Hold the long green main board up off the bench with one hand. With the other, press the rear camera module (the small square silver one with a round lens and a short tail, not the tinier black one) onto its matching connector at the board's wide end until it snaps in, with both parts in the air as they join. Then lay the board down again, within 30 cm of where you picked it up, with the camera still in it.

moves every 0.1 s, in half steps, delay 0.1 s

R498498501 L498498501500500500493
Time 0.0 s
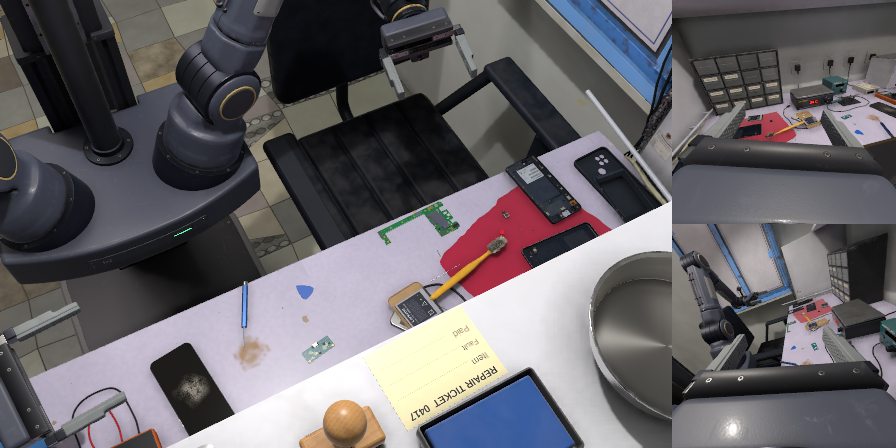C558 R437692320582507556553528420110e353645342 L548698435527507404405518475110e493632464

L501504497501498502500
L508512493502496508485
R499500503 L518524484505494515500
L526536475507492523478
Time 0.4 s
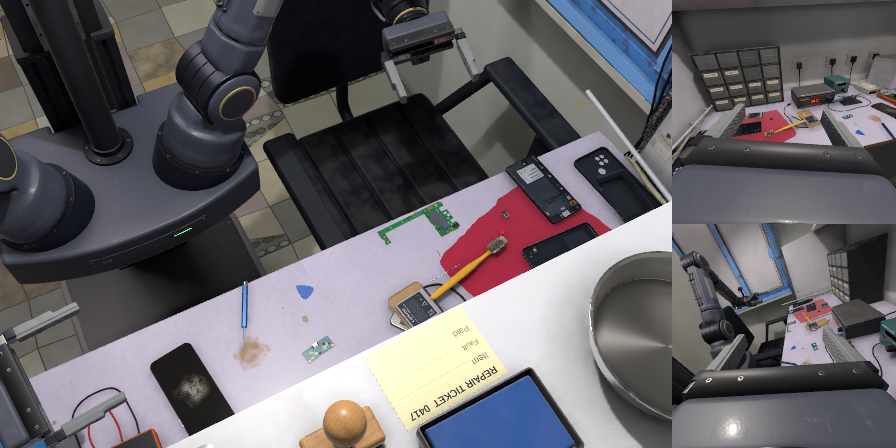C558 R437692320582507556553528420110e353645342 L549700434528509405405515473104e493632464

L532546469509488529500
L534550467511486530493
L532550467511484530500
L530550468511482530492
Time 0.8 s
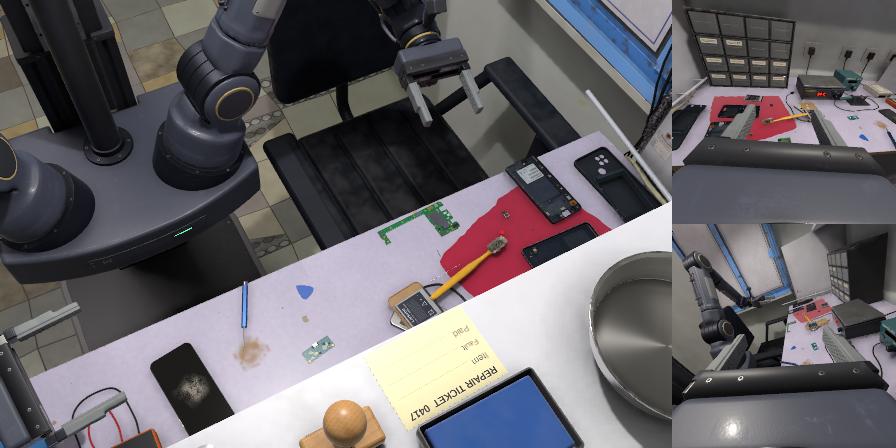C558 R438692320582507556553528420110e353645342 L557711427533522408406497465081e495633464

L526550469511482530500
L522548470511482530493
L520546471511480530500
L518542471513480527491
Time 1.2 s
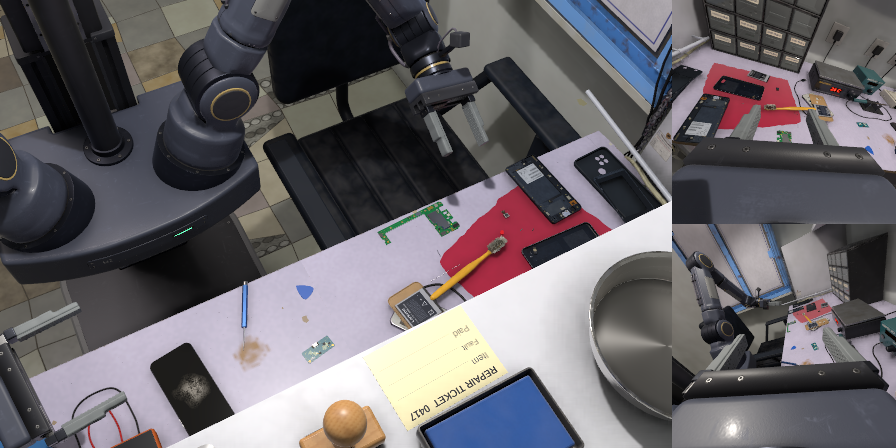C558 R437692320582507556553528420110e353645342 L563722419538538415415479452066e497634463

L514540472513478527500
L513536475512476526492
L509528476512476524500
L507522477513474521491
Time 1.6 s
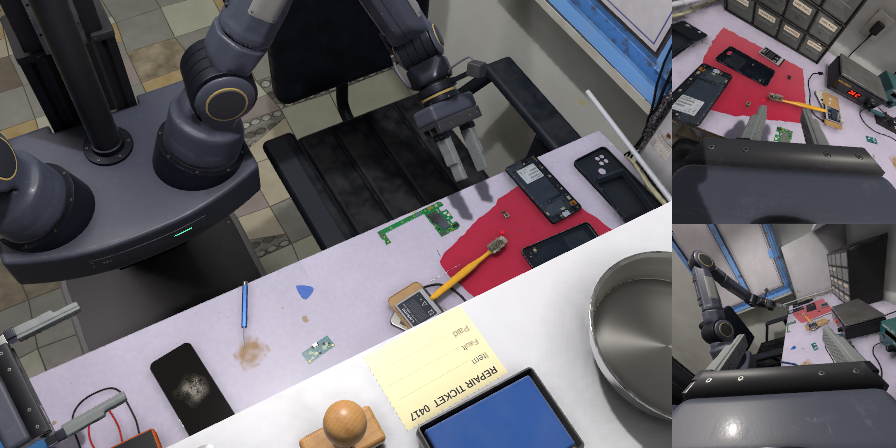C558 R437692320582507556553528420110e353645342 L566731413542553426429468437049e498634461

L504516478512474519500
L500512479512472519491
L497508482514470517500
L493502485513470515492
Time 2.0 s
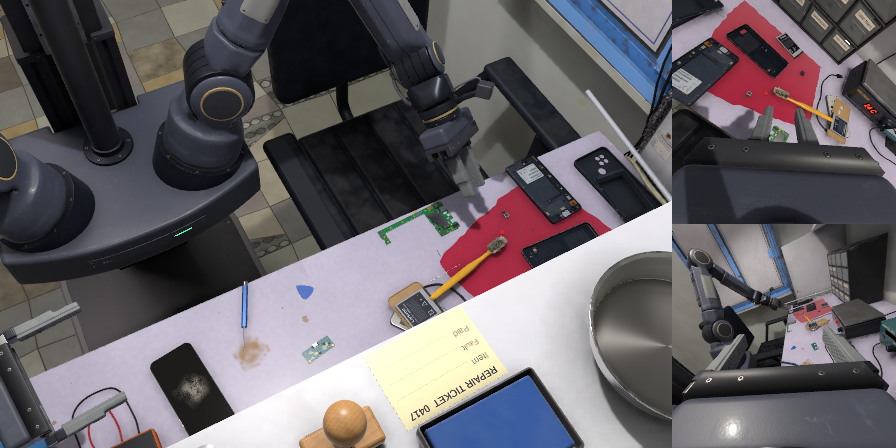C558 R437692320582507556553528420110e353645342 L567734408547566441449465421031e496633459

L490500488512468513500
L487500492512466511496
L481504493510468512500
L484502497509472508500
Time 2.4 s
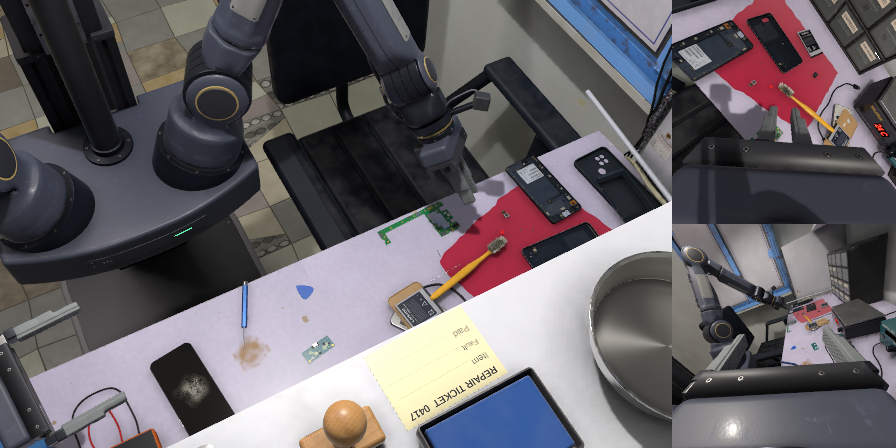C558 R437692320582507556553528420110e353645342 L565735406552575459473469409019e493631457

L485500500508474506500
L481504500508472506500
L475508501510468505500
L475510506511466507500
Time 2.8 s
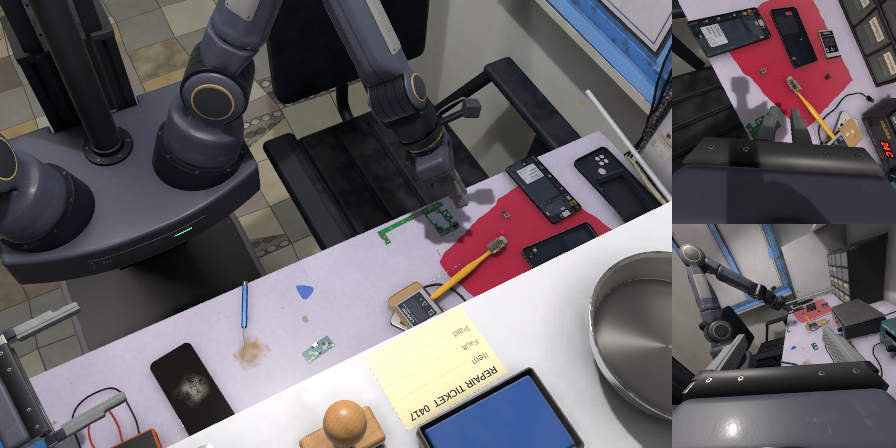C558 R437692320582507556553528420110e353645342 L561736405555580476495474403019e492630456

L473514508513466507500
L471520509513466507500
L470522511514468504500
L469520514516468503500
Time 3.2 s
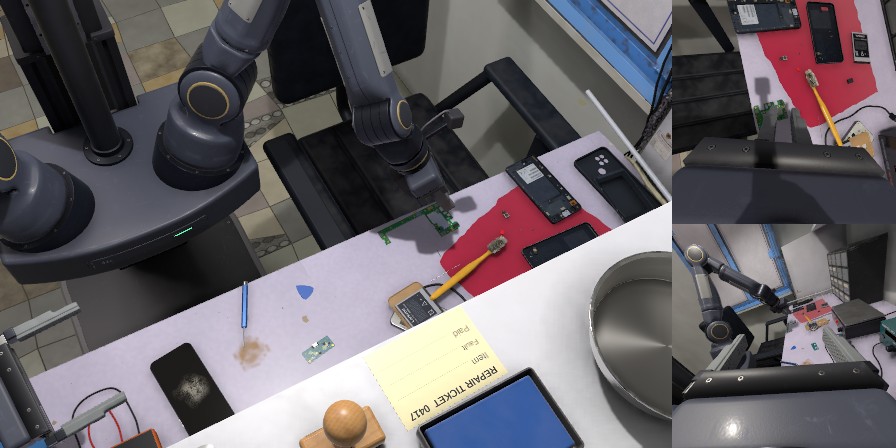C558 R437692320582507556553528420110e353645342 L555739407554584497521483404019e496632454

L467520515516468503500
L469518516517470501500
L471516515516472499500
L478510511512480498500
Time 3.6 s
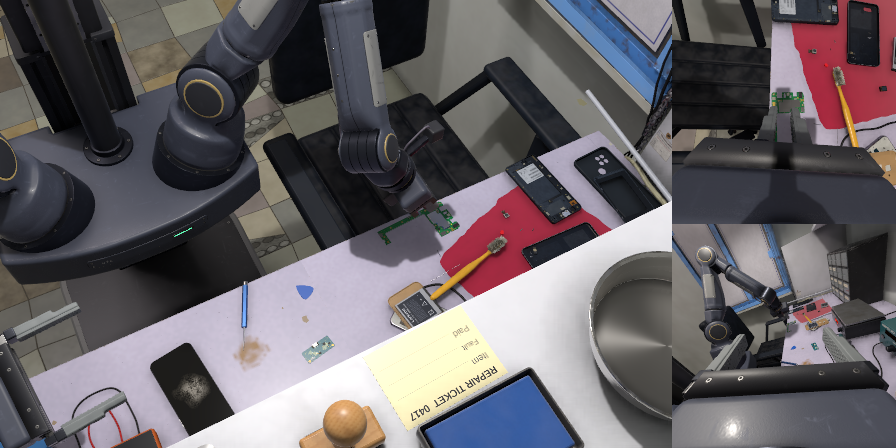C558 R437692320582507556553528420110e353645342 L548744410551583520543495410019e504635449

L486506509508488500500
hold
L499500503502498499500
hold
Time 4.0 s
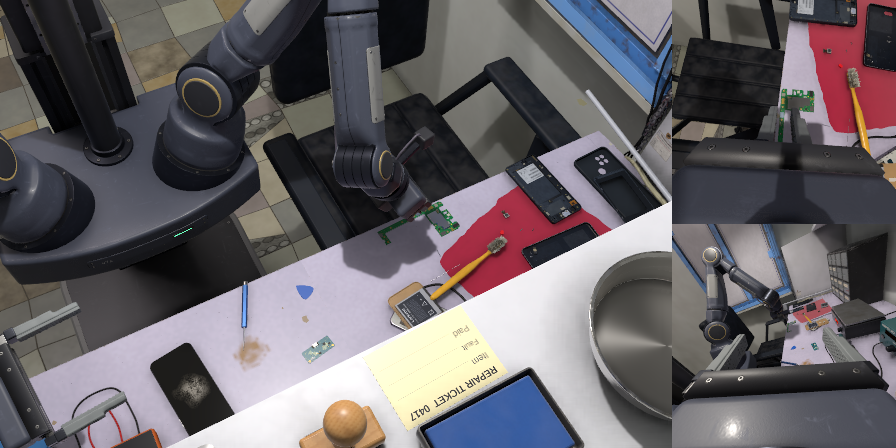C558 R437692320582507556553528420110e353645342 L546745411550582529551500414019e508638445

hold
L498510501
L499522503
L501534504
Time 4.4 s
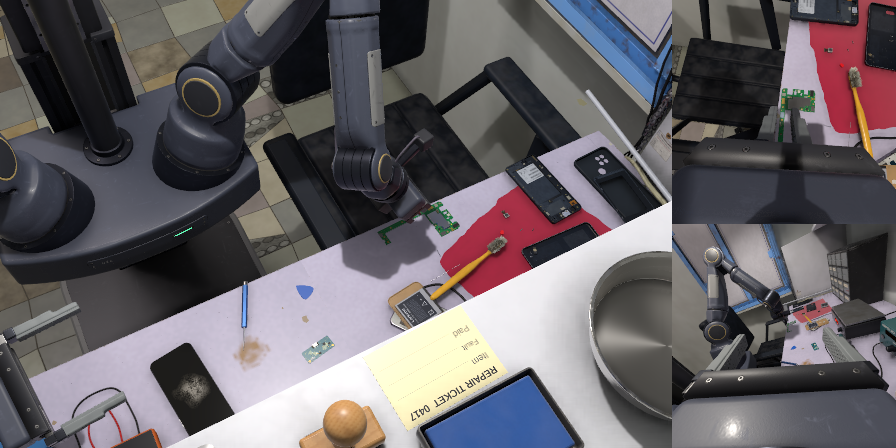C558 R437692320582507556553528420110e353645342 L546747411550582529551500414019e509639444

L501540504
L501534504
L501522502498500501500
L499514503
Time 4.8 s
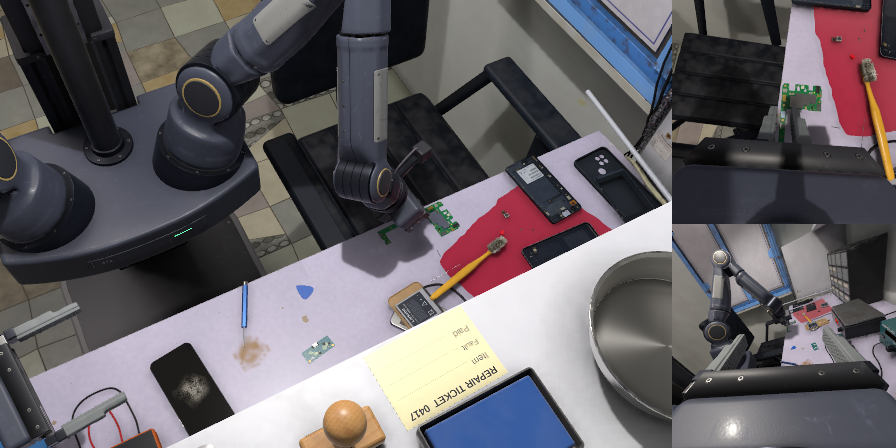C558 R437692320582507556553528420110e353645342 L546754411550582529551500414019e514643441

L498508501
L498504501
L498502501500500500497
hold
hold
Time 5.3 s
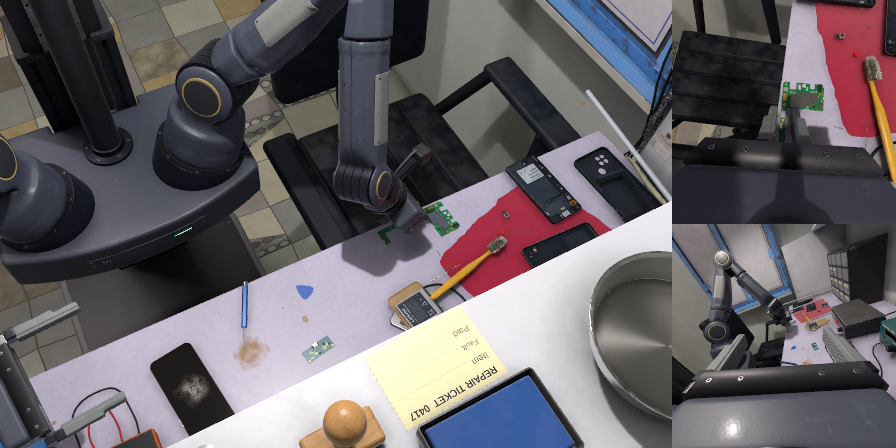C558 R437692320582507556553528420110e353645342 L547756412550582529551500414019e515644440

hold
hold
hold
L500502500499500503483
hold
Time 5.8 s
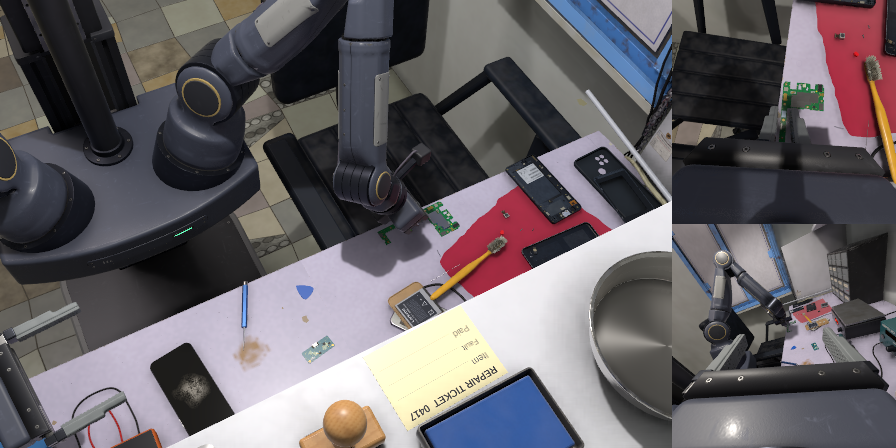C558 R437692320582507556553528420110e353645342 L546756412550582529551500414017e515644440

L501502502500500500500
hold
hold
hold
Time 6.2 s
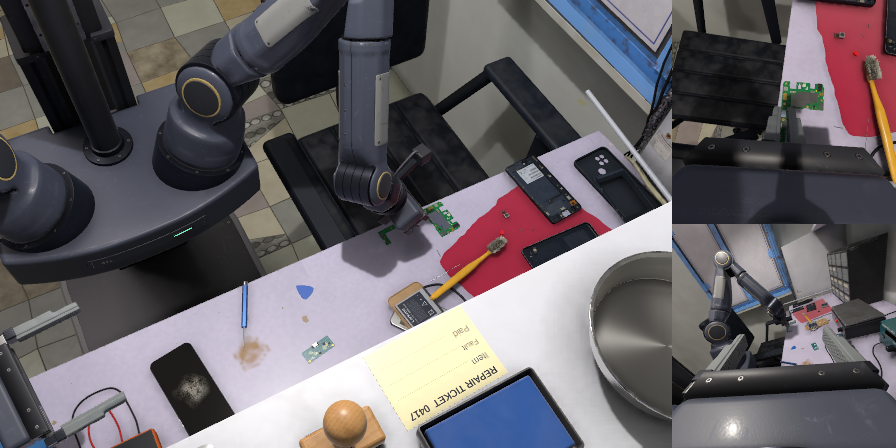C558 R437692320582507556553528420110e353645342 L546756411549582529551500414008e515644440

L499496503
L501488502
L501472497498502501500
L502456493497504499500
L508452485495510497500
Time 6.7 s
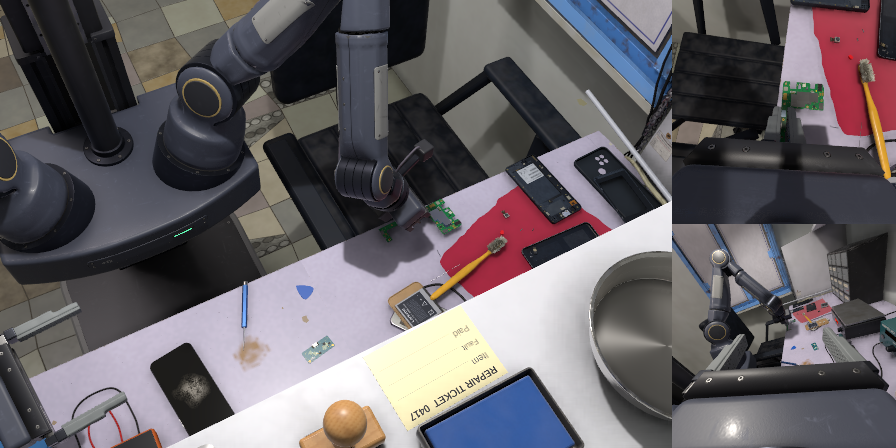C558 R437692320582507556553528420110e353645342 L547752411549582528550500413008e513642441

L516454470492518496500
L524466457489526493500
L526476448489532491500
L525480444489534491500
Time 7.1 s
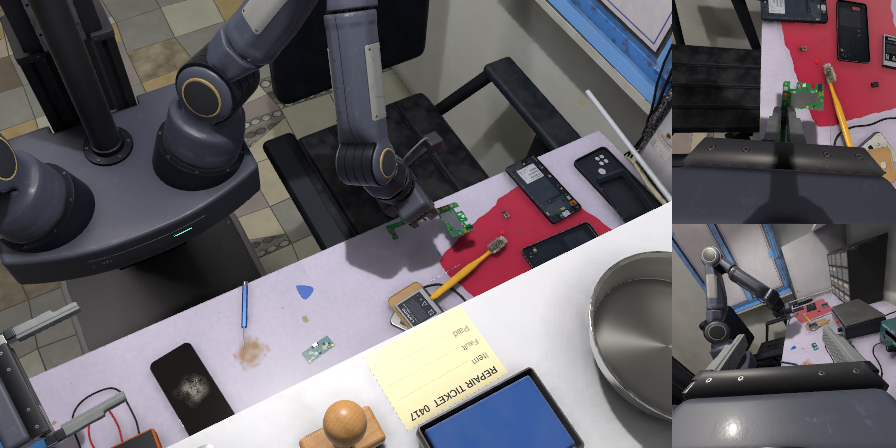C558 R437692320582507556553528420110e353645342 L551744403556582515536493407008e507637445

L520478443489534493500
L518478444489536493500
L514480445489536493500
L512480446491536492500
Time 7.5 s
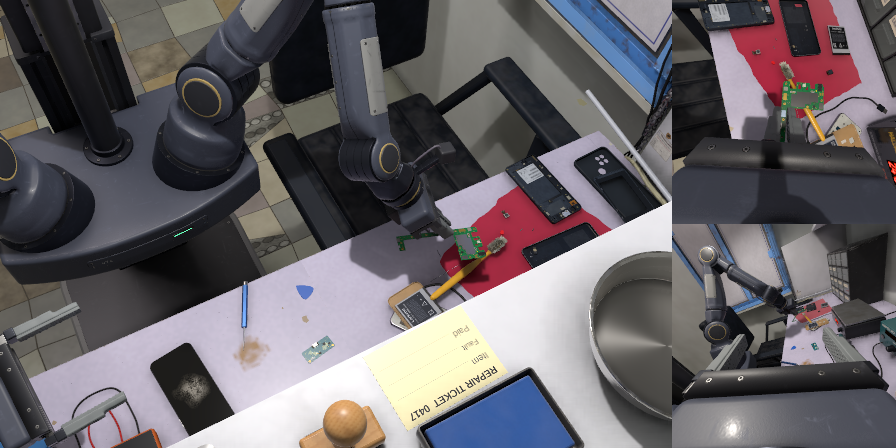C558 R437692320582507556553528420110e353645342 L555739391561579494510484402008e505636446

L509480447493536492500
L503484449494536494500
L500488452494536495500
L498490453496536495500
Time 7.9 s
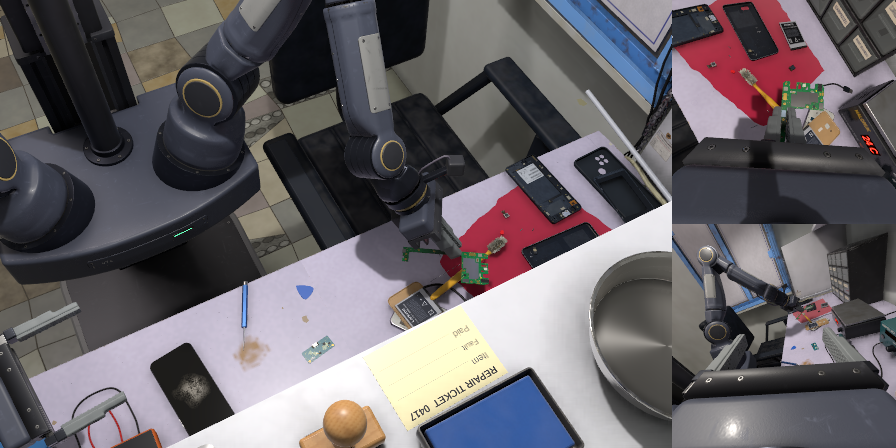C558 R437692320582507556553528420110e353645342 L557736379561575473482480404008e505636447

L494494454498536494500
L490496455498536494500
R499498503500500500496 L488496460497536497500e514510504
R503502503498498501500 L484496463499536496500
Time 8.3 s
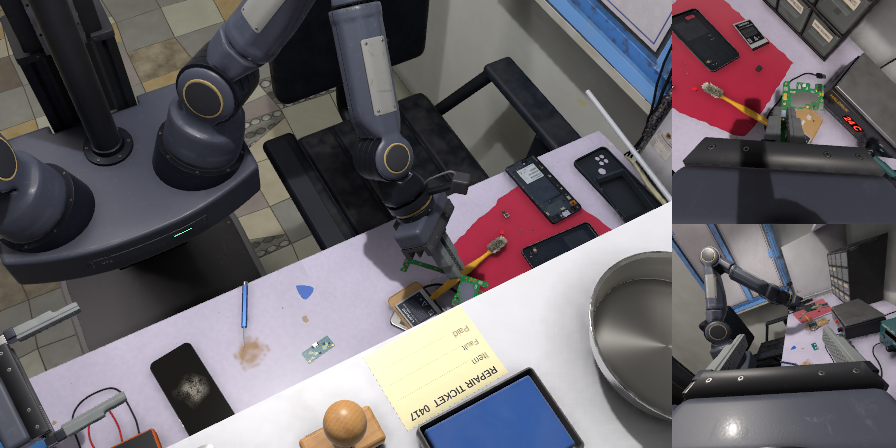C558 R437692320582507556553528420110e353645342 L556735369554572456456480412008e506637447

R513506507494496502489 L483498465498536494500
R531516513489492504500 L481498466500536494500
R548524521483488507493 L478498471501536496500
R564534524478484511500 L475498474501536496500
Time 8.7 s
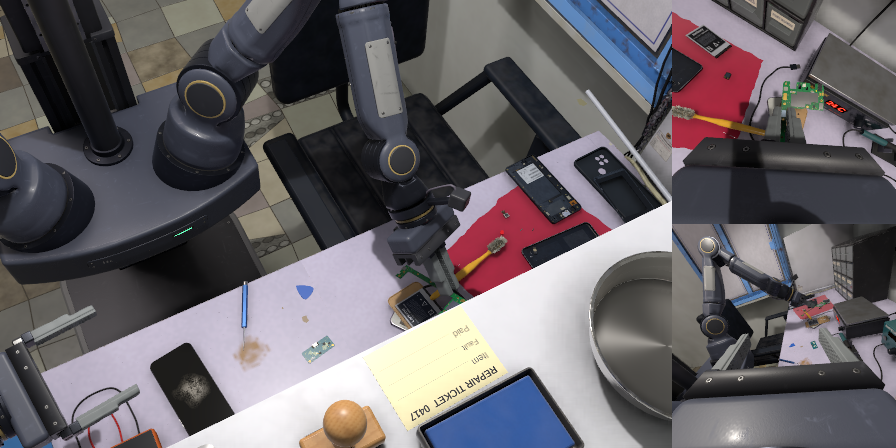C558 R442694322580512559556524420093e355645341 L552735361543570443434482427008e509639447

R575542527474480512494 L474498477501536496500
R578544528472480511500 L473498481502536493500
R578544528472480511493 L470498484502538493500
R576542529473480513500 L469498489503536495500
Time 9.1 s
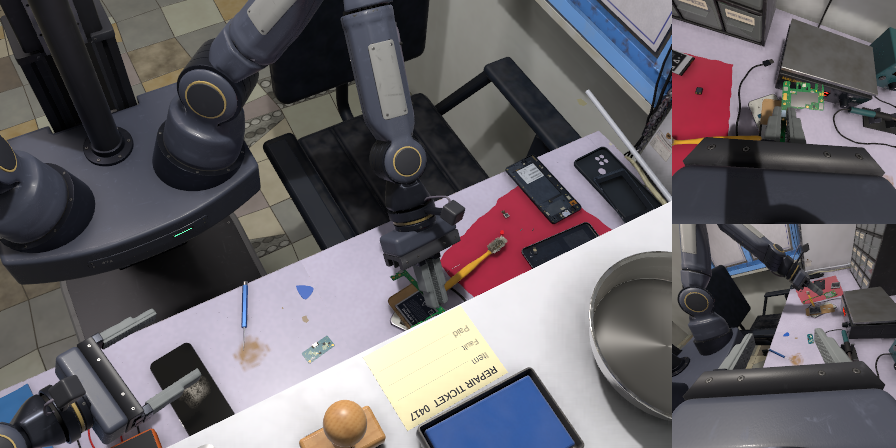C558 R459704327568531566565514426080e367648337 L546735356529570434415486449008e509639447

R575542527473480513497 L470498492505536494500
R577542526473480513500 L469498495504536492500
R577542526473480513500 L468498497504536492500
R577542526470480511500 L467500502504536492500
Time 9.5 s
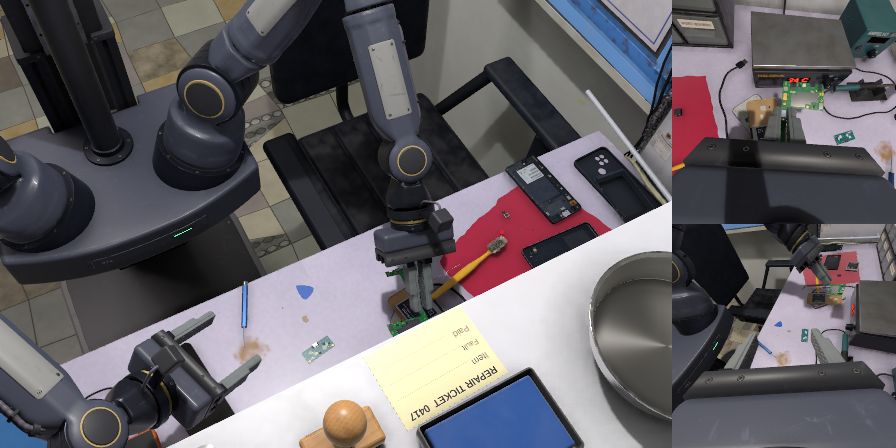C558 R476713333554550568576507435076e383651335 L540735354513571431404492473008e509639446

R575542525472480511500 L468500506505536494500
R577542524472480511500 L468500510506536494500
R574542523472482511500 L468500512506534494500
R566538530476484510500 L469502516506534494500
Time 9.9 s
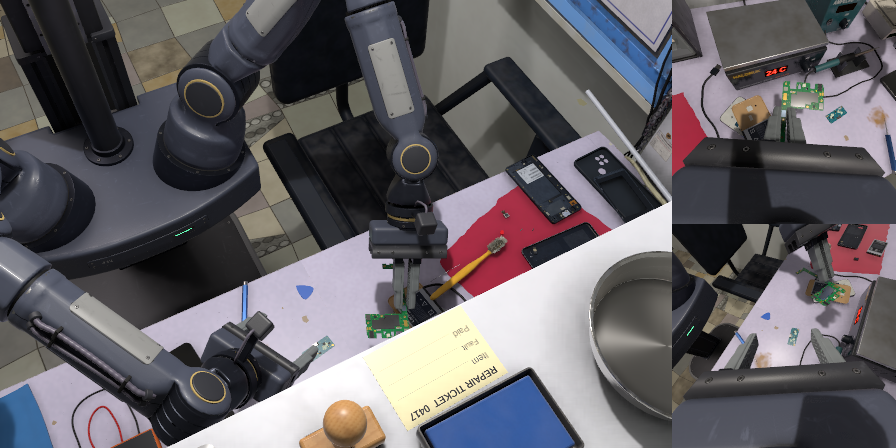C558 R493723338538568562585501447076e403657338 L533735355498573432400497500008e508638446

R555534535483488507500 L471504522506536494500
R545532543490494503500 L470506524508536493500
R533530546496498501500 L473508527509534495500
R526526549498500501500 L473510527510534497500
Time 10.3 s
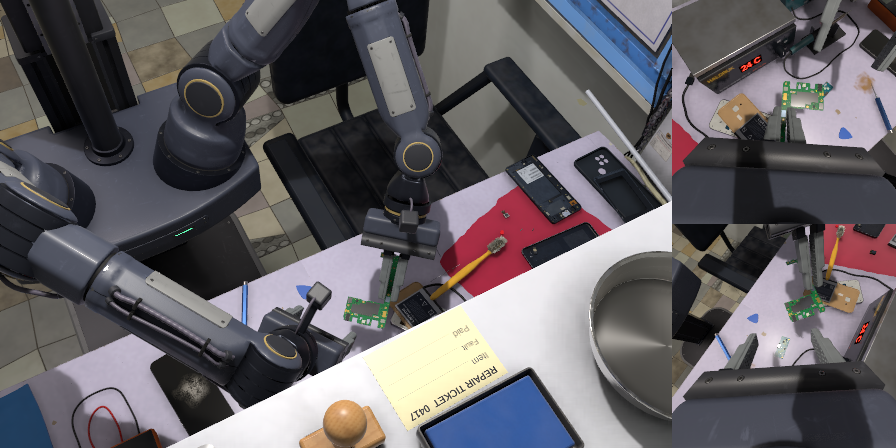C558 R505731346530576557589500454076e418663344 L527737360485577438403501526008e507638446

R521522548 L477514528510530497500
R516516537 L482512524508524498500
R509510522 L486506517506516500500
hold
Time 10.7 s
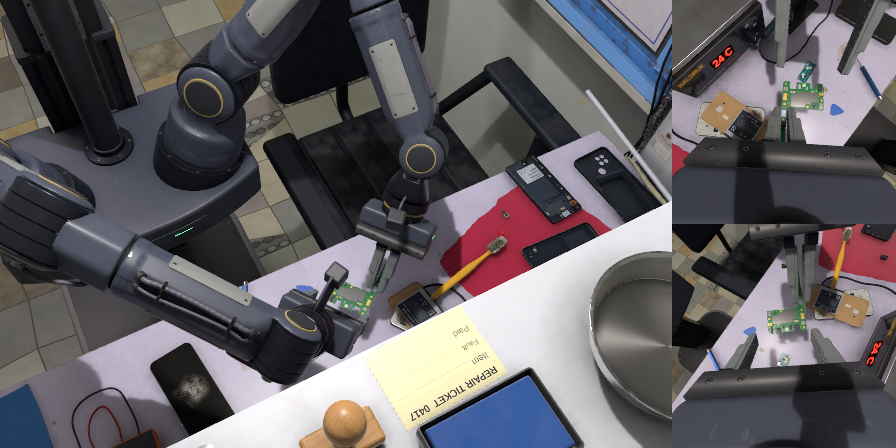C558 R510735355530577557589500454076e423664347 L524739365474581448411501545008e508638445

R499500504
L498498501
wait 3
R496496501
R494496500 L496496501
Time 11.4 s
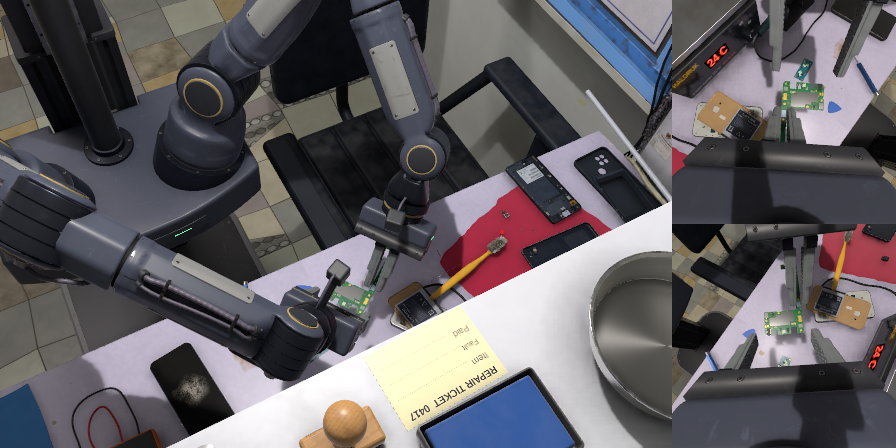C558 R510736356530577557589500453076e423664348 L523740366473582449411500546008e508638445

hold
L496498501
hold
hold
R503504510
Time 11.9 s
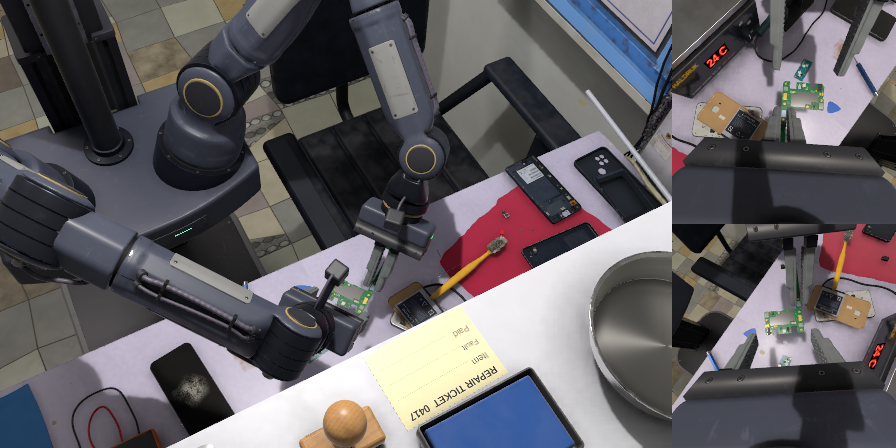C558 R510736356530577557589500453076e423664348 L523739366473582449411500546008e508638445

R505510517
R509514522
R508514520
R505512517
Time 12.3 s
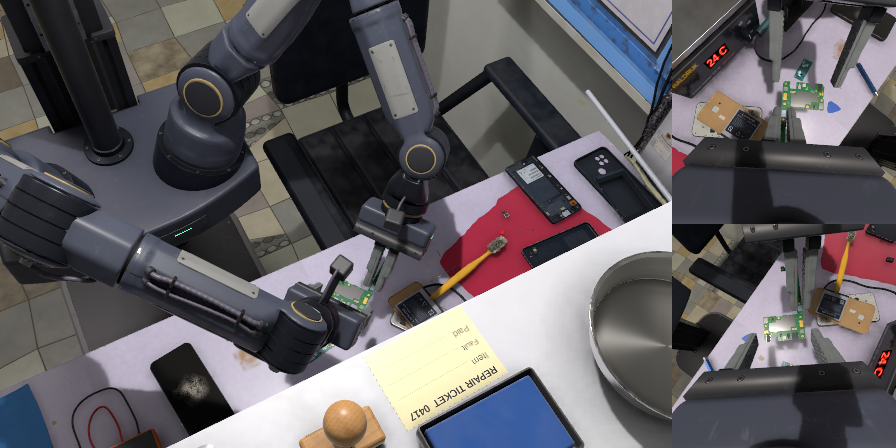C558 R511738359530577557589500453076e424664349 L523740366473582449411500546008e508638445

R503506510
R499502504
hold
R498498501
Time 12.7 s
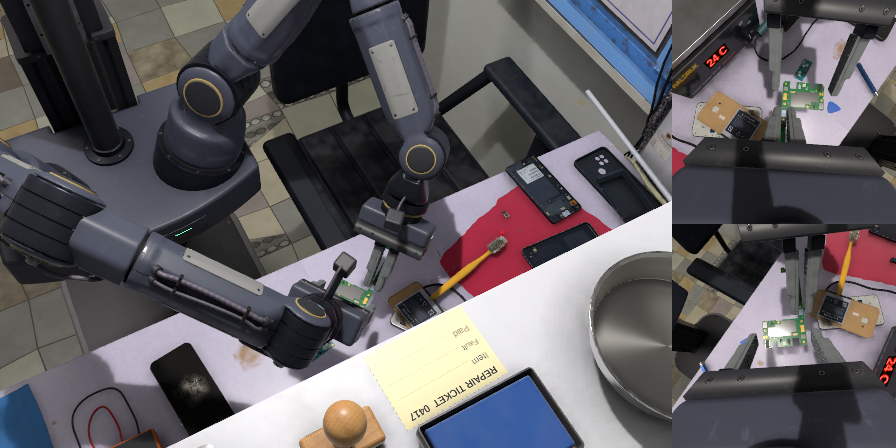C558 R512740361530577557589500453076e425665349 L523740366473582449411500546008e508638445

hold
R498498501500498500500
hold
hold
hold
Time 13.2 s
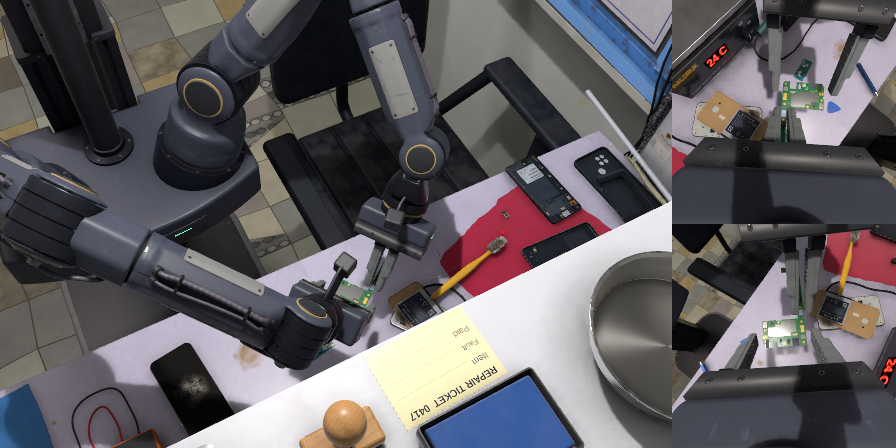C558 R512740361529577557589500454076e426666349 L523739366473582449411500546008e508638445

R498500501
hold
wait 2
R496498501499500498476
hold
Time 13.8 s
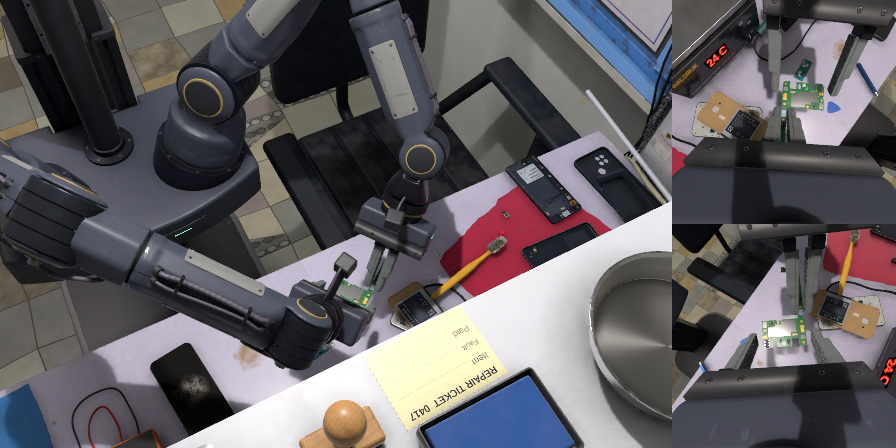C558 R512740361529577557589500454076e426666349 L523740366473582449411500546008e508638445

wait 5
R498498501
hold
hold
L498498501499500498510
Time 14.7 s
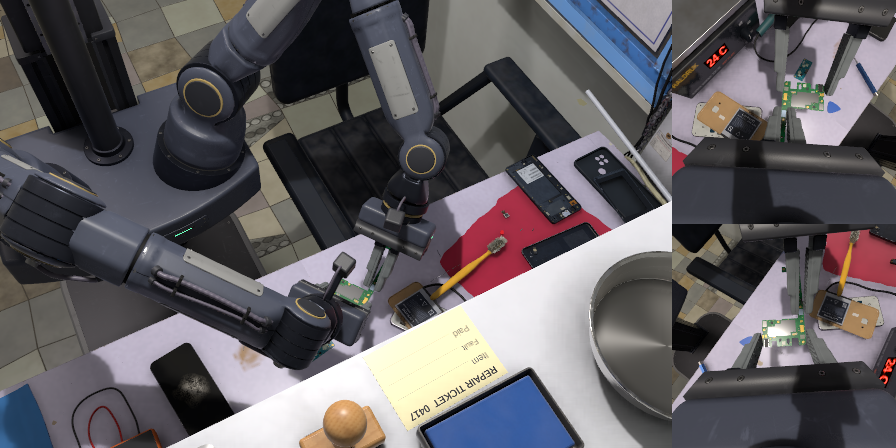C558 R512740361530577557589499454063e425665349 L523739366473582449411500546008e508638445

hold
hold
hold
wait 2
L499494503
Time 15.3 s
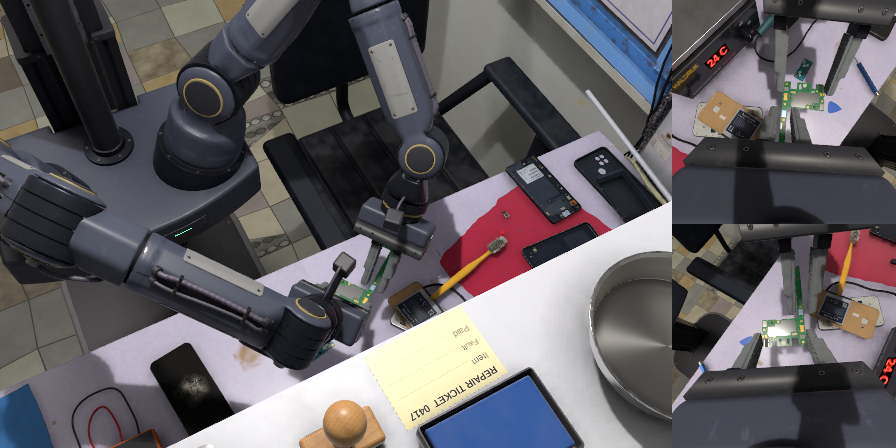C558 R512740361530577557589500454063e425665349 L523739366474582449411500546018e508638445

L500486506
L509478516500498500500
L525474526500492500500
L542476535498482501500
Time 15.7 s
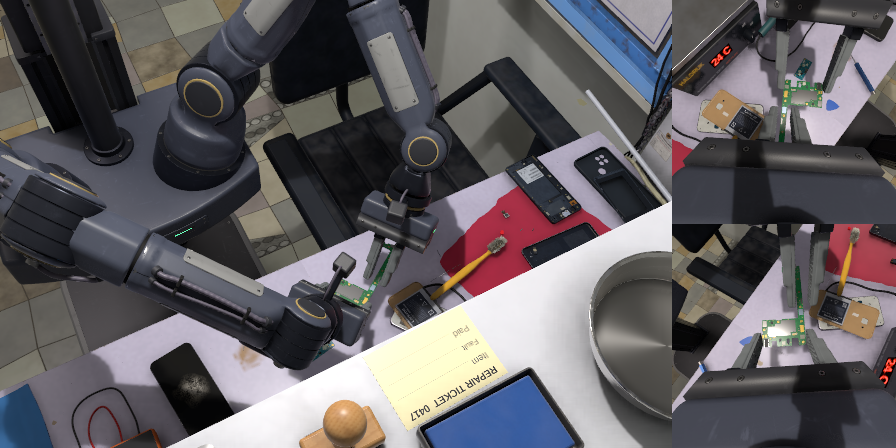C558 R512740361530577557589500454063e425665349 L525736368474582448411500545018e506637446

L557484541498474501500
L568492544497468499500
L573498546496466499500
L576498548496464499500
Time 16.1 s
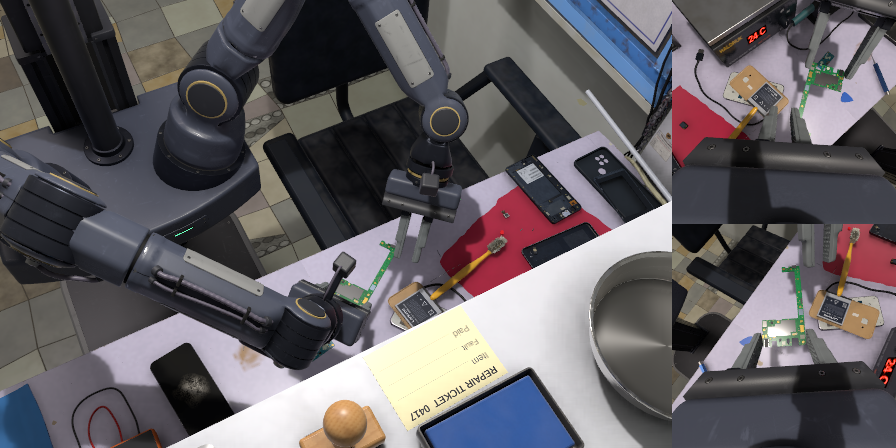C558 R512740361530577557589500454063e425665349 L538734377486581443403501526018e503635450

L576498550497464499500
L576498550497464499500
L576498550496464501500
L576500550496464501500
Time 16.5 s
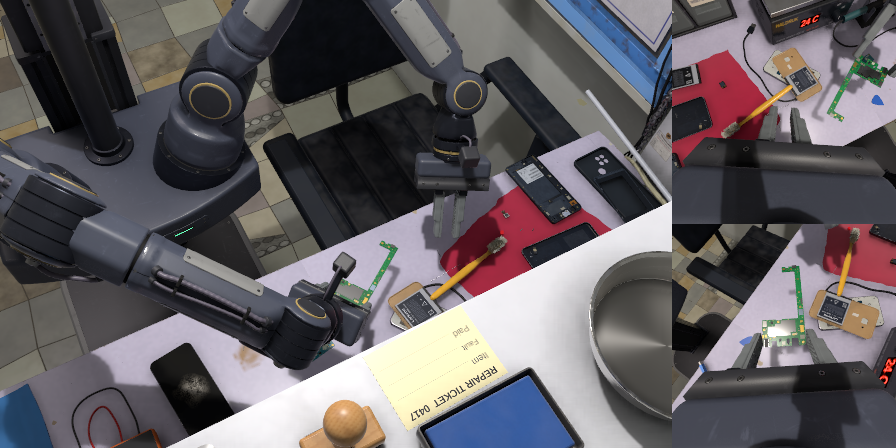C558 R512740361530577557589500454063e425665349 L555734387502579439400501499018e503635453

L574504550497464499500
L574514548497464499500e520516511
L574528550497464499500
L570538550497466499500
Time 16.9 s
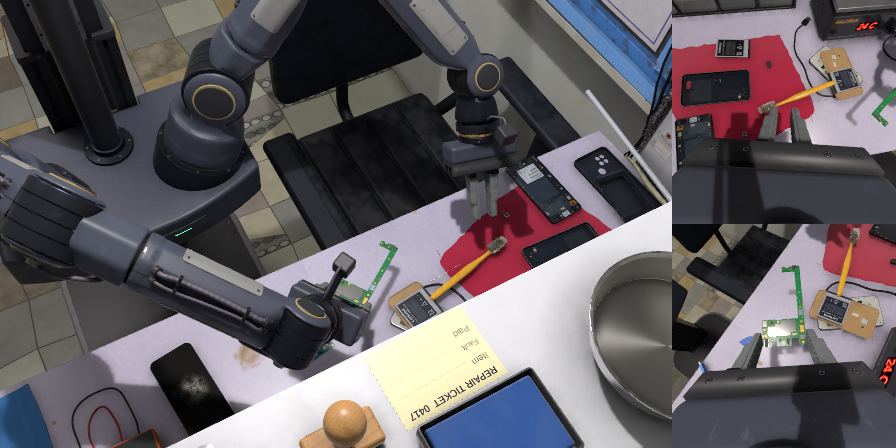C558 R512740361530577557589500454063e425665349 L572736398518578440404500472018e506638454

L564544545497470499500
L554540538497474499500
L538528528497482499500
L519514515499490498500
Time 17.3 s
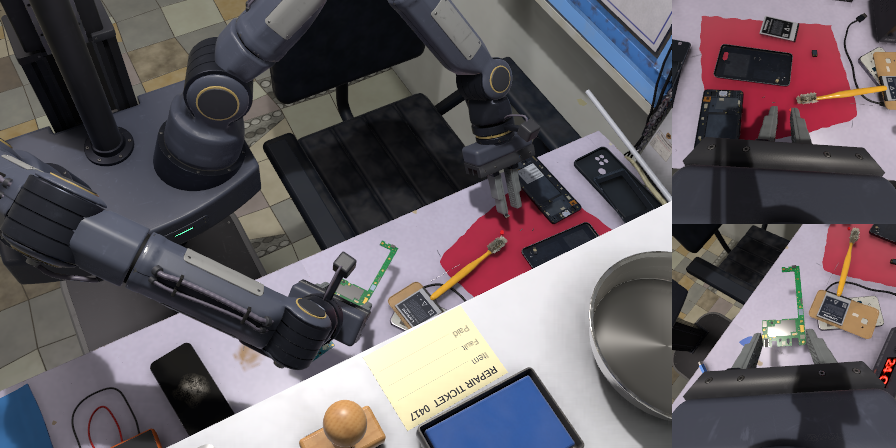C558 R512740361530577557589500454063e425665349 L585746407530577443412500452018e514644456

L506504506
L498500501500498500500
hold
hold
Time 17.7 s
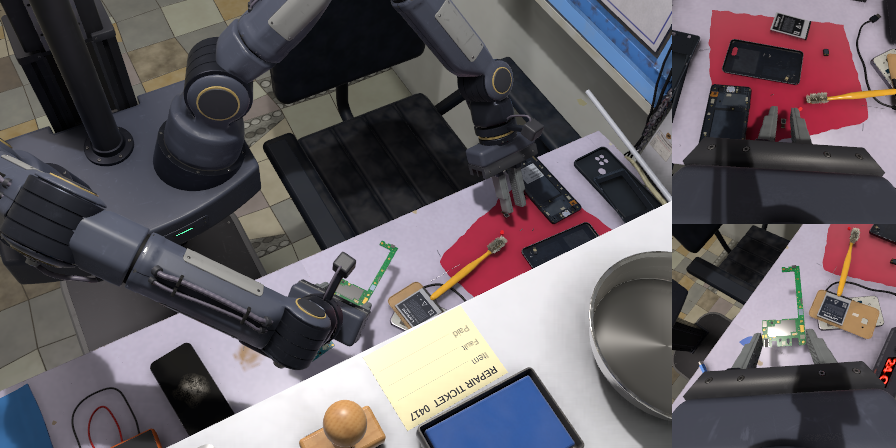C558 R512740361530577557589500454063e425665349 L587747409532576444414500450018e515646456

hold
L496508501
L496518501500502500500
L496526499
L496524499500502500500
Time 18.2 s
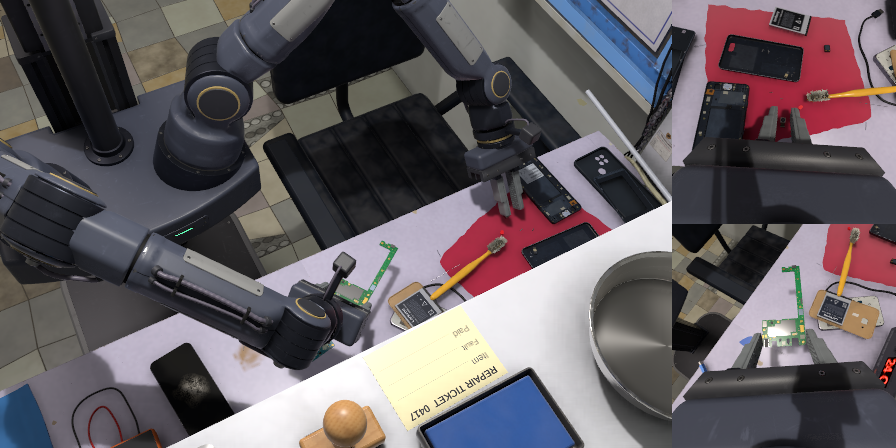C558 R512740361530577557589500454063e425666349 L587750409532576444413500450018e517647457

L496516501
L499508503
hold
hold
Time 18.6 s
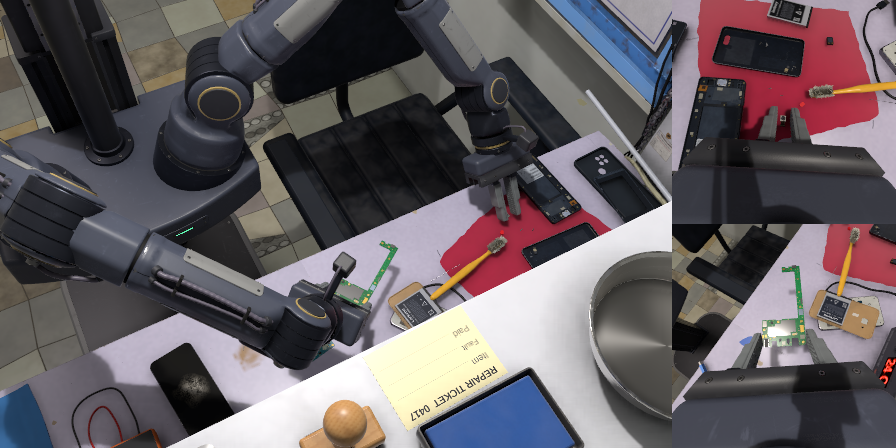C558 R512740361530577557589500454063e425665349 L587754409531577444413500451018e519649457

hold
hold
hold
L498498501499500498482
hold
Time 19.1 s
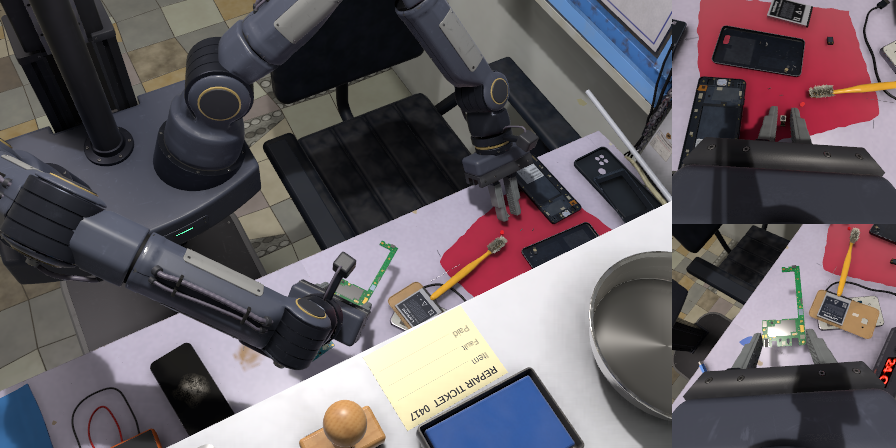C558 R512740361530577557589500454063e425665349 L587754409532576444413500451018e519649457

hold
hold
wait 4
L498492501
L496482499
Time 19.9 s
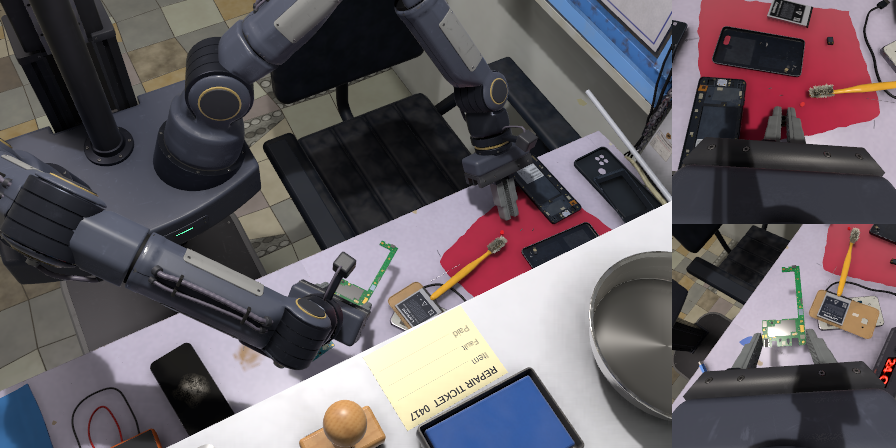C558 R512740361530577557589500454063e425665349 L587754409532576444413500451008e519649458

L491464497502504499500
L485450492502506499500
L469438482500512500500
L453432471498520501500
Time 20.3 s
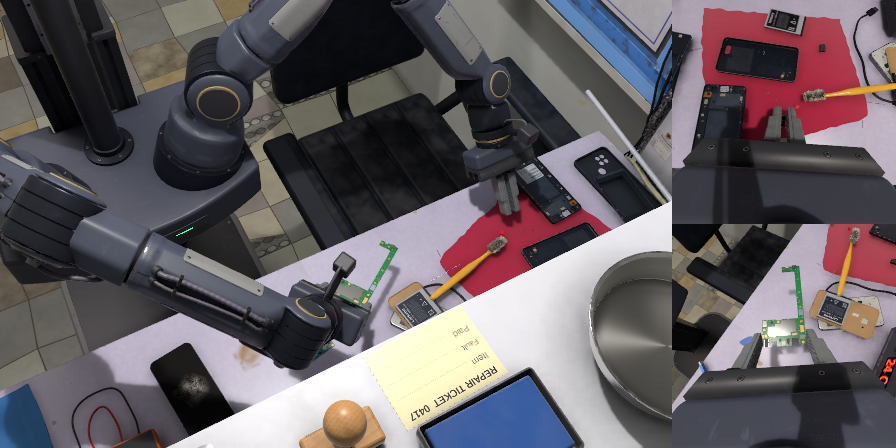C558 R512740361530577557589500454063e425665349 L585747408531577444412501453008e515645456

L436440463500526500500
L425454454500532500500
L419470450500536500500
L415484449501536502500
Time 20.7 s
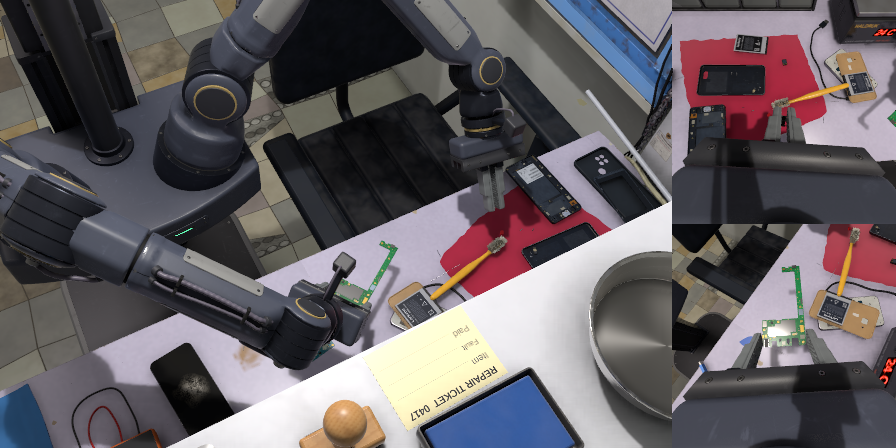C558 R512740361530577557589500454063e425666349 L573735400520576439405501470008e506638455

L413492450501536502500
L415496449500536500500
L413498450500536500500
L413498450500536500500
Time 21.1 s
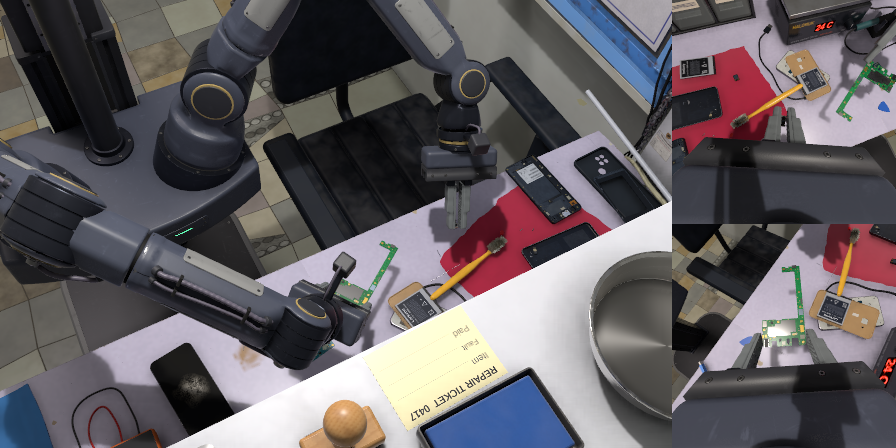C558 R512740361530577557589500454063e425666349 L555733388503577436400500496008e502635454

L416496451500536500500e503502497
L414496451500536500500
L414494453500536500500
L416490453498536501500
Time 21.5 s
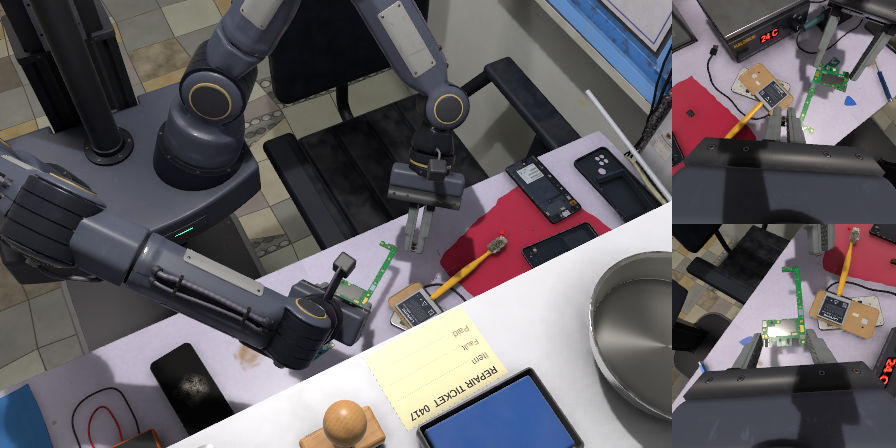C558 R512740361530577557589500454063e425666349 L537733377486577438403501523008e502635453

L424492452498530501500
L435498453500524500500
L451506457500514500500
L467510462500506500500
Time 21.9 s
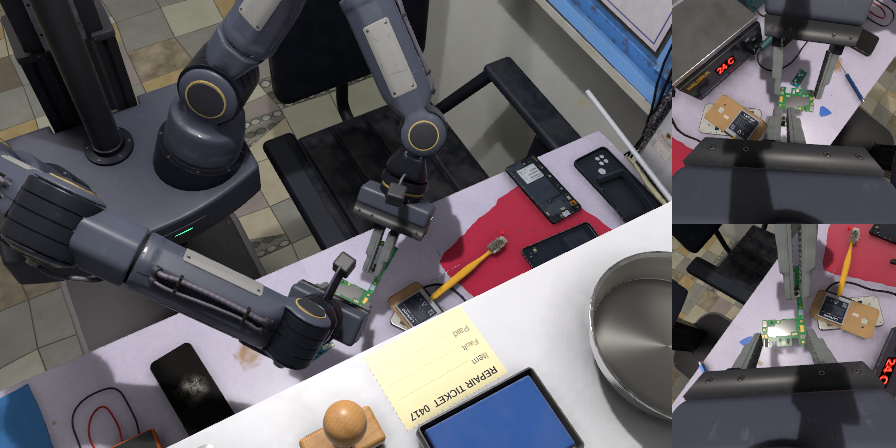C558 R512740361530577557589500454063e425666349 L520732367472577443411501545008e503635449

L477510472
L486508481
hold
hold
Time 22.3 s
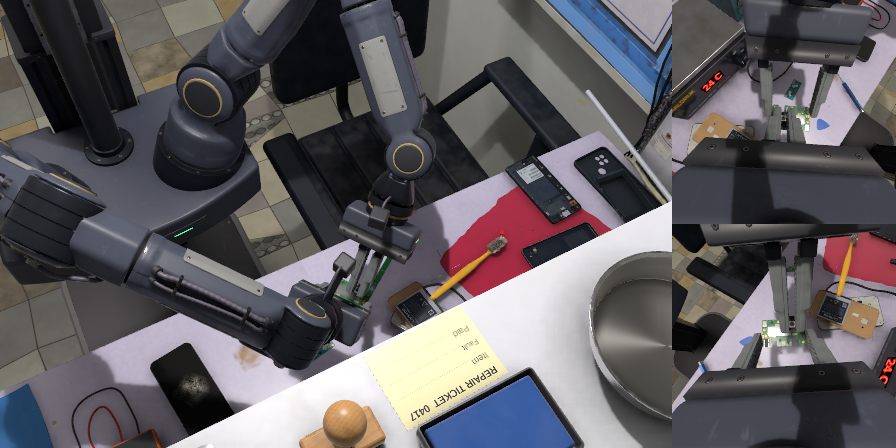C558 R512740361530577557589500454063e425666349 L515735360470577444412500548008e506637446

L498498501
L498498501
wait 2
L496500495
L494504487
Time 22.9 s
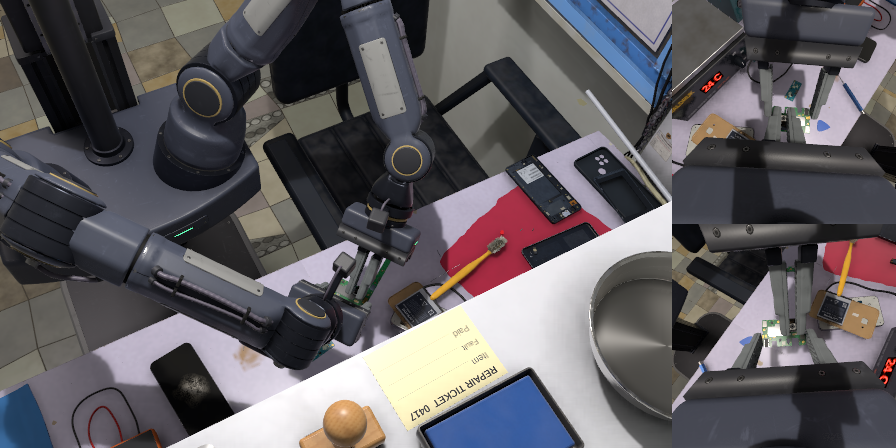C558 R512740361530577557589500454063e425666349 L515735360470577444412500547008e506637445

L493510483
L493512483
L494512487
L496510495
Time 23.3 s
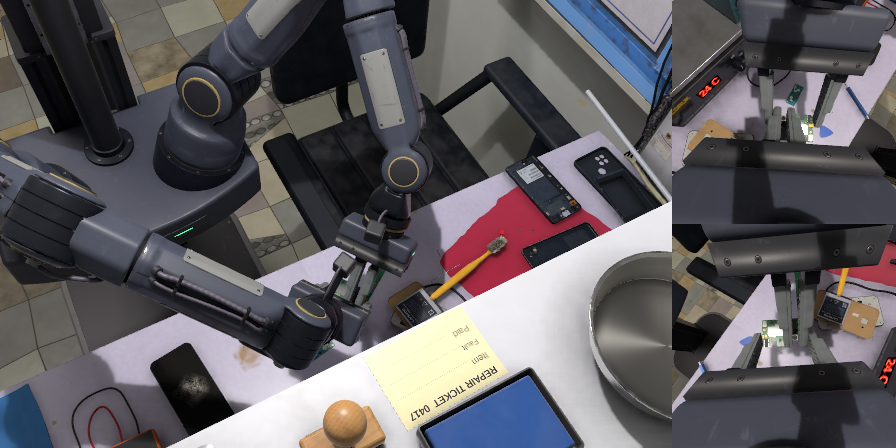C558 R512740361530577557589500454063e425666349 L514737356470577444412500547008e509639443

L498508501500500500500
L498504501
L498502501
hold
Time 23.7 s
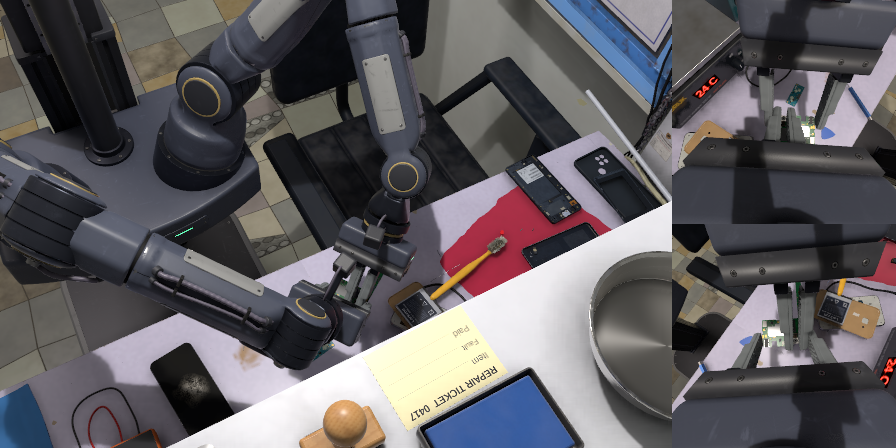C558 R512740361530577557589500454063e425666349 L514739356470577444412500548008e510640442

hold
L497502503
L497504503
L497506503
L497508503
L497508503
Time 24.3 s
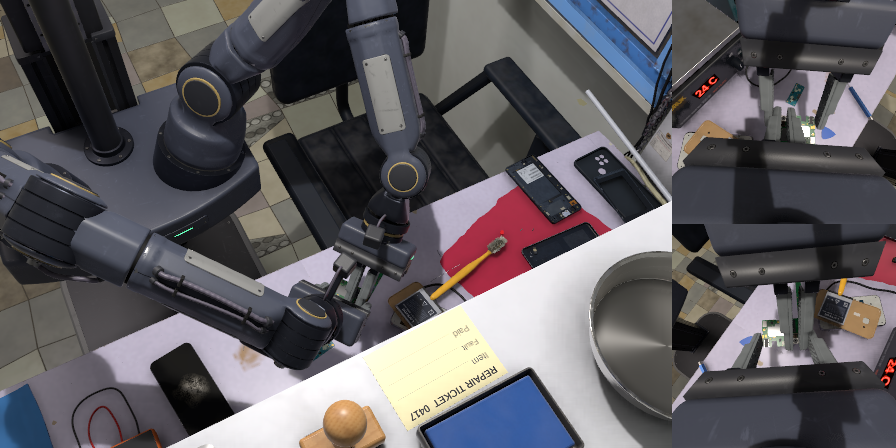C558 R512741361529577557589500454063e426666349 L514739356470577443412500547008e510640442

hold
L496506501
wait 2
L497502503
L499498503
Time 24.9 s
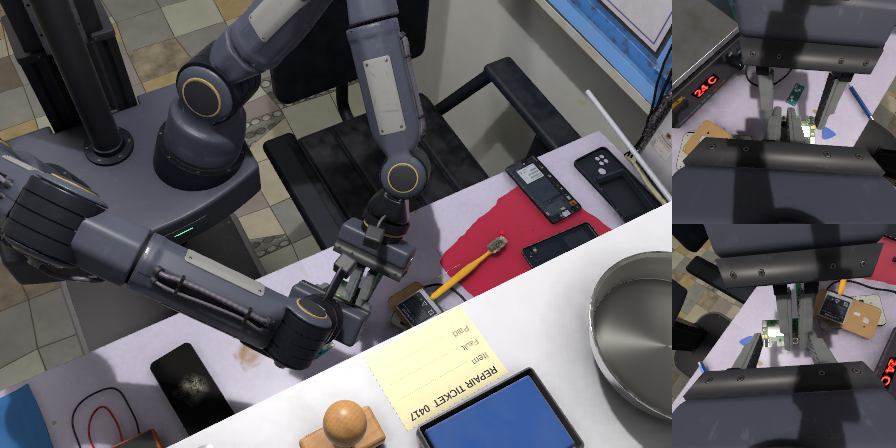C558 R512741361529577557589500454063e426666349 L514740356470577443412500547008e511640442

L499496503
L499496503
hold
hold
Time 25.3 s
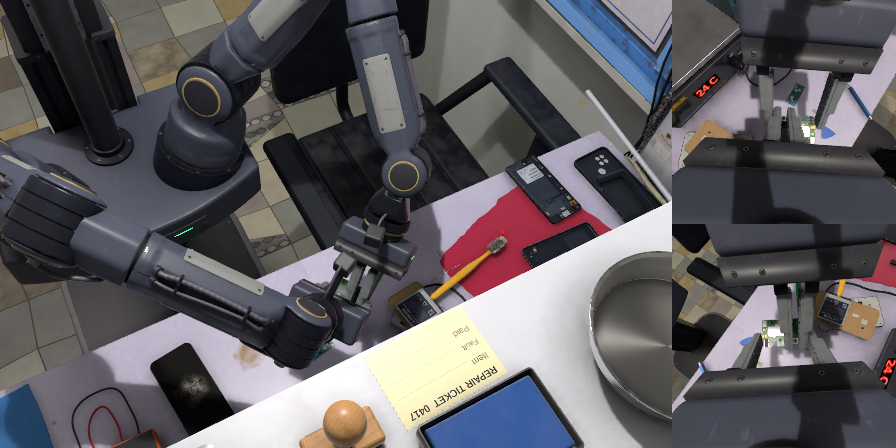C558 R512740361530576557589500454063e425666349 L514739356470577443412500547008e510640442

hold
L497500499
hold
L498498501500500500510
L498498501500500500504
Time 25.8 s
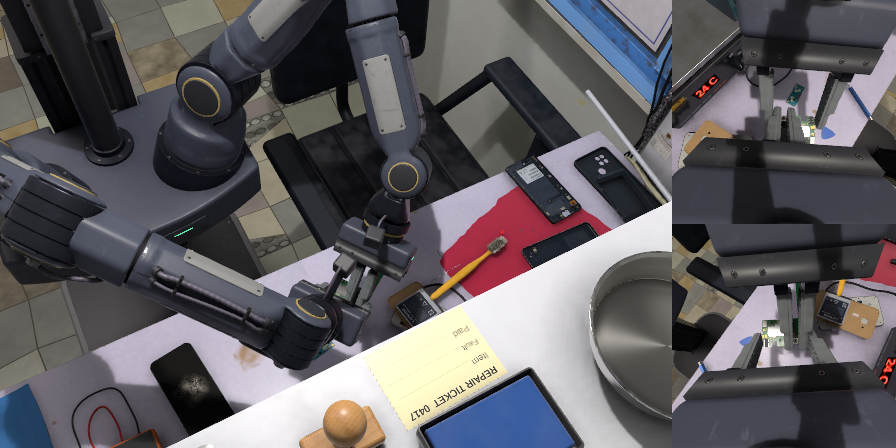C558 R512740361530577557589500454063e425666349 L514739356470577444412500547008e510640442

hold
hold
hold
hold
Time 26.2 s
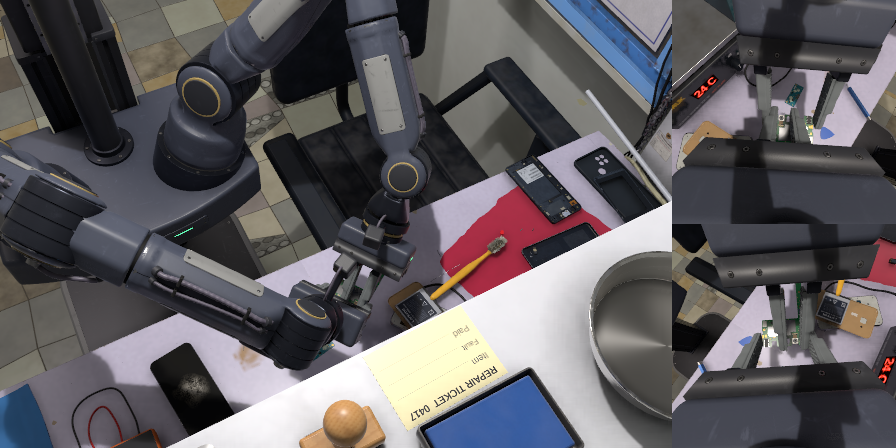C558 R512740361530577557589499454063e425666349 L514739356469577444412500548013e510640442

L498498501
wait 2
L499494503
L499490504
L504482511
L508474520500500500516
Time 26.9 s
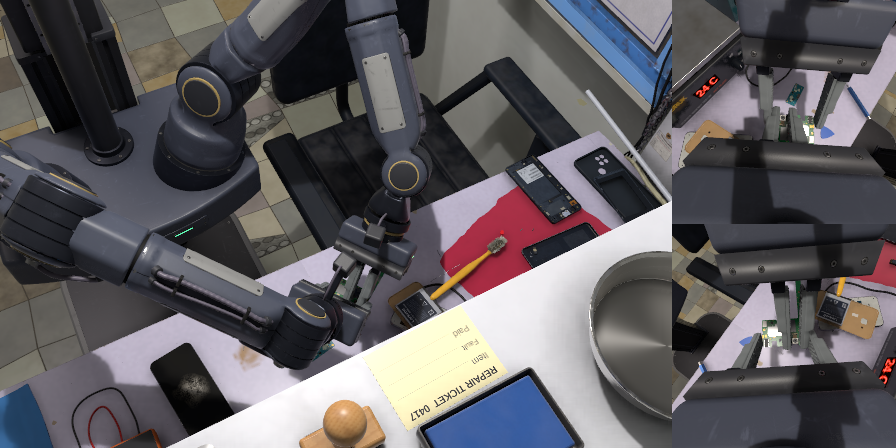C558 R512740361530577557589499454063e425665349 L514738356469577444412500548011e509639442

R496502501 L515464533
R496506501 L519458547500500500537
R498518501 L521458561
R497530499 L524458570500500500540
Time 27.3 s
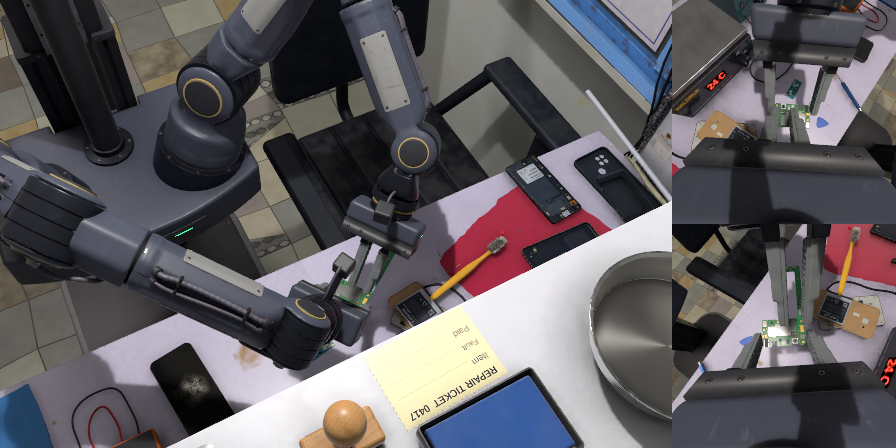C558 R512741361530577557589500454063e425666349 L518731363470577444412500547023e504636447

R497540499 L526458576500500500533
R497546499500498500500 L524458578500502500526
R497542499 L524460576
R499532498 L521466569
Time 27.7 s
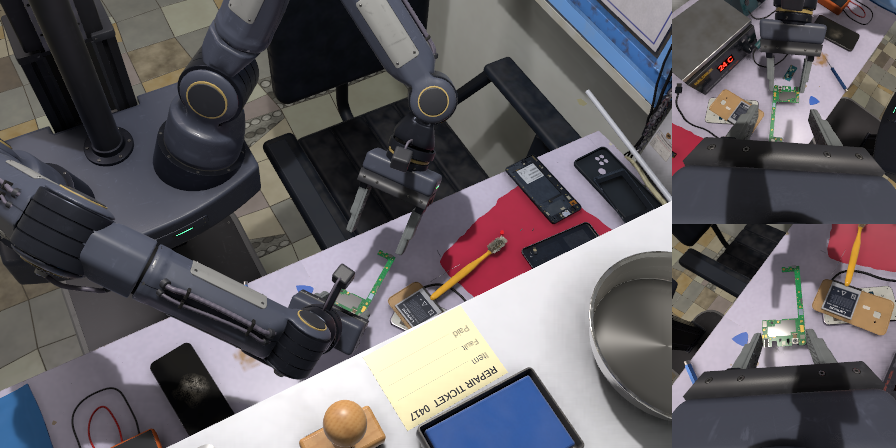C558 R512749361529577557589500455063e427670348 L524722379470577443412500547077e493631454

R500522500 L514474552
R498514501 L508482533
R498506501499500498500 L503490516
R498502501
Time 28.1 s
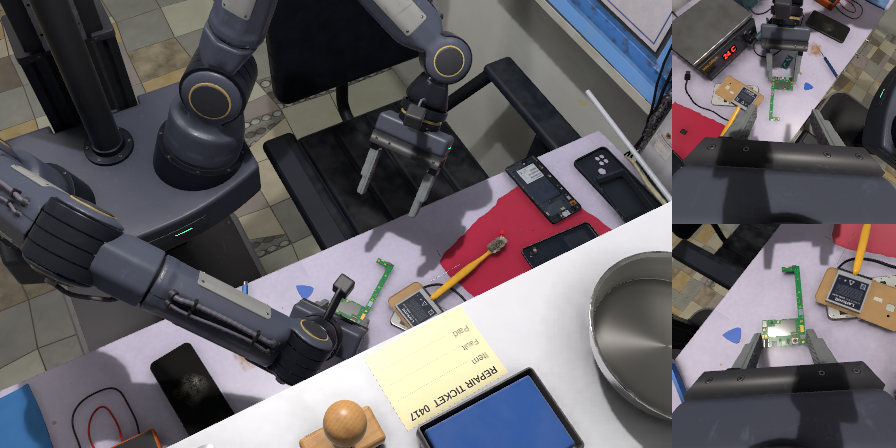C558 R512755360529577557589500455063e429674347 L527716391469577444412500548077e488629456

hold
R496500501
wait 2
R498500501498500501510
hold
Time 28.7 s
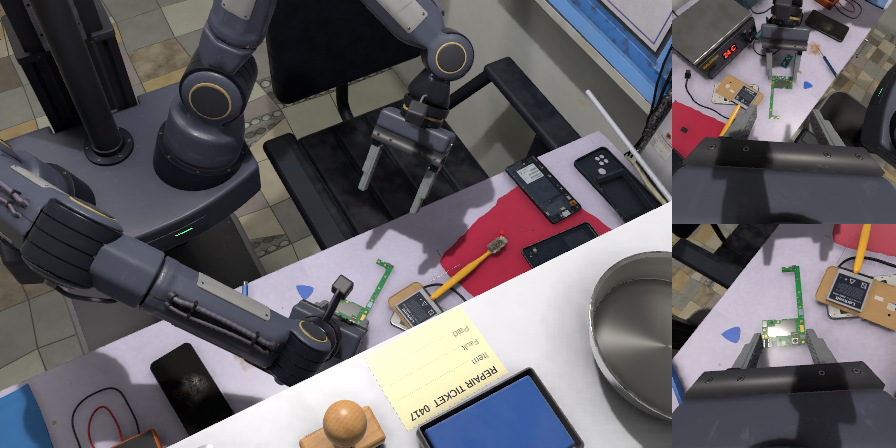C558 R512756360529576557589499455063e428674347 L528716391469577444412500548077e488629456

hold
hold
hold
hold
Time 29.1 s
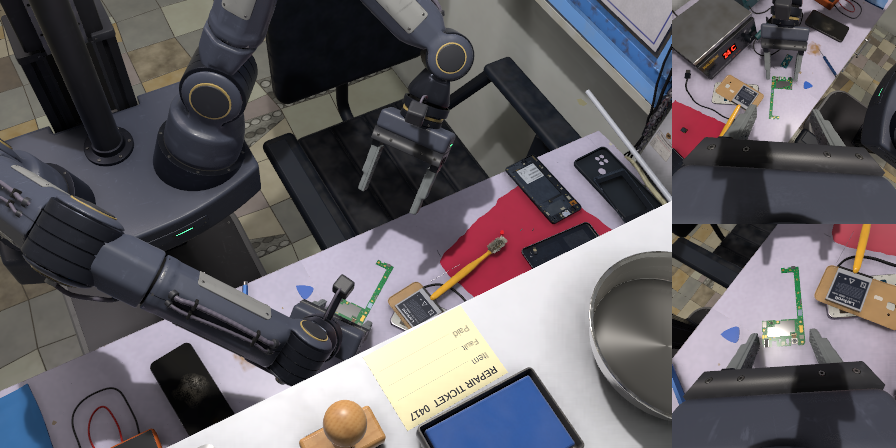C558 R512756360529577557589499455072e429674347 L528716391469577444412500548077e488629456

R497496503
R497492503
R495480497500500500507
R493466490
R488450481499500498514
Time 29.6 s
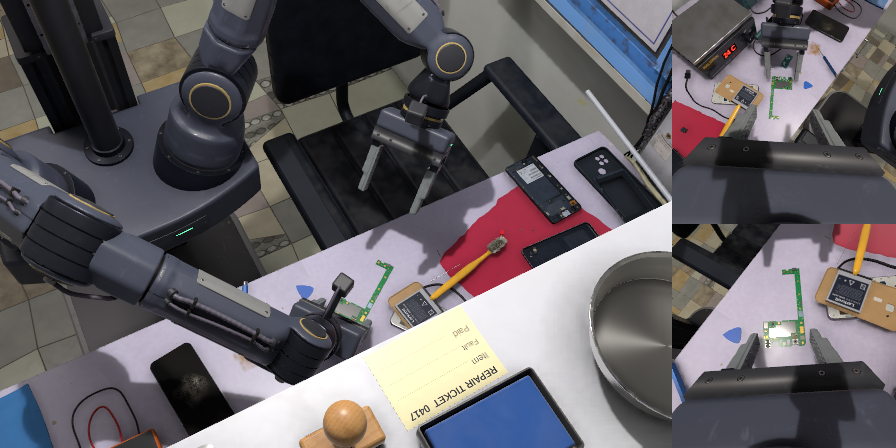C558 R512754360529577557589500455073e428673347 L528716391469577444412500548077e488629456

R483438472
R481434466500500500513
R480436464
R482446470
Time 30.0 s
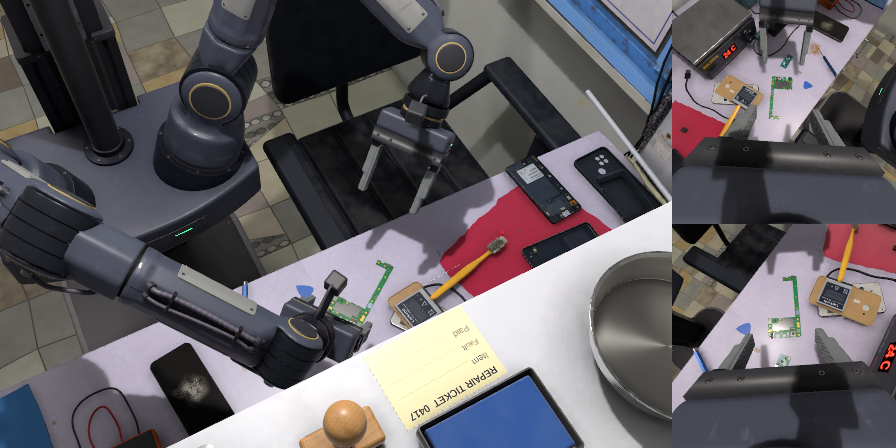C558 R509742355530577557589499455088e424667346 L528716391469577444412500548077e488629456

R485462479
R492478488
hold
hold
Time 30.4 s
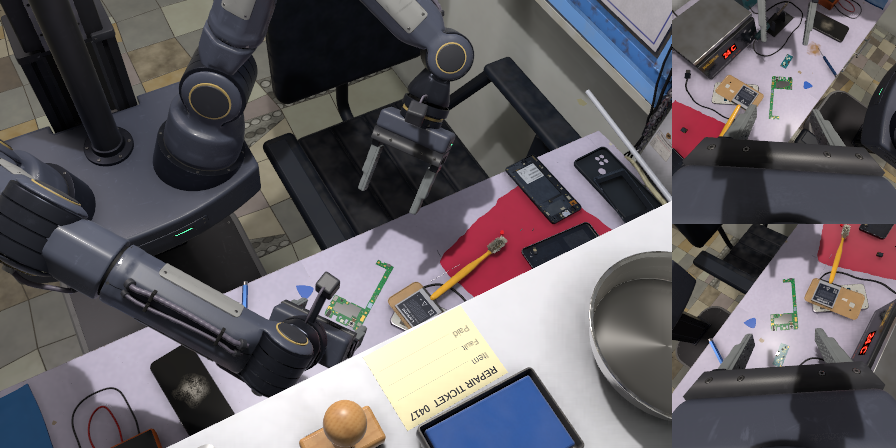C558 R507733349529577557589499455088e421664346 L528716391469577444412500548077e488629456

hold
hold
hold
hold
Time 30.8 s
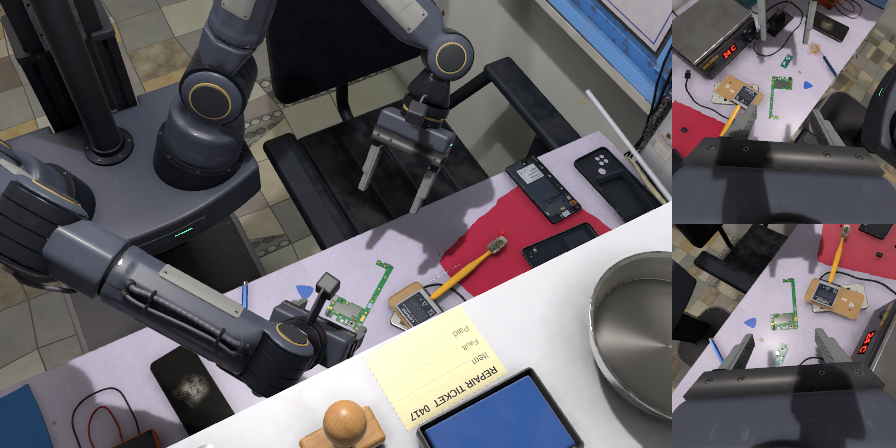C558 R507733349529577557589499455088e421664346 L528716391469577444412500548077e488629456

hold
hold
hold
hold
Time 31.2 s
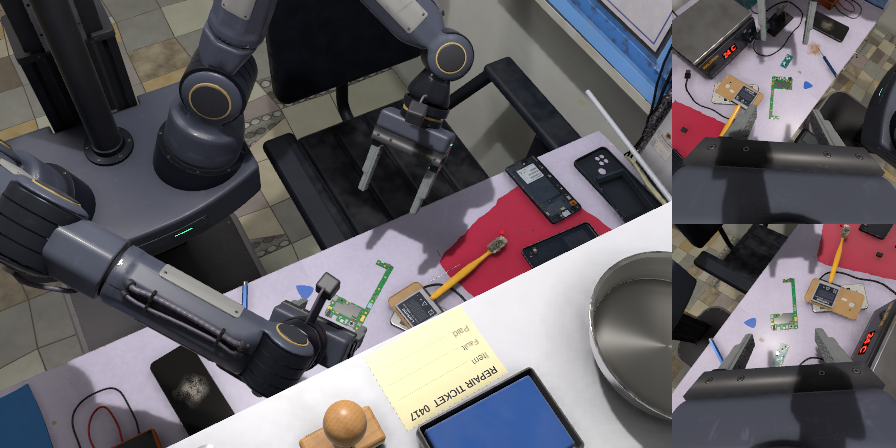C558 R507733349529577557589499455088e421664346 L528716391469577444412500548077e488629456

done
